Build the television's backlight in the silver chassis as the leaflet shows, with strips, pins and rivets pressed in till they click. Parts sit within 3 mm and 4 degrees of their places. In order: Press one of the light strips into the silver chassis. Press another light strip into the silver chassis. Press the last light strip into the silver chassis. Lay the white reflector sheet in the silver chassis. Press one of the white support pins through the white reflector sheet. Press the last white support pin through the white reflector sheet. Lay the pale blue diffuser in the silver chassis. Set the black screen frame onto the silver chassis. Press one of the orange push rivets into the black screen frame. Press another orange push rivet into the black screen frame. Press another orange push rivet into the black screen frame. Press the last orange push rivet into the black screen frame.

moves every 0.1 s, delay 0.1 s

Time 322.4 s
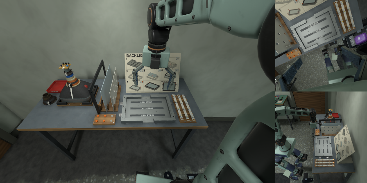C543 R518585351500600501599500485138e536502266

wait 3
R500501500e500494501
Re500490502
Re500487503
Re500486503
Re499484503
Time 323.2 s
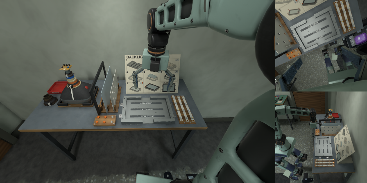C543 R518590351500600501599500485138e536501267

Re499483504
Re500482505
Re500481505
Re500481506
Re499481506
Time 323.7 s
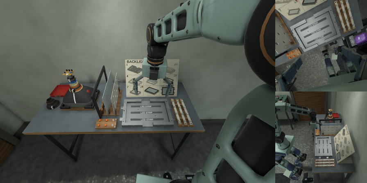C543 R518599351500600500599500485138e536502269

Re499481507
Re499481507
R500500499e500481507
Re500481508
Re499482508
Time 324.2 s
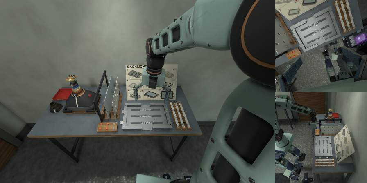C543 R518610351500600501599500485138e536503273

R500499500e499485507
Re500488506
Re500491505
hold
R500499500e499495502
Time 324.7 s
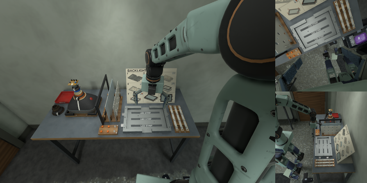C543 R518619351500600501599500485138e535504277

hold
hold
hold
hold
R506505503500505500460
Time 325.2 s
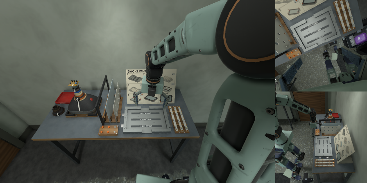C543 R518620351500600501599500485138e535504278

R513512507500510500460
R519519510500514500460
R522522511500517500461
R524524512500518500500
R525524514501519500500
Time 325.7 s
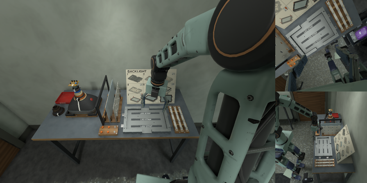C543 R525627355500600500594500467099e536506284

R525524513501519500500
R525524512500519500500
R525524513500519500500
R525524514501519499500
R525524513501519499500
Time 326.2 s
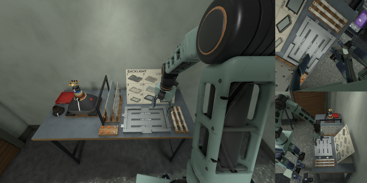C543 R540642363500600500574500433088e539514299

R524524513501519500500
R525525513500519500500
R525524513500518500500
R524524513500518500500
R525524513501519499500
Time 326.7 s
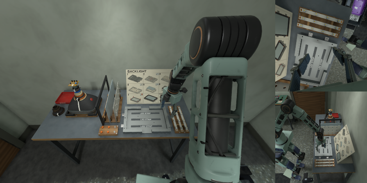C543 R552654369500600500549500413088e541521309

R525524513501519499500
R524524512501519500500
R523523512501517500500
R521520511501515500500
R516516509500512500500
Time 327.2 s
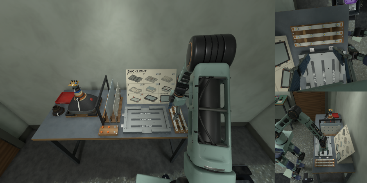C543 R565667376500600500516500401088e546532320

R511511506500509500500
R506505503
hold
R500500500
hold
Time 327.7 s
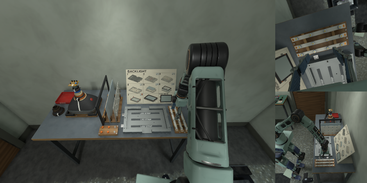C543 R570672379500600500502500400088e548537324

R500501500
R500507500500500499500
R500515500
R499516500
R500514499500501500500
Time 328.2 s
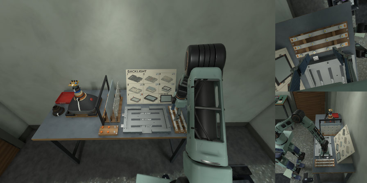C543 R571675379501600500502500400088e548539326

R500512500
R500511500
R500506500
hold
hold
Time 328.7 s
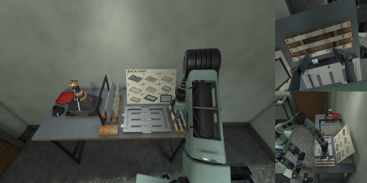C543 R570681379501600500501500400088e548543328

R500500500500500500474
hold
R500501500
hold
hold
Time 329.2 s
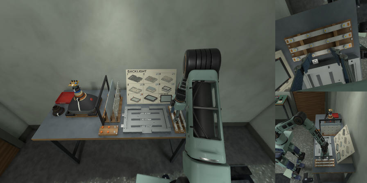C543 R570681379501600500501500400073e548543328

hold
hold
hold
R500488500500498500500
R499476500500496500500
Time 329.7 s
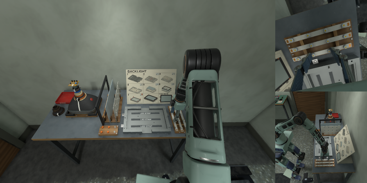C543 R570681379501600500502500400072e548543328

R494472501500491500500
R488478502500486500500
R482487503500482500500
R478496503500482500500
R476500505500482500500
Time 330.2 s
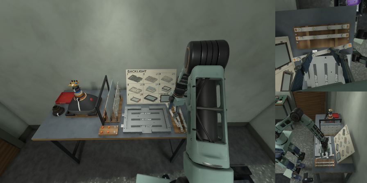C543 R564670380501600501525501403072e546536323

R476500505500482500500
R476500505500481500500
R476500505500481500500
R476501504500482500500
R476501504500482501500
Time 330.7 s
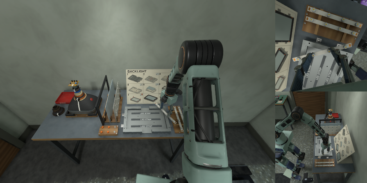C543 R550670382501600501560500420072e541535323

R477500504500482501500
R476499505500482500500
R476500505500482500500
R476500505500482500500
R477500504500482500500
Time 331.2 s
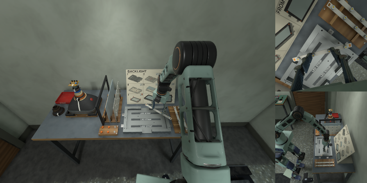C543 R538670385500600501581500442072e539536324

R476500504500482500500
R476500505500481500500
R476500505500481500500
R476500504500482500500
R477501504500482500500
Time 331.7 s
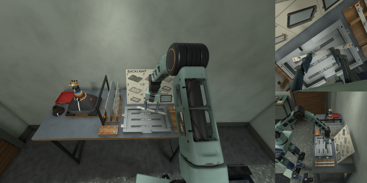C543 R524670387500600501597500477072e534538325

R480505504500484500500
R483509504500486501500
R489514502500489501500
R495517501500492500500
R498511500
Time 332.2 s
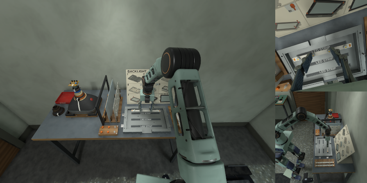C543 R517675389500600501600500500072e532542328

R499504500
hold
hold
R501507500
R501513500
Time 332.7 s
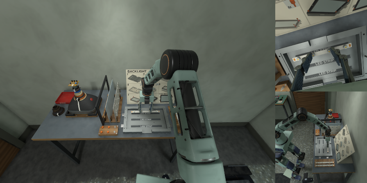C543 R516677389500600501600500502072e532544329

R501513500
R500510500
R500508500
R500508500
R500512500
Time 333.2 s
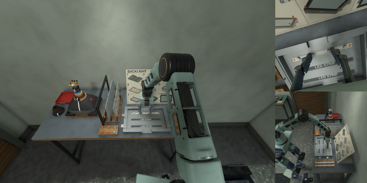C543 R516683389500600501600500502072e531548331

R500515500
R501515500
R501512499
R501506499
R500499499
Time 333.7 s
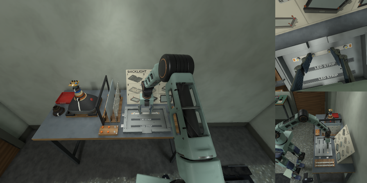C543 R516683389500600501600500502072e531549332

R500498499
hold
hold
R500499500500500500516
R500500500
hold
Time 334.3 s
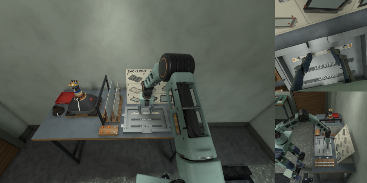C543 R516683389500600501600500502074e531548331

R501499500500501500500
R501489500500502500500
R501478499500505500500
R502474499500510500500
R506476499500515500500
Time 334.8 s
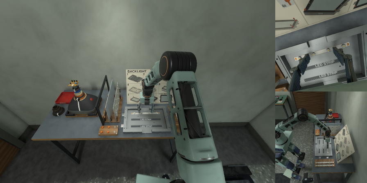C543 R517679389500600501600500498088e532545329

R514484498500517500500
R521492496500518500500e510492495
R527498495499518500500
R528500496500518500500
R528500495500518500500
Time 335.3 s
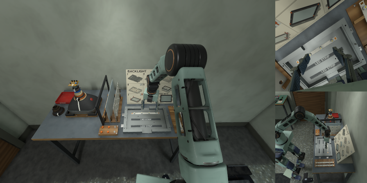C543 R525671387500600501594500467088e535539325

R528500495500518500500
R529500495500518500500
R527500495500518500500
R528500495500518500500
R528500495499518500500
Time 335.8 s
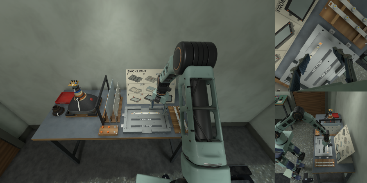C543 R541671385500600501578501437088e540537324

R528500495499518500500
R527500495500518500500
R529501495500518500500
R528500496500518500500
R528500495500518499500
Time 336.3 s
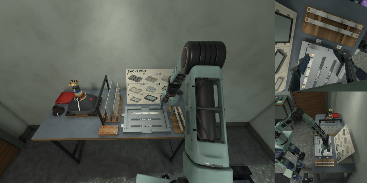C543 R556671382500600501552501415088e545536323

R528500495500517499500
R529500495500518500500
R527501495500518500500
R526501496500516500500
R522501496500514500500
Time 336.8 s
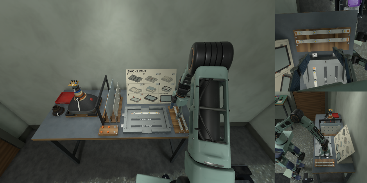C543 R571671379500600501520501402088e550537323

R518502497500512500500
R512503498500508500500
R507502499
hold
hold
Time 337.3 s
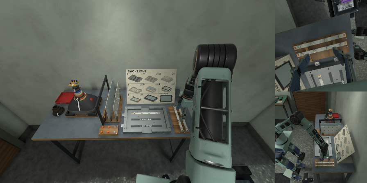C543 R580672378500600501502501400088e553538324

hold
R500508500
R500515500500501500500
R500517500
R500513500
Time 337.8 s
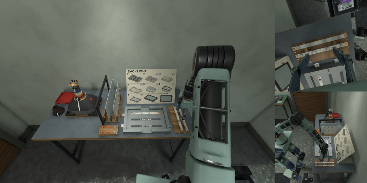C543 R580676378500600501502501400088e554540325

R499511500
R499510500
R500507500
hold
R500500500
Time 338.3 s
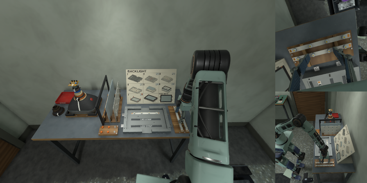C543 R580681378500600501502501400088e554544327

R500500500500500499474
R500500500
R500500500500500500500
hold
hold
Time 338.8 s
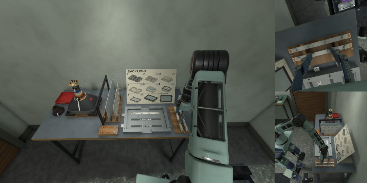C543 R580681378501600501502501400073e554544327

hold
hold
hold
R499487500500498500500
R498475500500496500500
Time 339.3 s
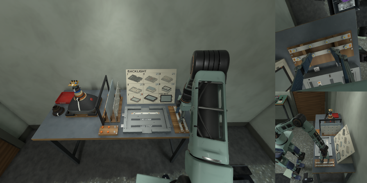C543 R580681378501600501502501400072e554544327

R493472499500491500500
R487478499500486500500
R480488499499483500500
R475495499499481500500
R472500498500481500500
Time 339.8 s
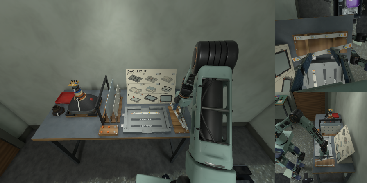C543 R573670377501600501525500403072e551536322

R471500499500482500500
R472500499500482500500
R473500499500482501500
R473500498500482501500
R472500498500482500500
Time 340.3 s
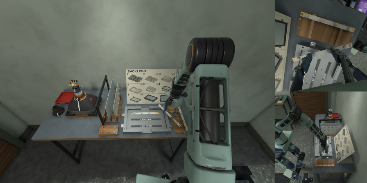C543 R558670377500600501557501418072e546533321

R472500499500482500500
R472500499500482500500
R473500498500482500500
R472500498500482500500
R472500499500482500500
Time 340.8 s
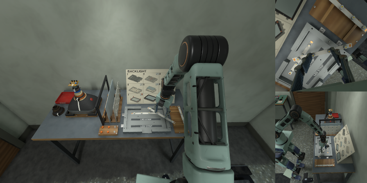C543 R542670376500600501581500442072e541532320

R472500499499481500500
R472500498499482500500
R472501498500482501500
R472501499500481501500
R473501499500482500500
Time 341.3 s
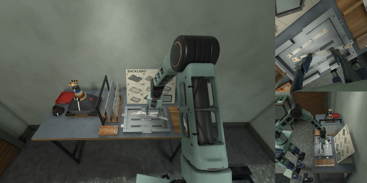C543 R526670375500600501597500477072e535532320

R475504499500483500500
R480509499500485500500
R488515499500489501500
R494517500500493501500
R499512500
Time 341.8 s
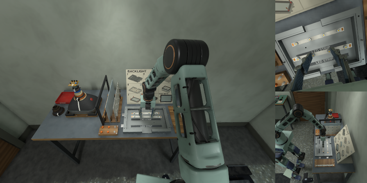C543 R517675374500600500600500500072e532535322

R500504500501499500500
hold
R500499500
hold
hold
R500507500
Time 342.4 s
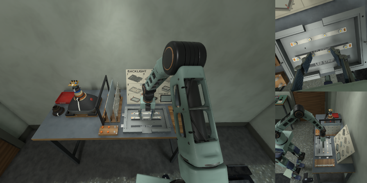C543 R517677374500600501600500502072e532537324

R500513500
R500513500
R500510500
R500508500
R500508500
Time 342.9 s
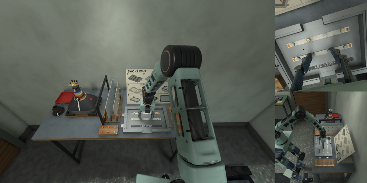C543 R517683374500600501600500502072e531540326

R500511500
R500515500
R500515500
R500513500
R500507500
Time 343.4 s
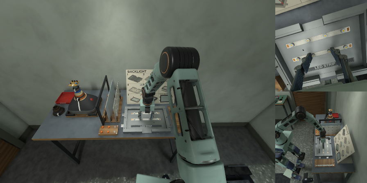C543 R516684375500600501600500501072e531541328

R500500500
R500498500
hold
hold
R500499500500500500516
R500500500
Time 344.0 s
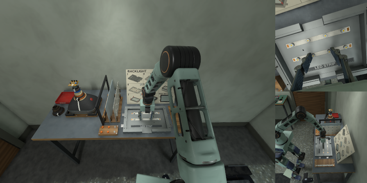C543 R517683374500600501600500502073e531541326

hold
R500499500
R500489499500502500500
R501479499500505500500
R503474500500510500500
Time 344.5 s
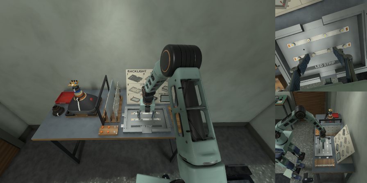C543 R517680374500600501600500499088e531539325

R507476501500515500500
R516484500499517500500
R525492501499518500500e512495497
R530498502500518500500e515498499
R532500502500518500500
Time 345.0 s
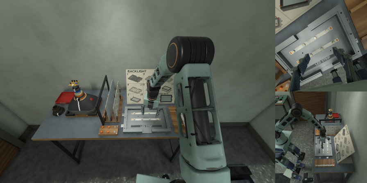C543 R525671375500600501596500471088e534532321

R532500501500518500500
R532500502500518500500
R532500501500518500500
R532500501500518500500
R532500502500518500500
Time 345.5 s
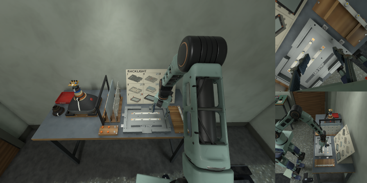C543 R543671375500600501580501440088e541532320

R531500502500518500500
R532501501500518499500
R531500501500517499500
R531500502500517500500
R532500502500518500500
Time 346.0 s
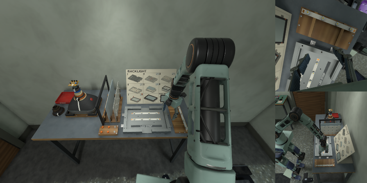C543 R562671377500600501553501415088e548534321

R532500501500518500500
R532500502500518500500
R532500502500518500500
R532500502500518499500
R530500501500517499500
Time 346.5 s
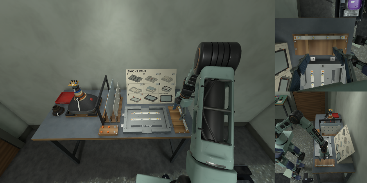C543 R577671377500600501524501403088e553536322

R526501501500515500500
R521503501501511500500
R514504501500508500500
R507503501
hold
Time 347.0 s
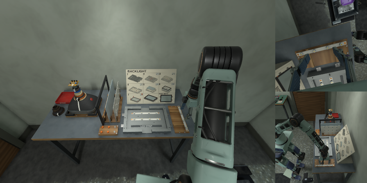C543 R589672378500600500502500400088e558540324

hold
hold
R500507500
R500515500
R500517500501501500500
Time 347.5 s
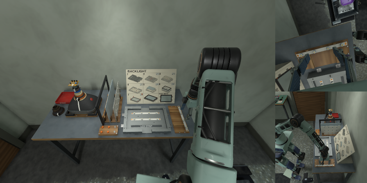C543 R589675378500600500502500400088e558542325

R500514500
R500511499
R500510500
R500506500
R500502500
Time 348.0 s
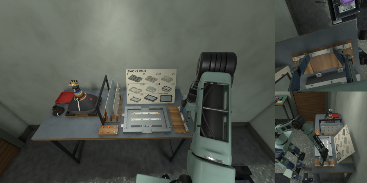C543 R589681378500600501501501400088e559545327

hold
R500500500500500499474
hold
hold
hold
hold
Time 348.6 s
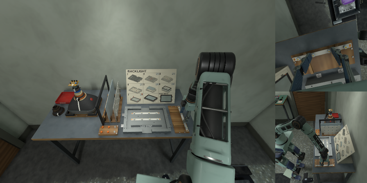C543 R589681378501600501501501400073e559545327

hold
hold
hold
R500488500500498500500
R499476500500496500500
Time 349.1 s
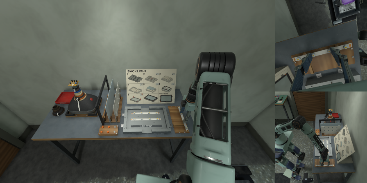C543 R589681378501600501502501400072e559545327

R492472498500491500500
R484478496499485500500
R477488494499483500500
R472496493499482501500
R469500492500481501500
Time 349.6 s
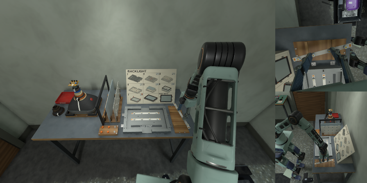C543 R581670376501600501525501403072e556536322

R468500492500482500500
R468501492500482500500
R468500492499482500500
R468500492499482500500
R468500492500482500500
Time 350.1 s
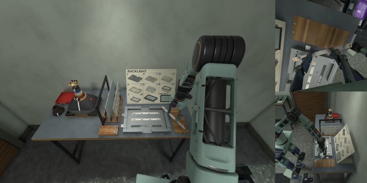C543 R564670372501600501557500418072e550531319

R469500492500482501500
R468500492499482501500
R468500492499481500500
R468500492500482500500
R469500492500482500500
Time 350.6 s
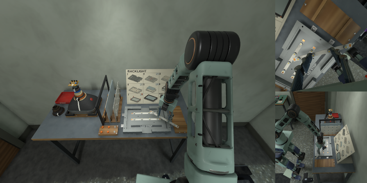C543 R546670367500600501581500442072e544528317

R468501492500482500500
R468501492500482500500
R469500492500481501500
R469499492500482501500
R469501493500482500500
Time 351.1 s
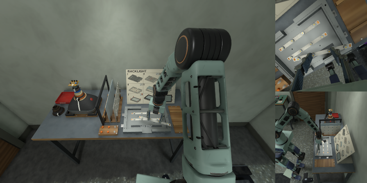C543 R529670363500600501596500474072e537527315

R472505494500483500500
R478509494499485500500
R486513496500489500500
R493516499500493501500
R498511500500497501500
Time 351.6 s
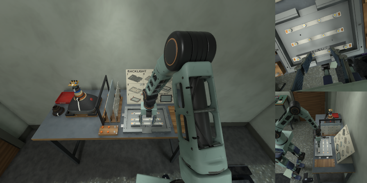C543 R517675360500600501600500500072e531529317

hold
R500500499
hold
R500501500
R500507500
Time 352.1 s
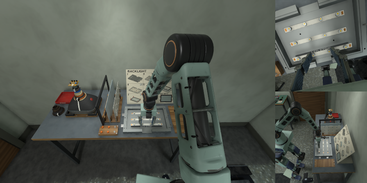C543 R517677360499600501600501502072e531530319

R500513499
R500513499501500500500
R500510500
R500508500
R500508500
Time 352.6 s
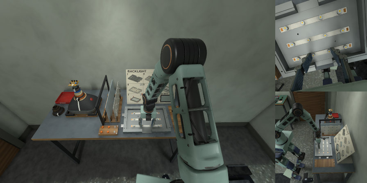C543 R517683360499600502600501502072e530534321

R500511500
R500515499
R500514499
R500513499
R500506499
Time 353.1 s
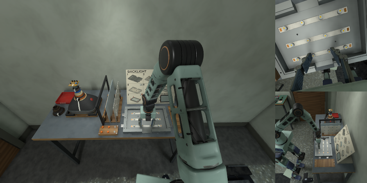C543 R517684361500600502600500501072e529535323

R500500499
R500498499
hold
hold
R500499499500500500516
R500500499
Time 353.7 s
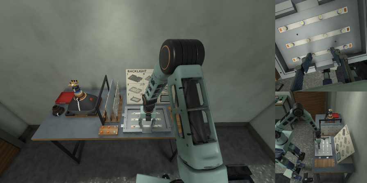C543 R517683360500600502600500501072e529534322

hold
R500499500500500501460
R499492499498502501460
R498485498496504502460
R495485497494508504460e519496498
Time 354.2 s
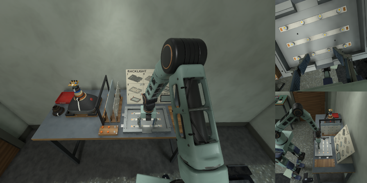C543 R517681359499600500600501499088e530534321

R494490495491511506500
R492492495489512507460
R491492495489513507460
R489491495489513507465
R489491495489513508500
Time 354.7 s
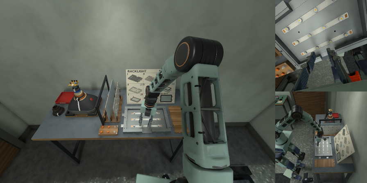C543 R513675356486598484597510477038e540534322

R488492495489513508500
R487493496489513508500
R485493497489513509500
R486493498490512509500
R486493499490512509500
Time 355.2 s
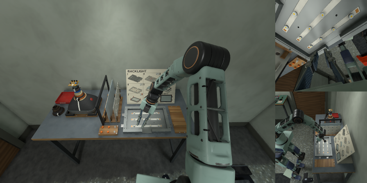C543 R506671354467590471586517452024e548538325

R485495500490512509500
R484496501490513510500
R484496502490513510500
R485496503490512510500
R484497505490512510500
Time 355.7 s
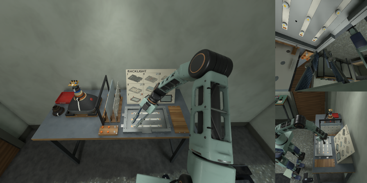C543 R497668355444575465569519430024e556546328

R484497505491512510500
R485497506491512510500
R486498507491513510500
R485499509492513511500
R486498510492513511500
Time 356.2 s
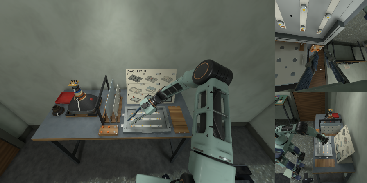C543 R489667358424557468548516414024e564556331

R487498511492512511500
R487498512492513511500
R488498513492513511500
R489497513493513511500
R491498513493513511500
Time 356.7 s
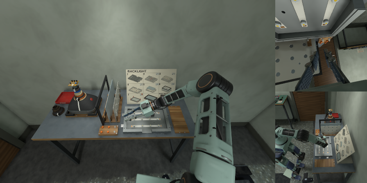C543 R482666364409536481524509403024e573569333

R492497513494512511500
R494498513495511509500
R495498510496508507500
R496499506497506505500
R498499504498503503500
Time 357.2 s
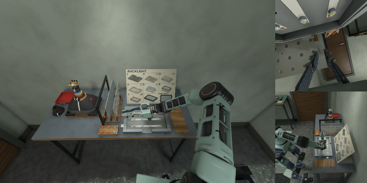C543 R478664371402518497503501400024e581582331

hold
R500500500
hold
R498500499500501500490
R490501499
R482502499
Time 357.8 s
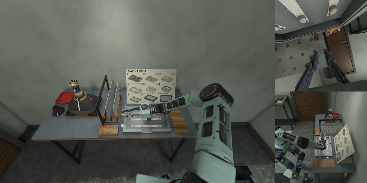C543 R477664371401517498502500400024e581583331

R480503499
R484502500
R486502500
R488502500
R493501499
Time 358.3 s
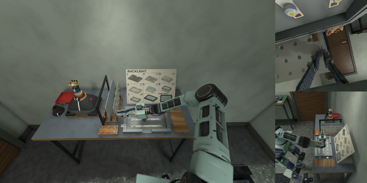C543 R469665371401517498502500400014e577586333

hold
hold
R500500500500500499486
hold
hold
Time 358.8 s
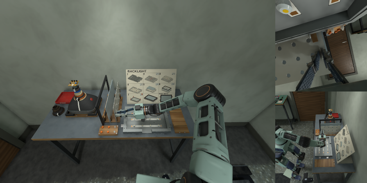C543 R467666371402518499501500400012e576585334

hold
hold
hold
hold
hold
R500487500
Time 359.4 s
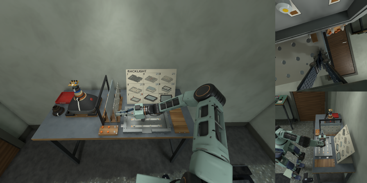C543 R467666371402518499502500400001e576585334

R500473500501500500500
R503467496503498497500
R506468492505496495500
R511479488507494491500
R514489485510492488500
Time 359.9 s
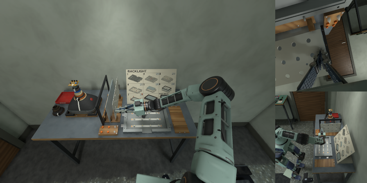C543 R468653369402521497504504400001e578572331

R514496484511491487500
R516498485511491487500
R519499486511491487500
R521501488511491487500
R523503490511490487500
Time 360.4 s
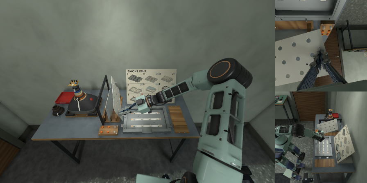C543 R478650360413548489524521405001e572547323

R523504492510490488500
R525506494510490488500
R526506495511490488500
R528508497512490488500
R529509498511490488500
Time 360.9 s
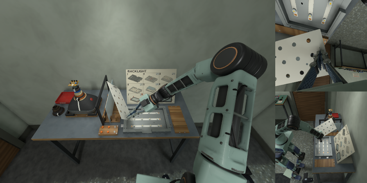C543 R490653357427567486544531416001e567537319

R530509500511489488500
R530509502511489488500
R530510503510489488500
R531510504510489488500
R530509506510489489500
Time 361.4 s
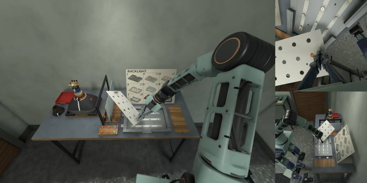C543 R506658357446584489567534434001e562530314

R531508507511489489500
R530508508510488489500
R530508509510488489500
R530509510510488489500
R529508510509488489500
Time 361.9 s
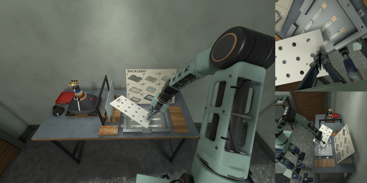C543 R523662361466594497585529457001e559527312

R528509512509487489500
R527509513509488489500
R527509513509488489500
R525509514509488489500
R522509513509488489500
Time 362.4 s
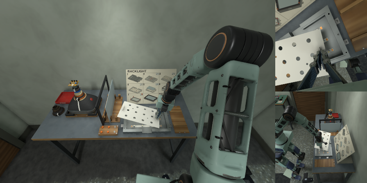C543 R539668369488599509598514485001e553527314

R520509512508489490500
R515506509506492493500
R511504507504494495500
hold
hold
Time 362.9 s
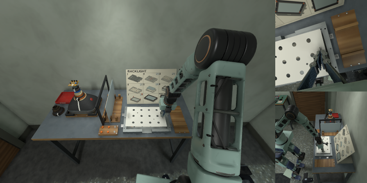C543 R547671374499598518600501501001e549527315

R500500500
hold
hold
hold
R500508500502500501500
R501516500504500502500
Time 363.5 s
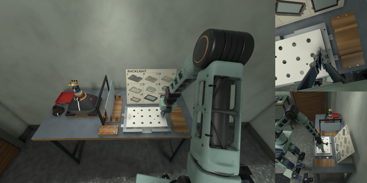C543 R548673374499598520600500502001e549528316

R501518499503500502500
R501514500
R500511500
R500510500
R500509500
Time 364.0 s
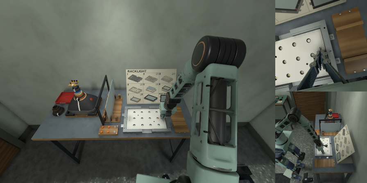C543 R548680374498597522600502502001e551532320

R500507500
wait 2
R500501500
hold
R500501500500500500510
R500501500500500500503
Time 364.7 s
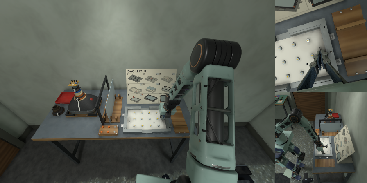C543 R548682374498597522600502502004e551535321

R500499500500500500521
R498490499
R493481497
R479480492499500500500
R464486487497500500500
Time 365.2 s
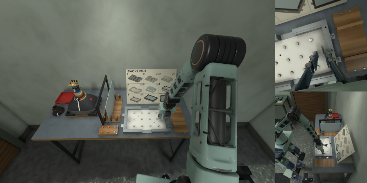C543 R546677373498597522600502502025e549531319

R455490484496499500500
R453490484497500500500
R452491483497500499500
R450492483496500499500
R452494484496500500500
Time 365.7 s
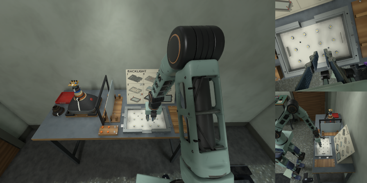C543 R521671364499599517600501502025e531525313

R451495484496500500500
R451496483496500500500
R451497483496500500500
R451498483496500500500e477502494
R451500484496500500500e478505496
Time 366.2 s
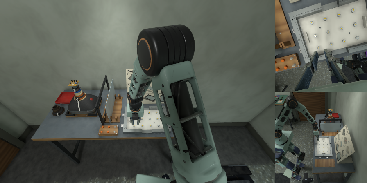C543 R494669355499600509600501502025e514524307

R451502486497500500500
R450504487497499500500
R453505489496500500500
R458506491
R469506494498500501500
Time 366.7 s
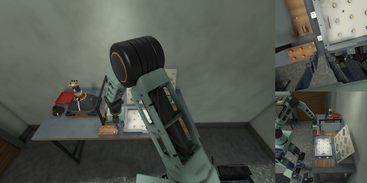C543 R468671348500600503600500501025e500529305

R478504495498499501500
R489502498
hold
R500500500
hold
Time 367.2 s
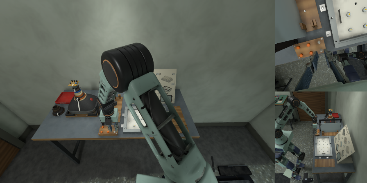C543 R460672346499600501600501502025e495532305

R500501500
R501508501500501500500
R501516501
R501517500
R500514500
R500508500
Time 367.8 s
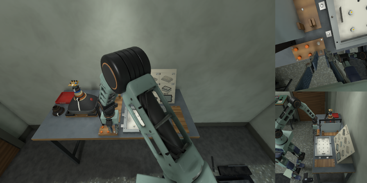C543 R460678346500600500600500501025e494536307

R500503500
R500501500500500500476
hold
hold
hold
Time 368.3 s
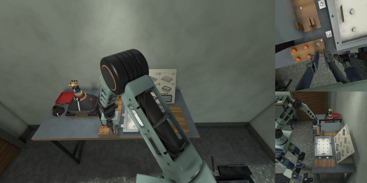C543 R460680346500600501600500501014e493537308

hold
hold
hold
hold
R500489500
R503478500
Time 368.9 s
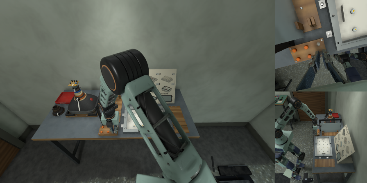C543 R460680346499600501600500501010e493537308

R513476503
R526483508
R538489512
R545493513
R548497514
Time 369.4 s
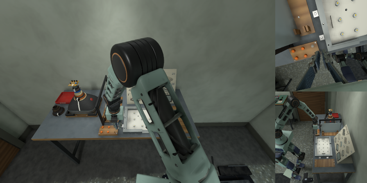C543 R470670349499600501600501501010e502529307

R549499515
R549501514
R548502514
R549503514
R549505515
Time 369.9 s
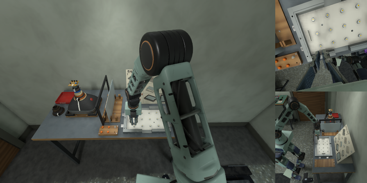C543 R497670357499600501600501501010e517527312

R549507515
R547508514
R543509513
R538509511
R530507509
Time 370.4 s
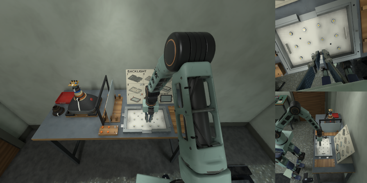C543 R522673365499600500600501501010e532529318

R520505506
R510503503
hold
hold
hold
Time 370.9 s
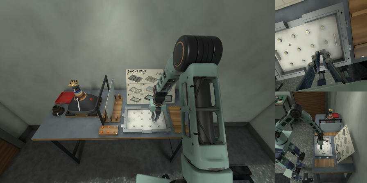C543 R532676367500600501600500501010e538532320

R500506500
R500512500
R500512500
R500509500
R500508500
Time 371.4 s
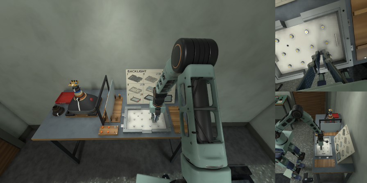C543 R532680367500600500600500501010e537534322

R500509500
R500512500
R500515500
R500514500
R500510500
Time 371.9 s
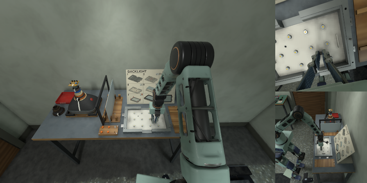C543 R532683368500600501600500501011e537537325

R500504500
R500498499
R500497499
hold
hold
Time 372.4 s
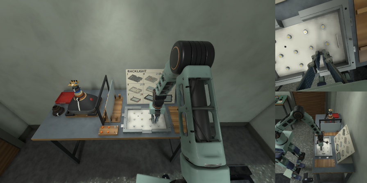C543 R532683367500600501600500501011e537536323

R500499500500500499514
R500500500
hold
R500499500
R499488500
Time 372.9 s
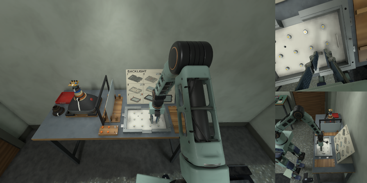C543 R532683367501600501600499501025e536536324

R496477499
R481475496501497501500
R464482492501494501500
R453488491502493500500
R448491490502493500500
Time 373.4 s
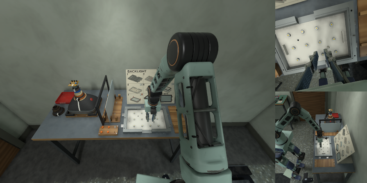C543 R521673365500600503600500507025e533529318

R446492489502493501500
R446494489502492501500
R445495490502492501500
R446497491502492501500
R445499491502492501500
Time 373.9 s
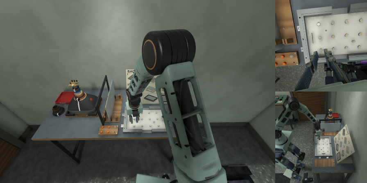C543 R492669359498600507598500521025e517527312

R446502492502492501500
R450505494502493501500
R455507495502494500500
R464506497502495500500
R475505498501497501500
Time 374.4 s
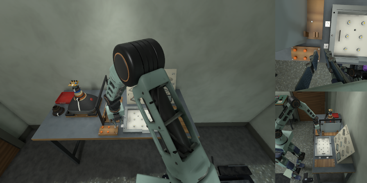C543 R465671355497599510594500534025e501531308

R487502500
hold
hold
hold
R500508500500499500500
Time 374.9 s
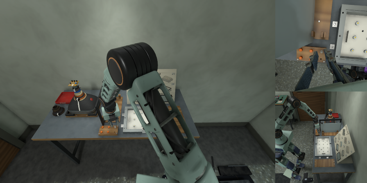C543 R460672355496599510593500535025e497533308

R500516500
R500519501
R500515500
R500508500501500501500
hold
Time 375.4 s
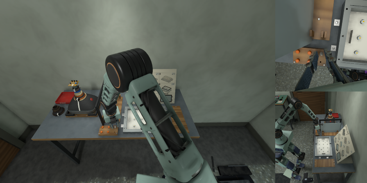C543 R460679355496599510593500536025e495537310

R500500499500500500500
R500501500500500500475
hold
hold
R499500500
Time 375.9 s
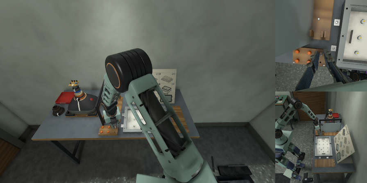C543 R460680355495599511593500536014e495537310

hold
hold
hold
hold
R500489500
R502478500
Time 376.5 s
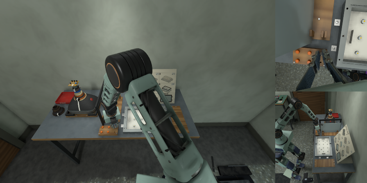C543 R460679355495599511593500536010e496536310

R512475501
R524481504
R535488511500500500500
R541493518
R542499525
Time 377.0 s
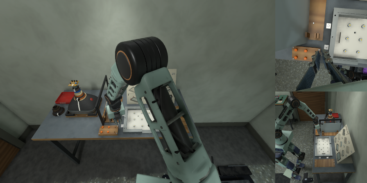C543 R469669358495599511593500536010e504529308

R540503529
R539507531
R537509530
R533511526
R529511523
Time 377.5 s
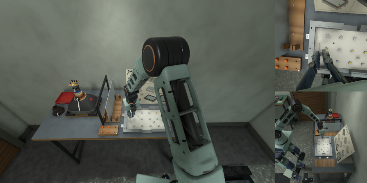C543 R491671373495599511593501536010e518532317

R523510519
R515508513
R507504506
hold
R500499500500500499500
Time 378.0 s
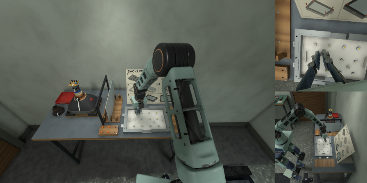C543 R501676382495599511593500536010e525537323

hold
hold
R500506500
R500511500
R500512501
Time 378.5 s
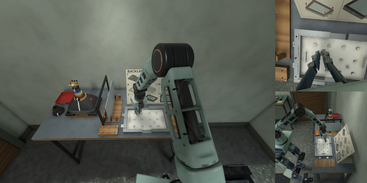C543 R501677382496599511593500536010e524539324

R500510500
R500509500
R500509500
R500511500
R500514501
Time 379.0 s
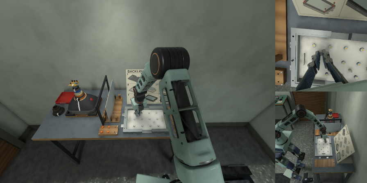C543 R501681382496599511593500536010e523541326

R500513501
R500509501
R500504501
R500498501
R500497501
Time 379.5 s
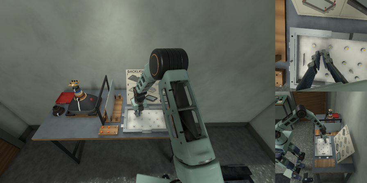C543 R501682382496599511593500536010e523542327

hold
hold
R500499501500501500514
R500500501
hold
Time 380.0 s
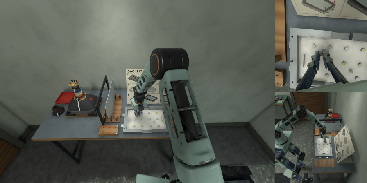C543 R501682382496599511593500536021e523542326

R500499499
R500489499
R501478500501500500495
R510471506501502500500
R519469513501504500500
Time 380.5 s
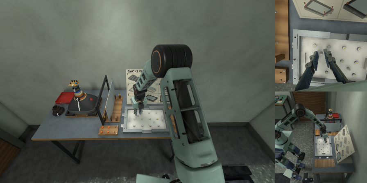C543 R502676382496599512594499535020e524539324

R526468519502505501500
R529466521502506501500
R531466521502506500500
R531466522502506500500
R532465522503507500500
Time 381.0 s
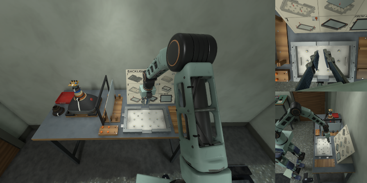C543 R517658393497599516597499525020e533530319

R532465523503507500500
R531465523503507500500
R531466523502507501500
R531466522502506501500
R531466522503506500500
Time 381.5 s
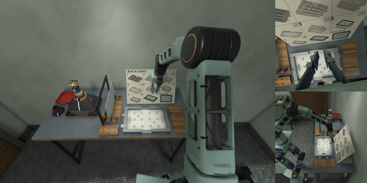C543 R534638405498598521599500512020e541526315

R529469520503506500500
R526471518502506500500
R521478514501505500500
R513486510501503500500
R506493505
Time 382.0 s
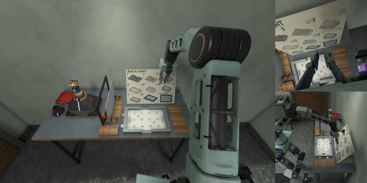C543 R547623414500597524600500503020e545526314

R502497502
hold
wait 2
B499502500
B498505500
B497508500
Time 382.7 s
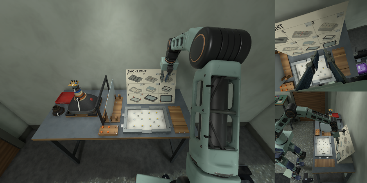C543 R548622415500597525600500502020e546526315

B497512500
B495515500
B494518500
B493521500
B492524500
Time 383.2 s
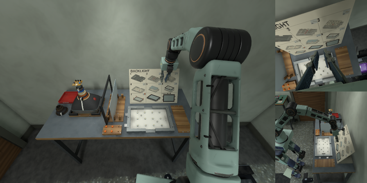C543 R548622415500597525600500502020e546526315

B491527500
B491529500
B490531500
B489533500
B488535500
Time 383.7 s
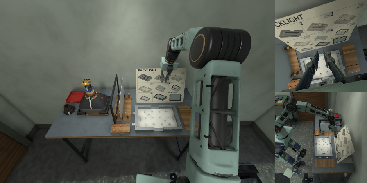C543 R548622415500597525600500502020e546526314

B488536500
B488537500
B487539500
B487540500
B487539500
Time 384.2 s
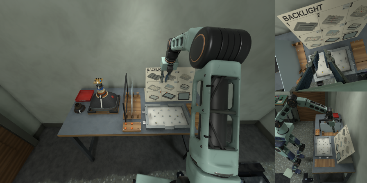C543 R548622415500597525600500502020e546526315

B487538500
B487538500
B488538500
B488537500
B489535500
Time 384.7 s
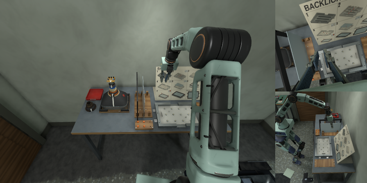C543 R548622415500597525600500502020e546526315

B489534500
B489532500
B490530500
B491528500
B492526500
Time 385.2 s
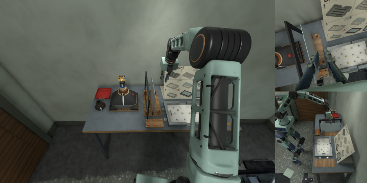C543 R549622415500597525600500502020e546526315

B492523500
B493519500
B494516500
B496514500
B497511500
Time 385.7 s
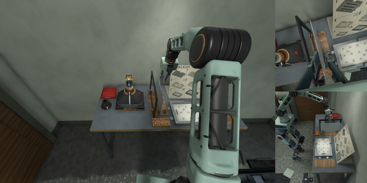C543 R548622415500597525600500502020e546526315

B498507500
hold
hold
hold
hold
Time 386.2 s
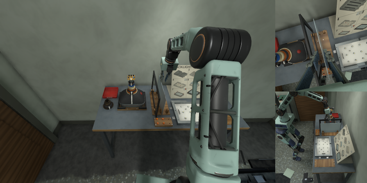C543 R548622415500597525600500502020e546526315

hold
R500509502
R500519505
R500524507
R500524506
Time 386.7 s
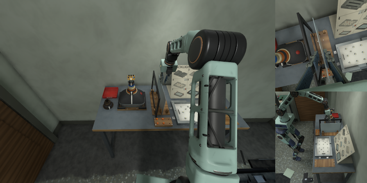C543 R548627416500597525600500502020e546528316

R500520505
R499516504
R499512504
R500510503
R501506501
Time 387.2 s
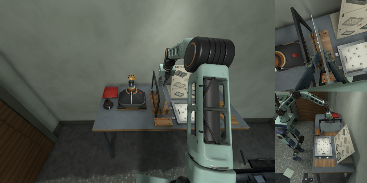C543 R548637419500597525600500502020e546533321

hold
hold
R500500500500500500480
hold
hold
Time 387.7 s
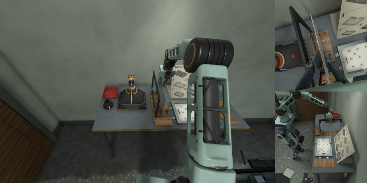C543 R548638419500597525600500502015e546534322

hold
hold
hold
R500486500
R501472499
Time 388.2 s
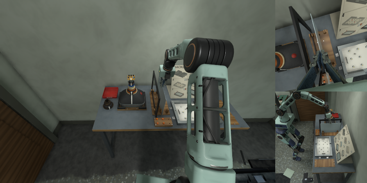C543 R548637419500597524600500502001e546534322

R508463493501498498500
R517466485502495496500
R529475474503492493500
R538486466503489490500
R541493464504488489500
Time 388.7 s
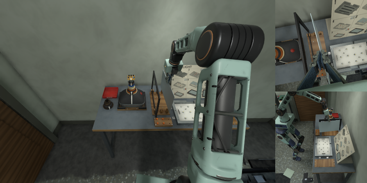C543 R557622411505596529599492510001e548524311

R544495465503488488500
R545497466503488487500
R544500469503487487500
R544502472503487487500
R545504475503487486500
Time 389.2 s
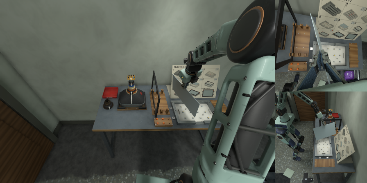C543 R582621393519590539589468532001e551512294

R542507480504488487500
R541511484505488487500
R541514487505487487500
R539516490506487487500
R536517493507487488500
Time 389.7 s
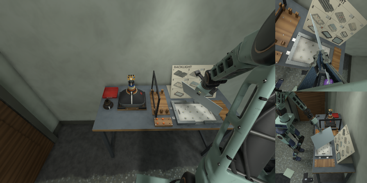C543 R604626384528580553568445547001e556510288

R533518494507487489500
R530520496507486490500
R527521497508486490500
R523522496509486491500
R519522496510486492500
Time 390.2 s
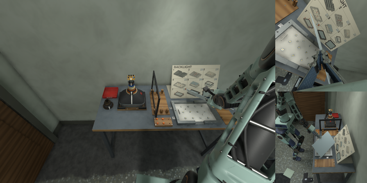C543 R621637381526565571542426553001e569517294

R514522495510486493500
R510523494510486493500
R506522493511486494500
R503523492512486494500
R500524490513486495500
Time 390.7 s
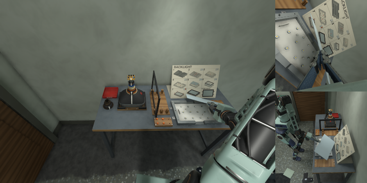C543 R627650378511548587518413546001e588533301

R496523490513486496500
R493523489513487497500
R491524488514488497500
R489524486515489498500
R489523485516490498500
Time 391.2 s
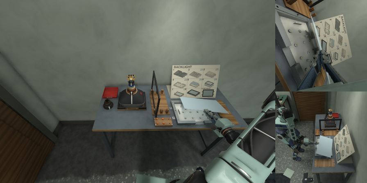C543 R623663372489525596502403525001e607558301

R489521486516491499500
R490519488514493500500
R492514491511495500500
R494509493508497499500
R497504496504498500500
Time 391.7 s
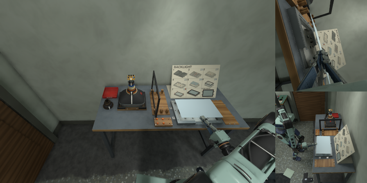C543 R618673365475500597499400500001e617586297

hold
R500500500
hold
R500501500501500500500
R500508500
R500516499501500499500
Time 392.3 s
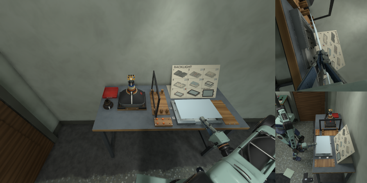C543 R618674364474499597500400498001e617590296

R499517499501501499500
R499513499
R499509500
R499506500
R498503500
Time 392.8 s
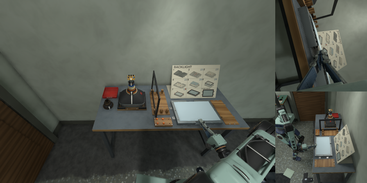C543 R617682364475498597499400498001e617597296

R497502500500500501500
R498501502
R500501503
R500501503
R500501502499500500500
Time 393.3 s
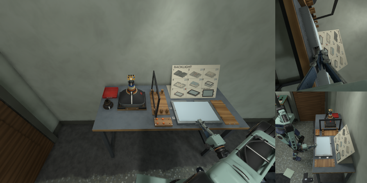C543 R617683365475498597500400498002e617598296

R500501501498500500500
R500501501498500500500
R500501500498500500500
R500501500498500500500
R500502500497500500500
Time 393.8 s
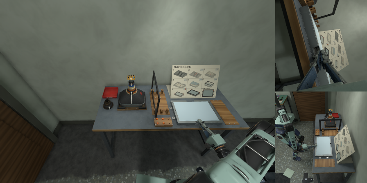C543 R617683365475500597500400500001e617597297

hold
R500502500498500500500
hold
hold
R500503500498500500510
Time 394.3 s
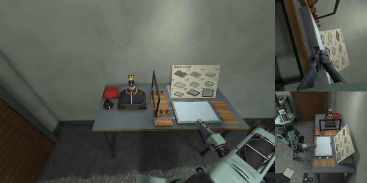C543 R617683365475502597499400502001e617596297

R500502500
R500501500499500501506
hold
R501501497
R503500489
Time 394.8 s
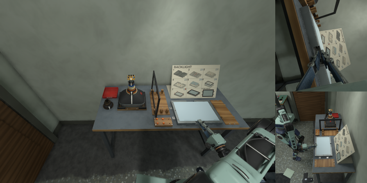C543 R617684365475503597500400503007e617595297

R505500483500500500519
R505500482
R503496486498501501500
R500490492494504502500
R497485498491506504500
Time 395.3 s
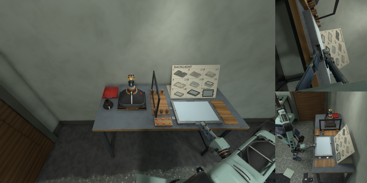C543 R619683357476504597501400505024e618594294

R495480501489508505500
R494477503487509506500
R493476506487510507500
R492476509488511507500
R492476513488511508500
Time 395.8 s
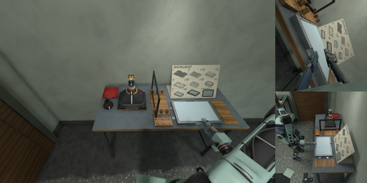C543 R616672358490523597513404524026e613569298

R491475517488511508500
R489475520489512508500
R487475524490513509500
R485475527490513509500
R484475529490513509500
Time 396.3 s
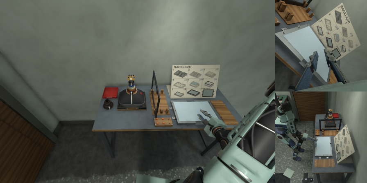C543 R610657369508545589537416539026e591536301

R483475530491512509500
R480474530491512510500
R479474530491513510500
R476474530492513510500
R474475529492513510500
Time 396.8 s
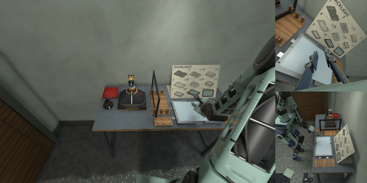C543 R601644384518560578559430541026e572522299

R472476528491513511500
R470476526491513511500
R468478524492512511500
R465480523492512512500
R463482522492512512500
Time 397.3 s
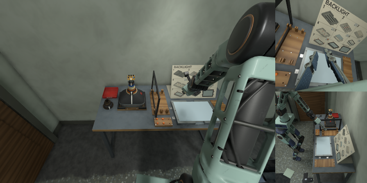C543 R583630400520577561582453532026e548514299

R461485519492512511500
R459488517491511511500
R458490517491511511500
R456493516491511512500
R455496514490511512500
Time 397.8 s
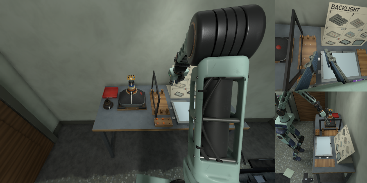C543 R560623410513589544596477518026e533518306

R457498512490510511500
R458499511491509510500
R465500508493507509500
R473500506495505507500
R484500504497503505500
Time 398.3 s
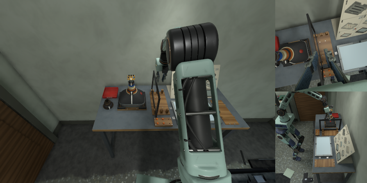C543 R540622415503596528600496505026e529526313

R493500502
hold
hold
hold
R500509503
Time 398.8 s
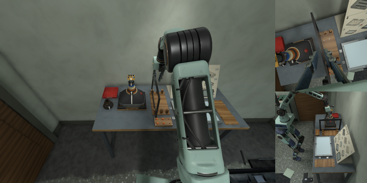C543 R536622416499597525600500502026e529527315

R501517505
R501520505
R500515504
R500508502
R500502501
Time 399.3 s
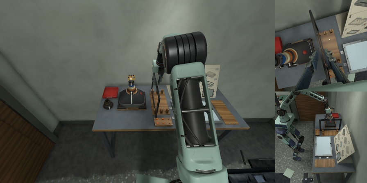C543 R536629418499597525600500502026e529531319

hold
R500500500500500500474
hold
hold
hold
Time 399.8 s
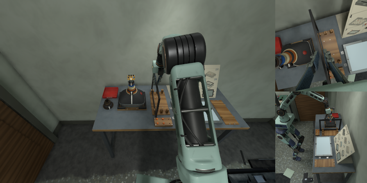C543 R536629419499597525600500502012e529531319

hold
hold
hold
hold
R500486499
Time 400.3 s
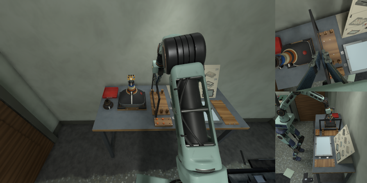C543 R536629419499597525600500502007e529531319

R502473498500500499500
R509464493501498497500
R518465485502496495500
R530474475503493491500e500474472
R540486467503490487500
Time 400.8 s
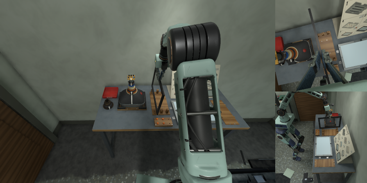C543 R541615414503596528600496505008e530525312

R542494463503489487500
R544495464503489487500
R544497466502490487500
R545499466502489486500
R545502468503488486500
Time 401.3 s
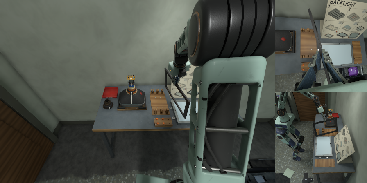C543 R565612395520591537592470524007e532511294

R547504470503488486500
R546507474503488486500
R544510478503487486500
R542513482504487487500
R542517484505487488500
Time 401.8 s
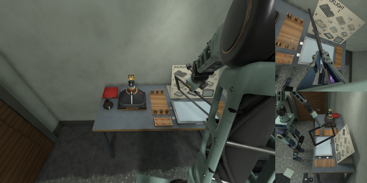C543 R592617380532579552570444543007e540506283

R539519487505487489500
R538521489506487489500
R534521491507486489500
R531523492507486490500
R526523494507486491500
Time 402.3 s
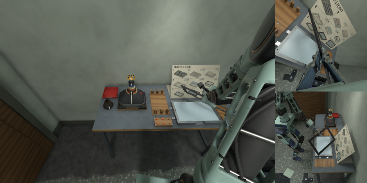C543 R609628375530567568547427550007e553509287

R522525494508486492500
R519526493509486493500
R515526493510486494500
R510526493510486494500
R507527493511485494500
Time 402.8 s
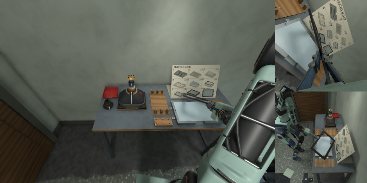C543 R619642371516551585523415547007e574523300

R504527492511486496500
R501527491512487497500
R498527492513487497500
R497528491514488497500
R496527491515489497500
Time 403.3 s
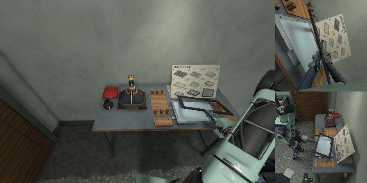C543 R620658367494530595505405531007e597550306

R496526490515490498500
R496524491515491499500
R496522491514493499500
R496517493511495500500e514541488
R497510495508497500500e511528487
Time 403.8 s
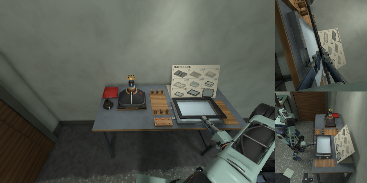C543 R618671362476504597499400504007e612581303

R499505497e506515492
Re502504497
hold
hold
R501507500502500500500
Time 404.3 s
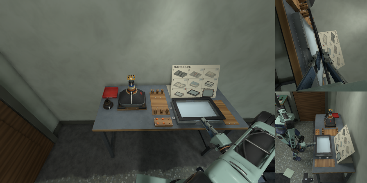C543 R617673361475500597499400500007e615588300

R501514500503501501500
R500513500503501501500
R499508500
R499504500
R498502500500500500500
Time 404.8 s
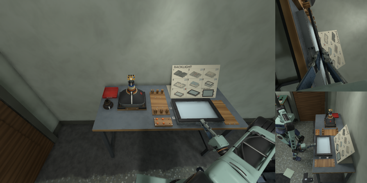C543 R618679361475497597500400497007e616595299

R499501500
R499501499
R500502499
R501501499
R501502500500499500500
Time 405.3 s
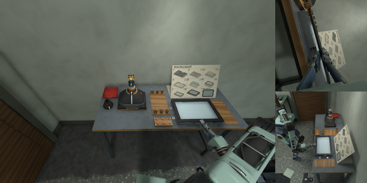C543 R617680361476498597500400497007e616596299

R501503500
R500504500499499500500
R499505500
hold
hold
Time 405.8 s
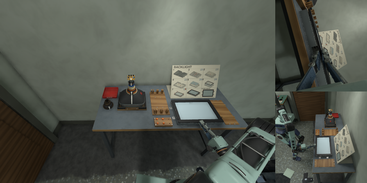C543 R617682361475499597500400498007e616597299

R500500500499500500500
hold
hold
R500500500499500500510
R500500500499500500508
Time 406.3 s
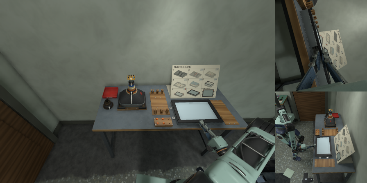C543 R617682361475499597500400499007e615597299

hold
hold
R500500499
R502500493
R504500485500500500512
R505500482e508500486
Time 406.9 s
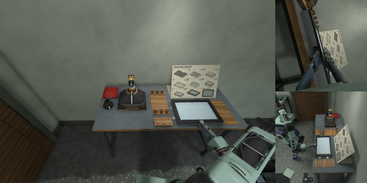C543 R618682359475500597500400500015e616597299

R505499483499501500500e511496481
R505494489496502501500e507483488
R505490497491503503500
R507486503487505504500
R507484504485506504500
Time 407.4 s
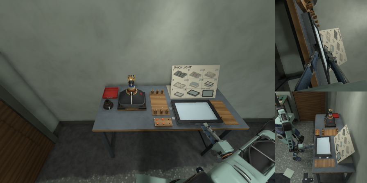C543 R621681353478506597502400507028e619591293

R506482506484507504500
R505483509484509505500
R503485512485510506500
R502487514486510507500
R500489517486510508500
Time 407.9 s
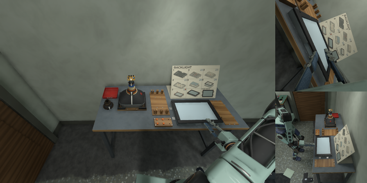C543 R624672357491532594514407533028e610564300

R497492519487511507500
R494493522487512507500
R492495524488513508500
R490496523489513508500
R486497521489513508500
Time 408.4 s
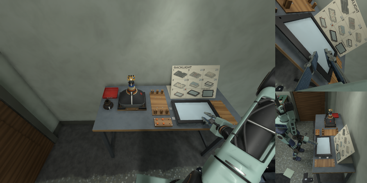C543 R622667368505554584536421549028e595545306

R483498520489513508500
R480498519490513508500
R478499517490514509500
R475499514490514509500
R473499511490513509500
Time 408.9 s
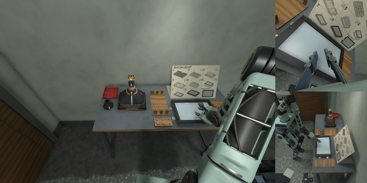C543 R612666378514571570560438551028e579535310

R469500508490513509500
R467501504490514508500
R464501503490514508500
R461502501490513509500
R460503498490513509500
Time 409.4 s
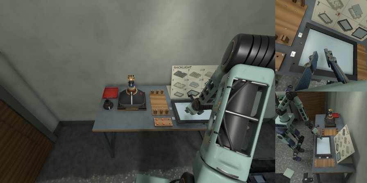C543 R595666382517584551581459541028e564529312

R456504496489513509500
R455505494489513508500
R453506493489513508500
R451506491488513508500
R449507490488512508500
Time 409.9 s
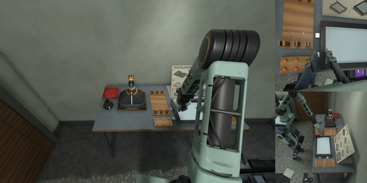C543 R571668380512595530595480525028e550527315

R449508488488512508500
R451507488488511507500
R454506489489509506500
R465505491492507505500
R476504494494505504500
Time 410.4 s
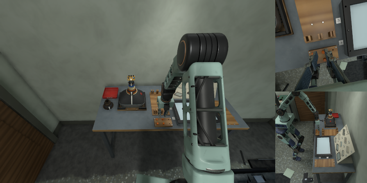C543 R544672374504600506600496507028e538530319

R489502498
R496501499499501501500
hold
hold
hold
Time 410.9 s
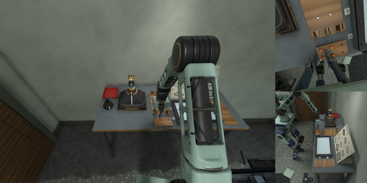C543 R537673372500600501600500502027e537532320

hold
R501508500
R502516501
R501518501
R500514501
R500508500
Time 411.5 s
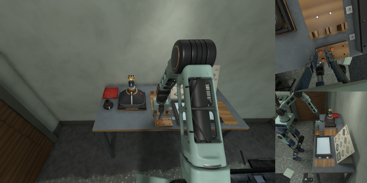C543 R538678372500600500600500502027e537535323

hold
hold
R500501500500500500473
hold
hold
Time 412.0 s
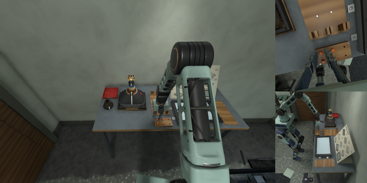C543 R538680372500600501600500502025e537537324

hold
hold
hold
hold
hold
R500489500
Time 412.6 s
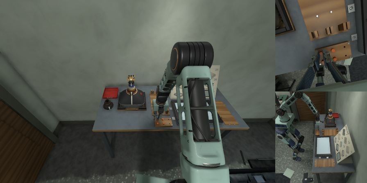C543 R538681372500600501600500502012e537537324

R502478499
R511474498
R523477496
R535482494
R543486493
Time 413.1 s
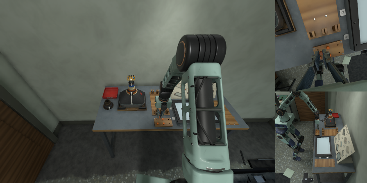C543 R545670371500600501600500502012e543529317

R548491492
R549496492
R548500492
R548502492
R544503493
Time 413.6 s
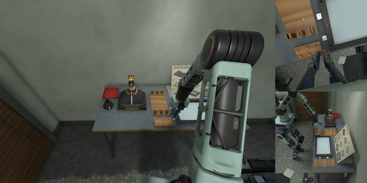C543 R570667367500600501600500502012e557528314

R539504494
R529503495
R521501497
R510500498
R503501499
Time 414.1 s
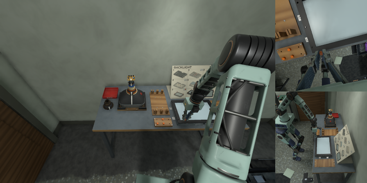C543 R587668364500600501600500502012e565530313

hold
hold
hold
B501498500
B502494500
B503489500
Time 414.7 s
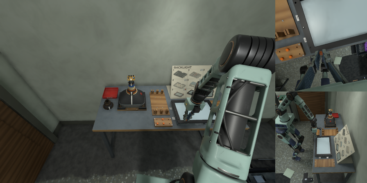C543 R588668364500600501600500502012e566530313

B504484500
B505480500
B506477500
B506474500
B507470500
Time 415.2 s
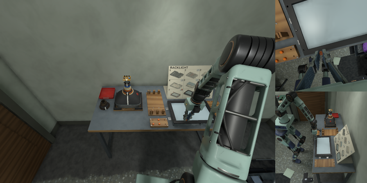C543 R588668364500600501600500502012e565530313

B508468500
B509466500
B509464500
B510463500
B510462500
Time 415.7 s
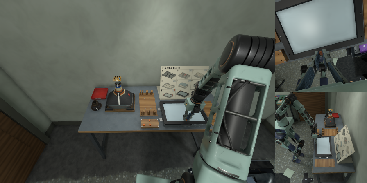C543 R588668364500600501600500502012e566530313

B510462500
R500500500 B509463500
B509464500
B509465500
B509467500
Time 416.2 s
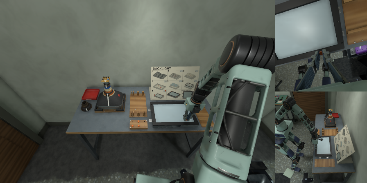C543 R587668364500600501600500502012e566530313

B508470501
B507473501
B505477500
B505481500
B504485500
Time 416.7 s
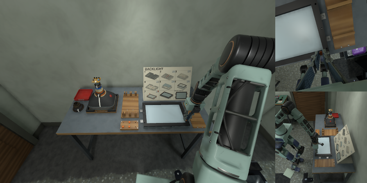C543 R587668364500600501600500502012e566530313

B503489500
B502493500
hold
hold
hold
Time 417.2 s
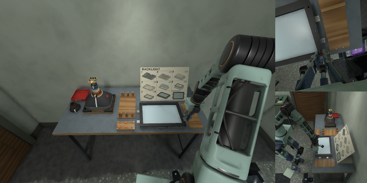C543 R587668364500600501600500502012e565530313

hold
hold
R500505500
R500509499
R500511499
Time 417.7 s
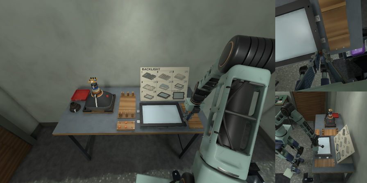C543 R587670364500600501600500502012e566531314

R500508499
R500507500
R500506500
hold
hold
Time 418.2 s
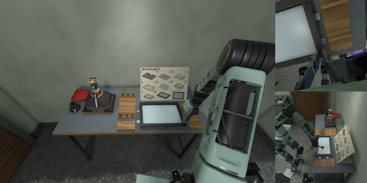C543 R587674364500600501600500502012e567533315

R500500500
hold
R500501500
R500506500
R500512500
R500515500
R500516500
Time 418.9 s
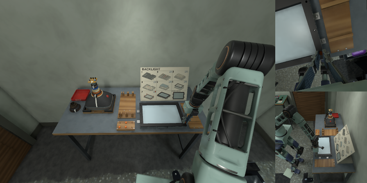C543 R587676364500600500600500502012e567535317

R501517500
R501514500
R501506500
R500499500
R500498500
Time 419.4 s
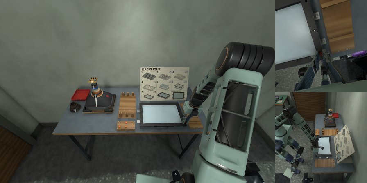C543 R588677364500600501600500502013e568535317

hold
hold
R501499500500500500514
R501500500
hold
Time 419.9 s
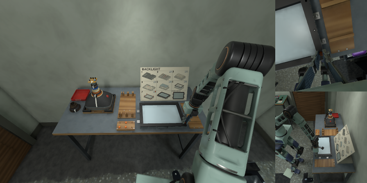C543 R587677364500600501600500502014e567535317

R499499500
R496490500
R491481499
R475484498
R459494497
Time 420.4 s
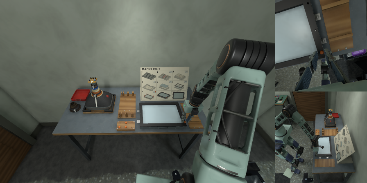C543 R586672364500600501600500502027e566532315

R449499497
R447499497
R447499496
R447499496
R447499497
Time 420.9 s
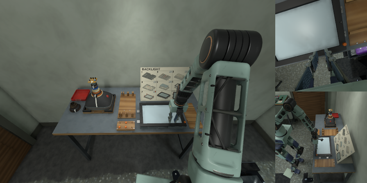C543 R557671362500600501600500502027e547526314

R446499497
R446499497
R446499497
R448499497
R446499496
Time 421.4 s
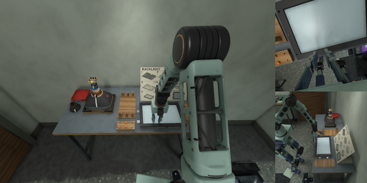C543 R531670360500600501600500502027e533525314

R446499497
R448500497
R447502496
R448503497
R446504497
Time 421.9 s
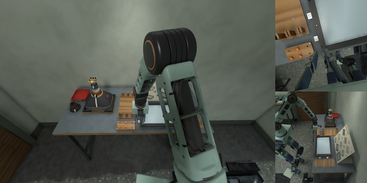C543 R502670358500600501600500502027e516527311

R448504497
R451505497
R455505497
R465505498
R477503499
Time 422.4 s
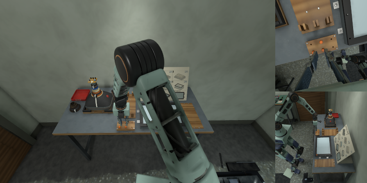C543 R474672356500600500600500502027e500533309

R488502499
hold
hold
hold
R500508500
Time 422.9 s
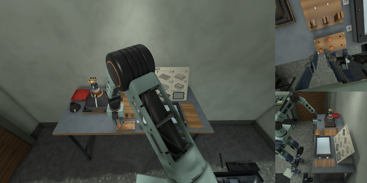C543 R468673356500600501600500502027e496535309

R500516500
R500519500
R500515500
R500508500
hold
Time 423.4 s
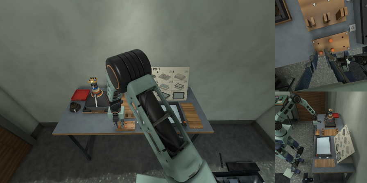C543 R468680356500600501600500502027e495539311

hold
R500501500500500500473
hold
hold
hold
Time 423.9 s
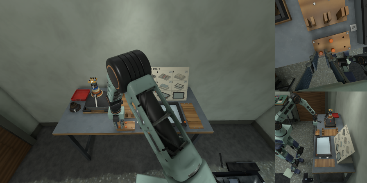C543 R467680356499600501600501502021e495539312

hold
hold
hold
hold
R500488500
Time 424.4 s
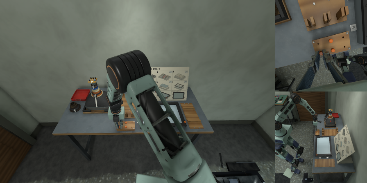C543 R468681356499600501600501502012e495539312

R502477501
R515477506
R530484513
R541489518
R547492519
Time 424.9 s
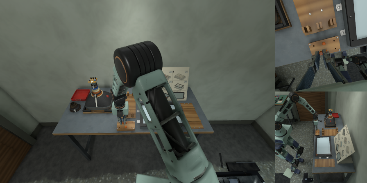C543 R476671360499600501600501502012e501533310

R549494520
R550495521
R550496522
R550497521
R551498521
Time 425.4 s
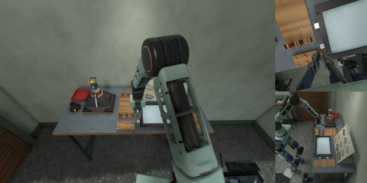C543 R503668371499600501600501502012e516531316

R549499520
R550500522
R549502521
R550502521
R550501521
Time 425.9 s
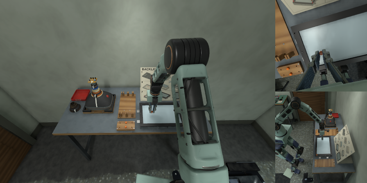C543 R533668383499600500600501502012e535535323

R550502521
R550502522
R549502521
R550502521
R550502521
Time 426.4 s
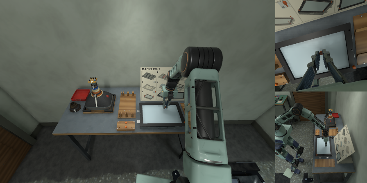C543 R558669394499600500600501502012e547541327

R550502521
R546502520
R542502518
R532501514
R523501510
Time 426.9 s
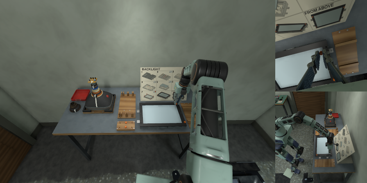C543 R582670404499600500600501502012e560554331

R511500505
hold
R500500500500500499500
hold
hold
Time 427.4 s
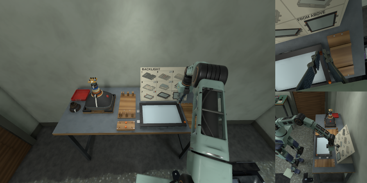C543 R587670406501600500600499502012e563558332

R499503500
R499507500
R499508500
R500506500
R500503500
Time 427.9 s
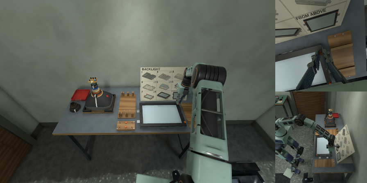C543 R586673406500600500600500502012e563560333

hold
hold
R500506500
R500513500
R500517500
R500516501
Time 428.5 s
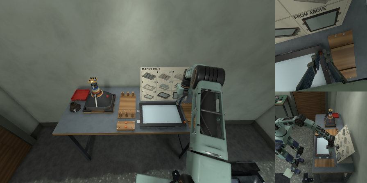C543 R586676406501600500600499502012e563562334

R500516501
R500515501
R500507500
R499500500
R499498500
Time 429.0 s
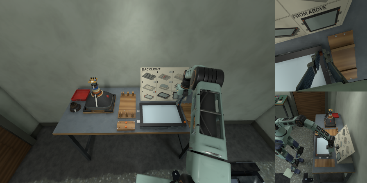C543 R587676407501600501600499502012e564562335

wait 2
R500499500500500500515
R500500500
hold
R499499500
R497490499
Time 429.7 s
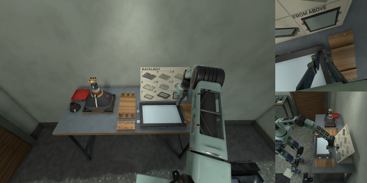C543 R586676406501600500600499502014e563562334

R493481497
R479484490
R464494484
R455499481
R453499479
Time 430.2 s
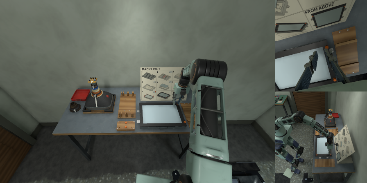C543 R575671401501600501600499502028e556549330

R452499479
R452499479
R452499479
R453499479
R452499479499500501500
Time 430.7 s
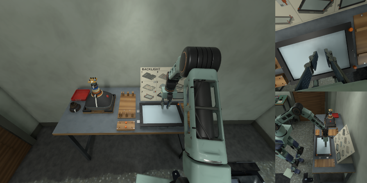C543 R552670391501600501600499502028e544540326

R452499480
R452499480
R452499480
R453499482
R452500481
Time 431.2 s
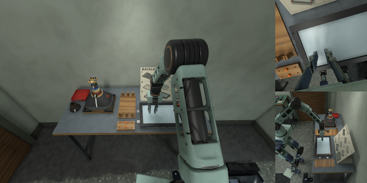C543 R523670379500600501600500502028e528533321

R451502482
R450503484
R451504485e468502492
R453504486e469503492
R454505487e473505493
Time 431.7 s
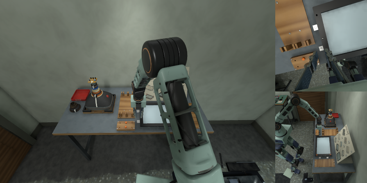C543 R497671370500600500600500502028e511533316

R460505489
R470505492
R479503495
R489501498
R497500499
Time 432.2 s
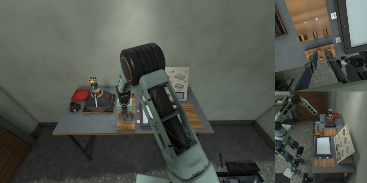C543 R479673365500600500600500502028e503536314

R500500500
hold
R500502500
R500509500501500500500
R500516500
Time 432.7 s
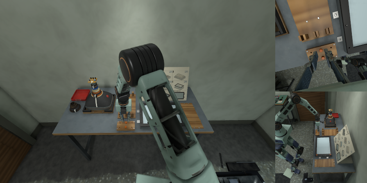C543 R479674365500600500600500502028e502537314

R500518500
R500514500
R500508500
hold
hold
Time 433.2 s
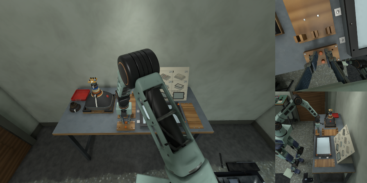C543 R479681365500600501600500502028e501540317

R500500500500500501472
hold
hold
hold
hold
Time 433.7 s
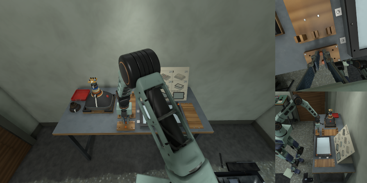C543 R479681365499600501600501502013e502540317

hold
hold
hold
R500488500
R501477501
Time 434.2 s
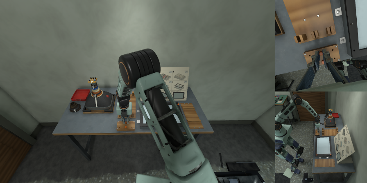C543 R479680365499600501600501502012e502540317

R508474508500501501500
R515477516500503501500
R521479527499503502500
R524481535499502502500
R525488540500501501500
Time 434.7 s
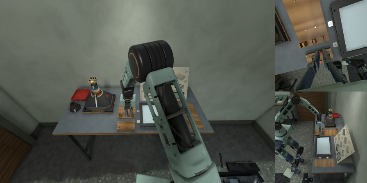C543 R486667374497600501600503499012e508534316

R523495543
R521503544501499499500
R521510543
R522513537501498499500
R523511531501498499500
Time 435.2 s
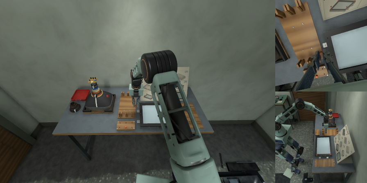C543 R498668396497600500600503499012e516544326

R520507521501498499500
R516504513
R509502505500499499500
hold
R500500500501500499500
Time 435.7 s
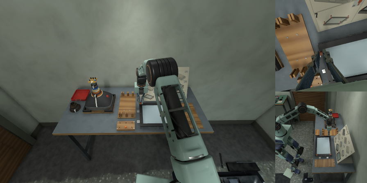C543 R506670405499600500600501502012e520553332

hold
R499500500500500500500
hold
R500500500
R500500500
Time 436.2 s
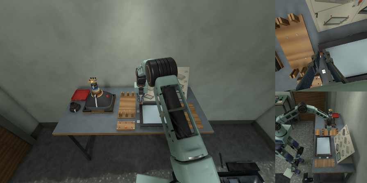C543 R506671405499600501600501502012e520553332

R500503500
R499507500
R500508500
R500506500
R500504500
hold
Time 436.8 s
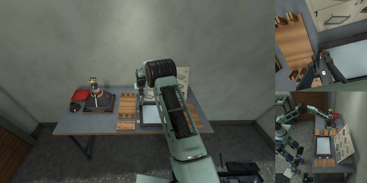C543 R506673405499600501600501502012e520554332

hold
hold
R500506500
R500513500
R500516500
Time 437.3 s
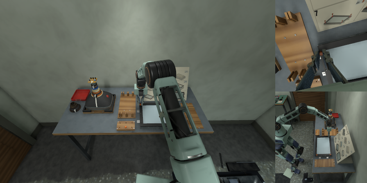C543 R506675405499600501600501502013e520555333

R500516500
R499516500
R499515500
R499507500
R499500500
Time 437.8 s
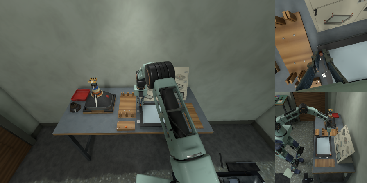C543 R506677406499600501600501502013e519557334

R499498500
hold
hold
R499499500500500500514
R499500500
hold
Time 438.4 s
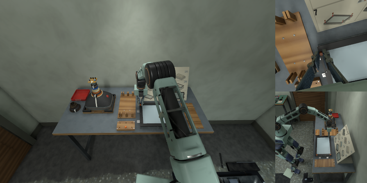C543 R506676405500600501600500502014e519556333

R501499499
R500490498
R497480494
R489480482
R481485469
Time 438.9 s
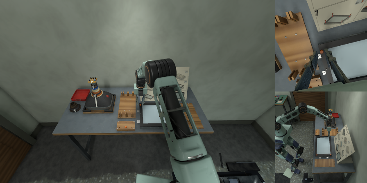C543 R505672404499600501600501502027e519553331

R476490460
R477493457
R479497455
R479500454
R478504454
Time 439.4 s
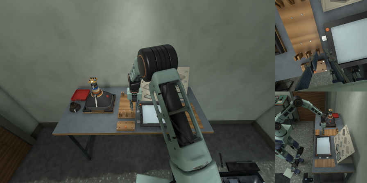C543 R494667383499600502600501502027e513537320

R478507456
R478510461
R479512466
R483511475
R488507483
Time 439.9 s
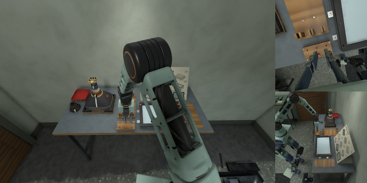C543 R482671360499600501600501502027e505531311

R494504492499500500500
hold
R500500500
hold
hold
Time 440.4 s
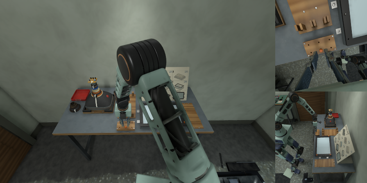C543 R479673356500600501600500502027e502532310

hold
R500509501
R500517501
R500519501
R500514500
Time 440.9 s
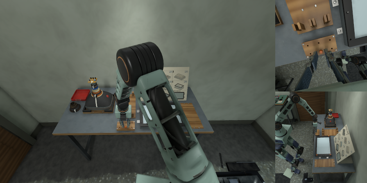C543 R479678356500600500600500502027e502534312

R500507500
hold
hold
R501500500500501500473
hold
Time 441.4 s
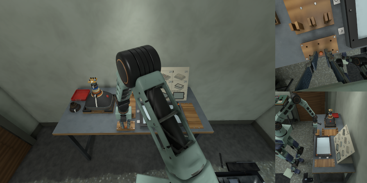C543 R479681356499600500600501502027e501537314

hold
hold
hold
hold
hold
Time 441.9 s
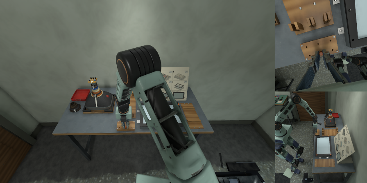C543 R479681356499600500600501501012e501537314

hold
R500489500
R502478500
R510472502
R521475504
R533483508
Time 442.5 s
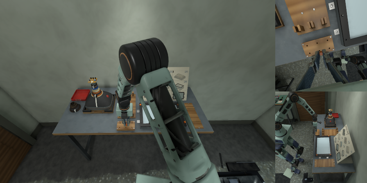C543 R482672357499600501600501501012e504531310

R542492509
R544500509
R539505509
R529506507
R520505505
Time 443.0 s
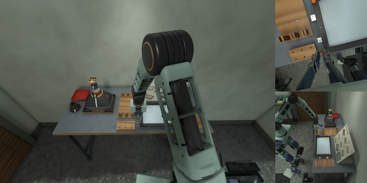C543 R503670361499600500600501501012e516528312

R511503502
hold
hold
R500500500
hold
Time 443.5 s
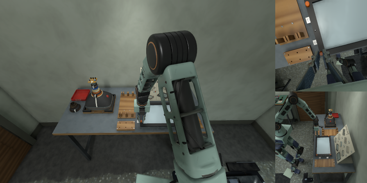C543 R507671362500600501600500501012e519528314

R500503500
R500507500
R500508501
R500506501
hold
hold
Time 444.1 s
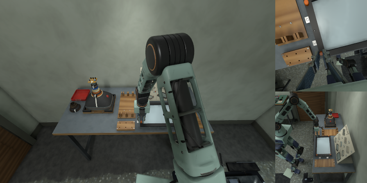C543 R507673362500600500600500501012e519530316

hold
R500507500
R500513500
R500516500
R500516500
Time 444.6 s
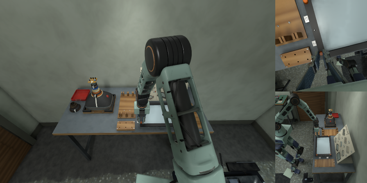C543 R507676362500600500600500501012e518532317

R500516500
R500513500
R500506499
R500499499
R500498499
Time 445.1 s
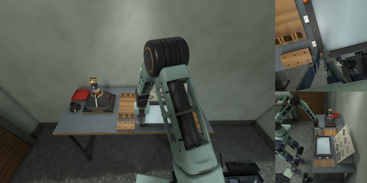C543 R507677363500600501600500501013e518532318

R500497499
hold
hold
R500499500500500500514
R500500500
hold
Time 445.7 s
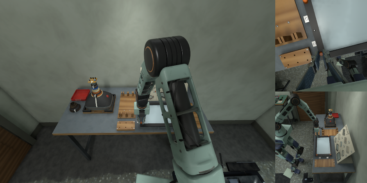C543 R507677362500600501600500501013e518532317

R501499500499500500539
R502489499
R504476499
R513466496
R523463494
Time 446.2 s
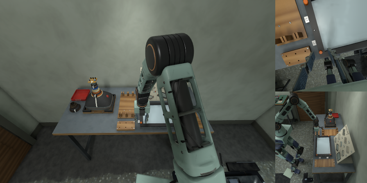C543 R508672362500600500600500501058e519529314

R527464493
R526467494
R520474496500500500500
R514481497
R507491498
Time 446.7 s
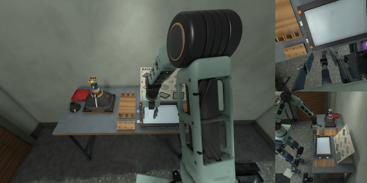C543 R521652359500600501600500501060e529516301

hold
hold
R500500500
hold
hold
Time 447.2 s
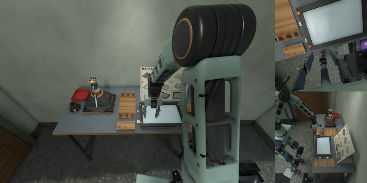C543 R522651358500600501600500501060e530515300

hold
hold
hold
hold
hold
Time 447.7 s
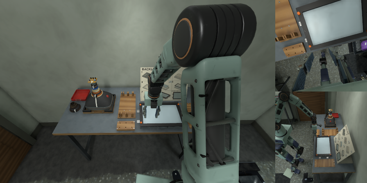C543 R522651358500600501600500501060e530515300

done
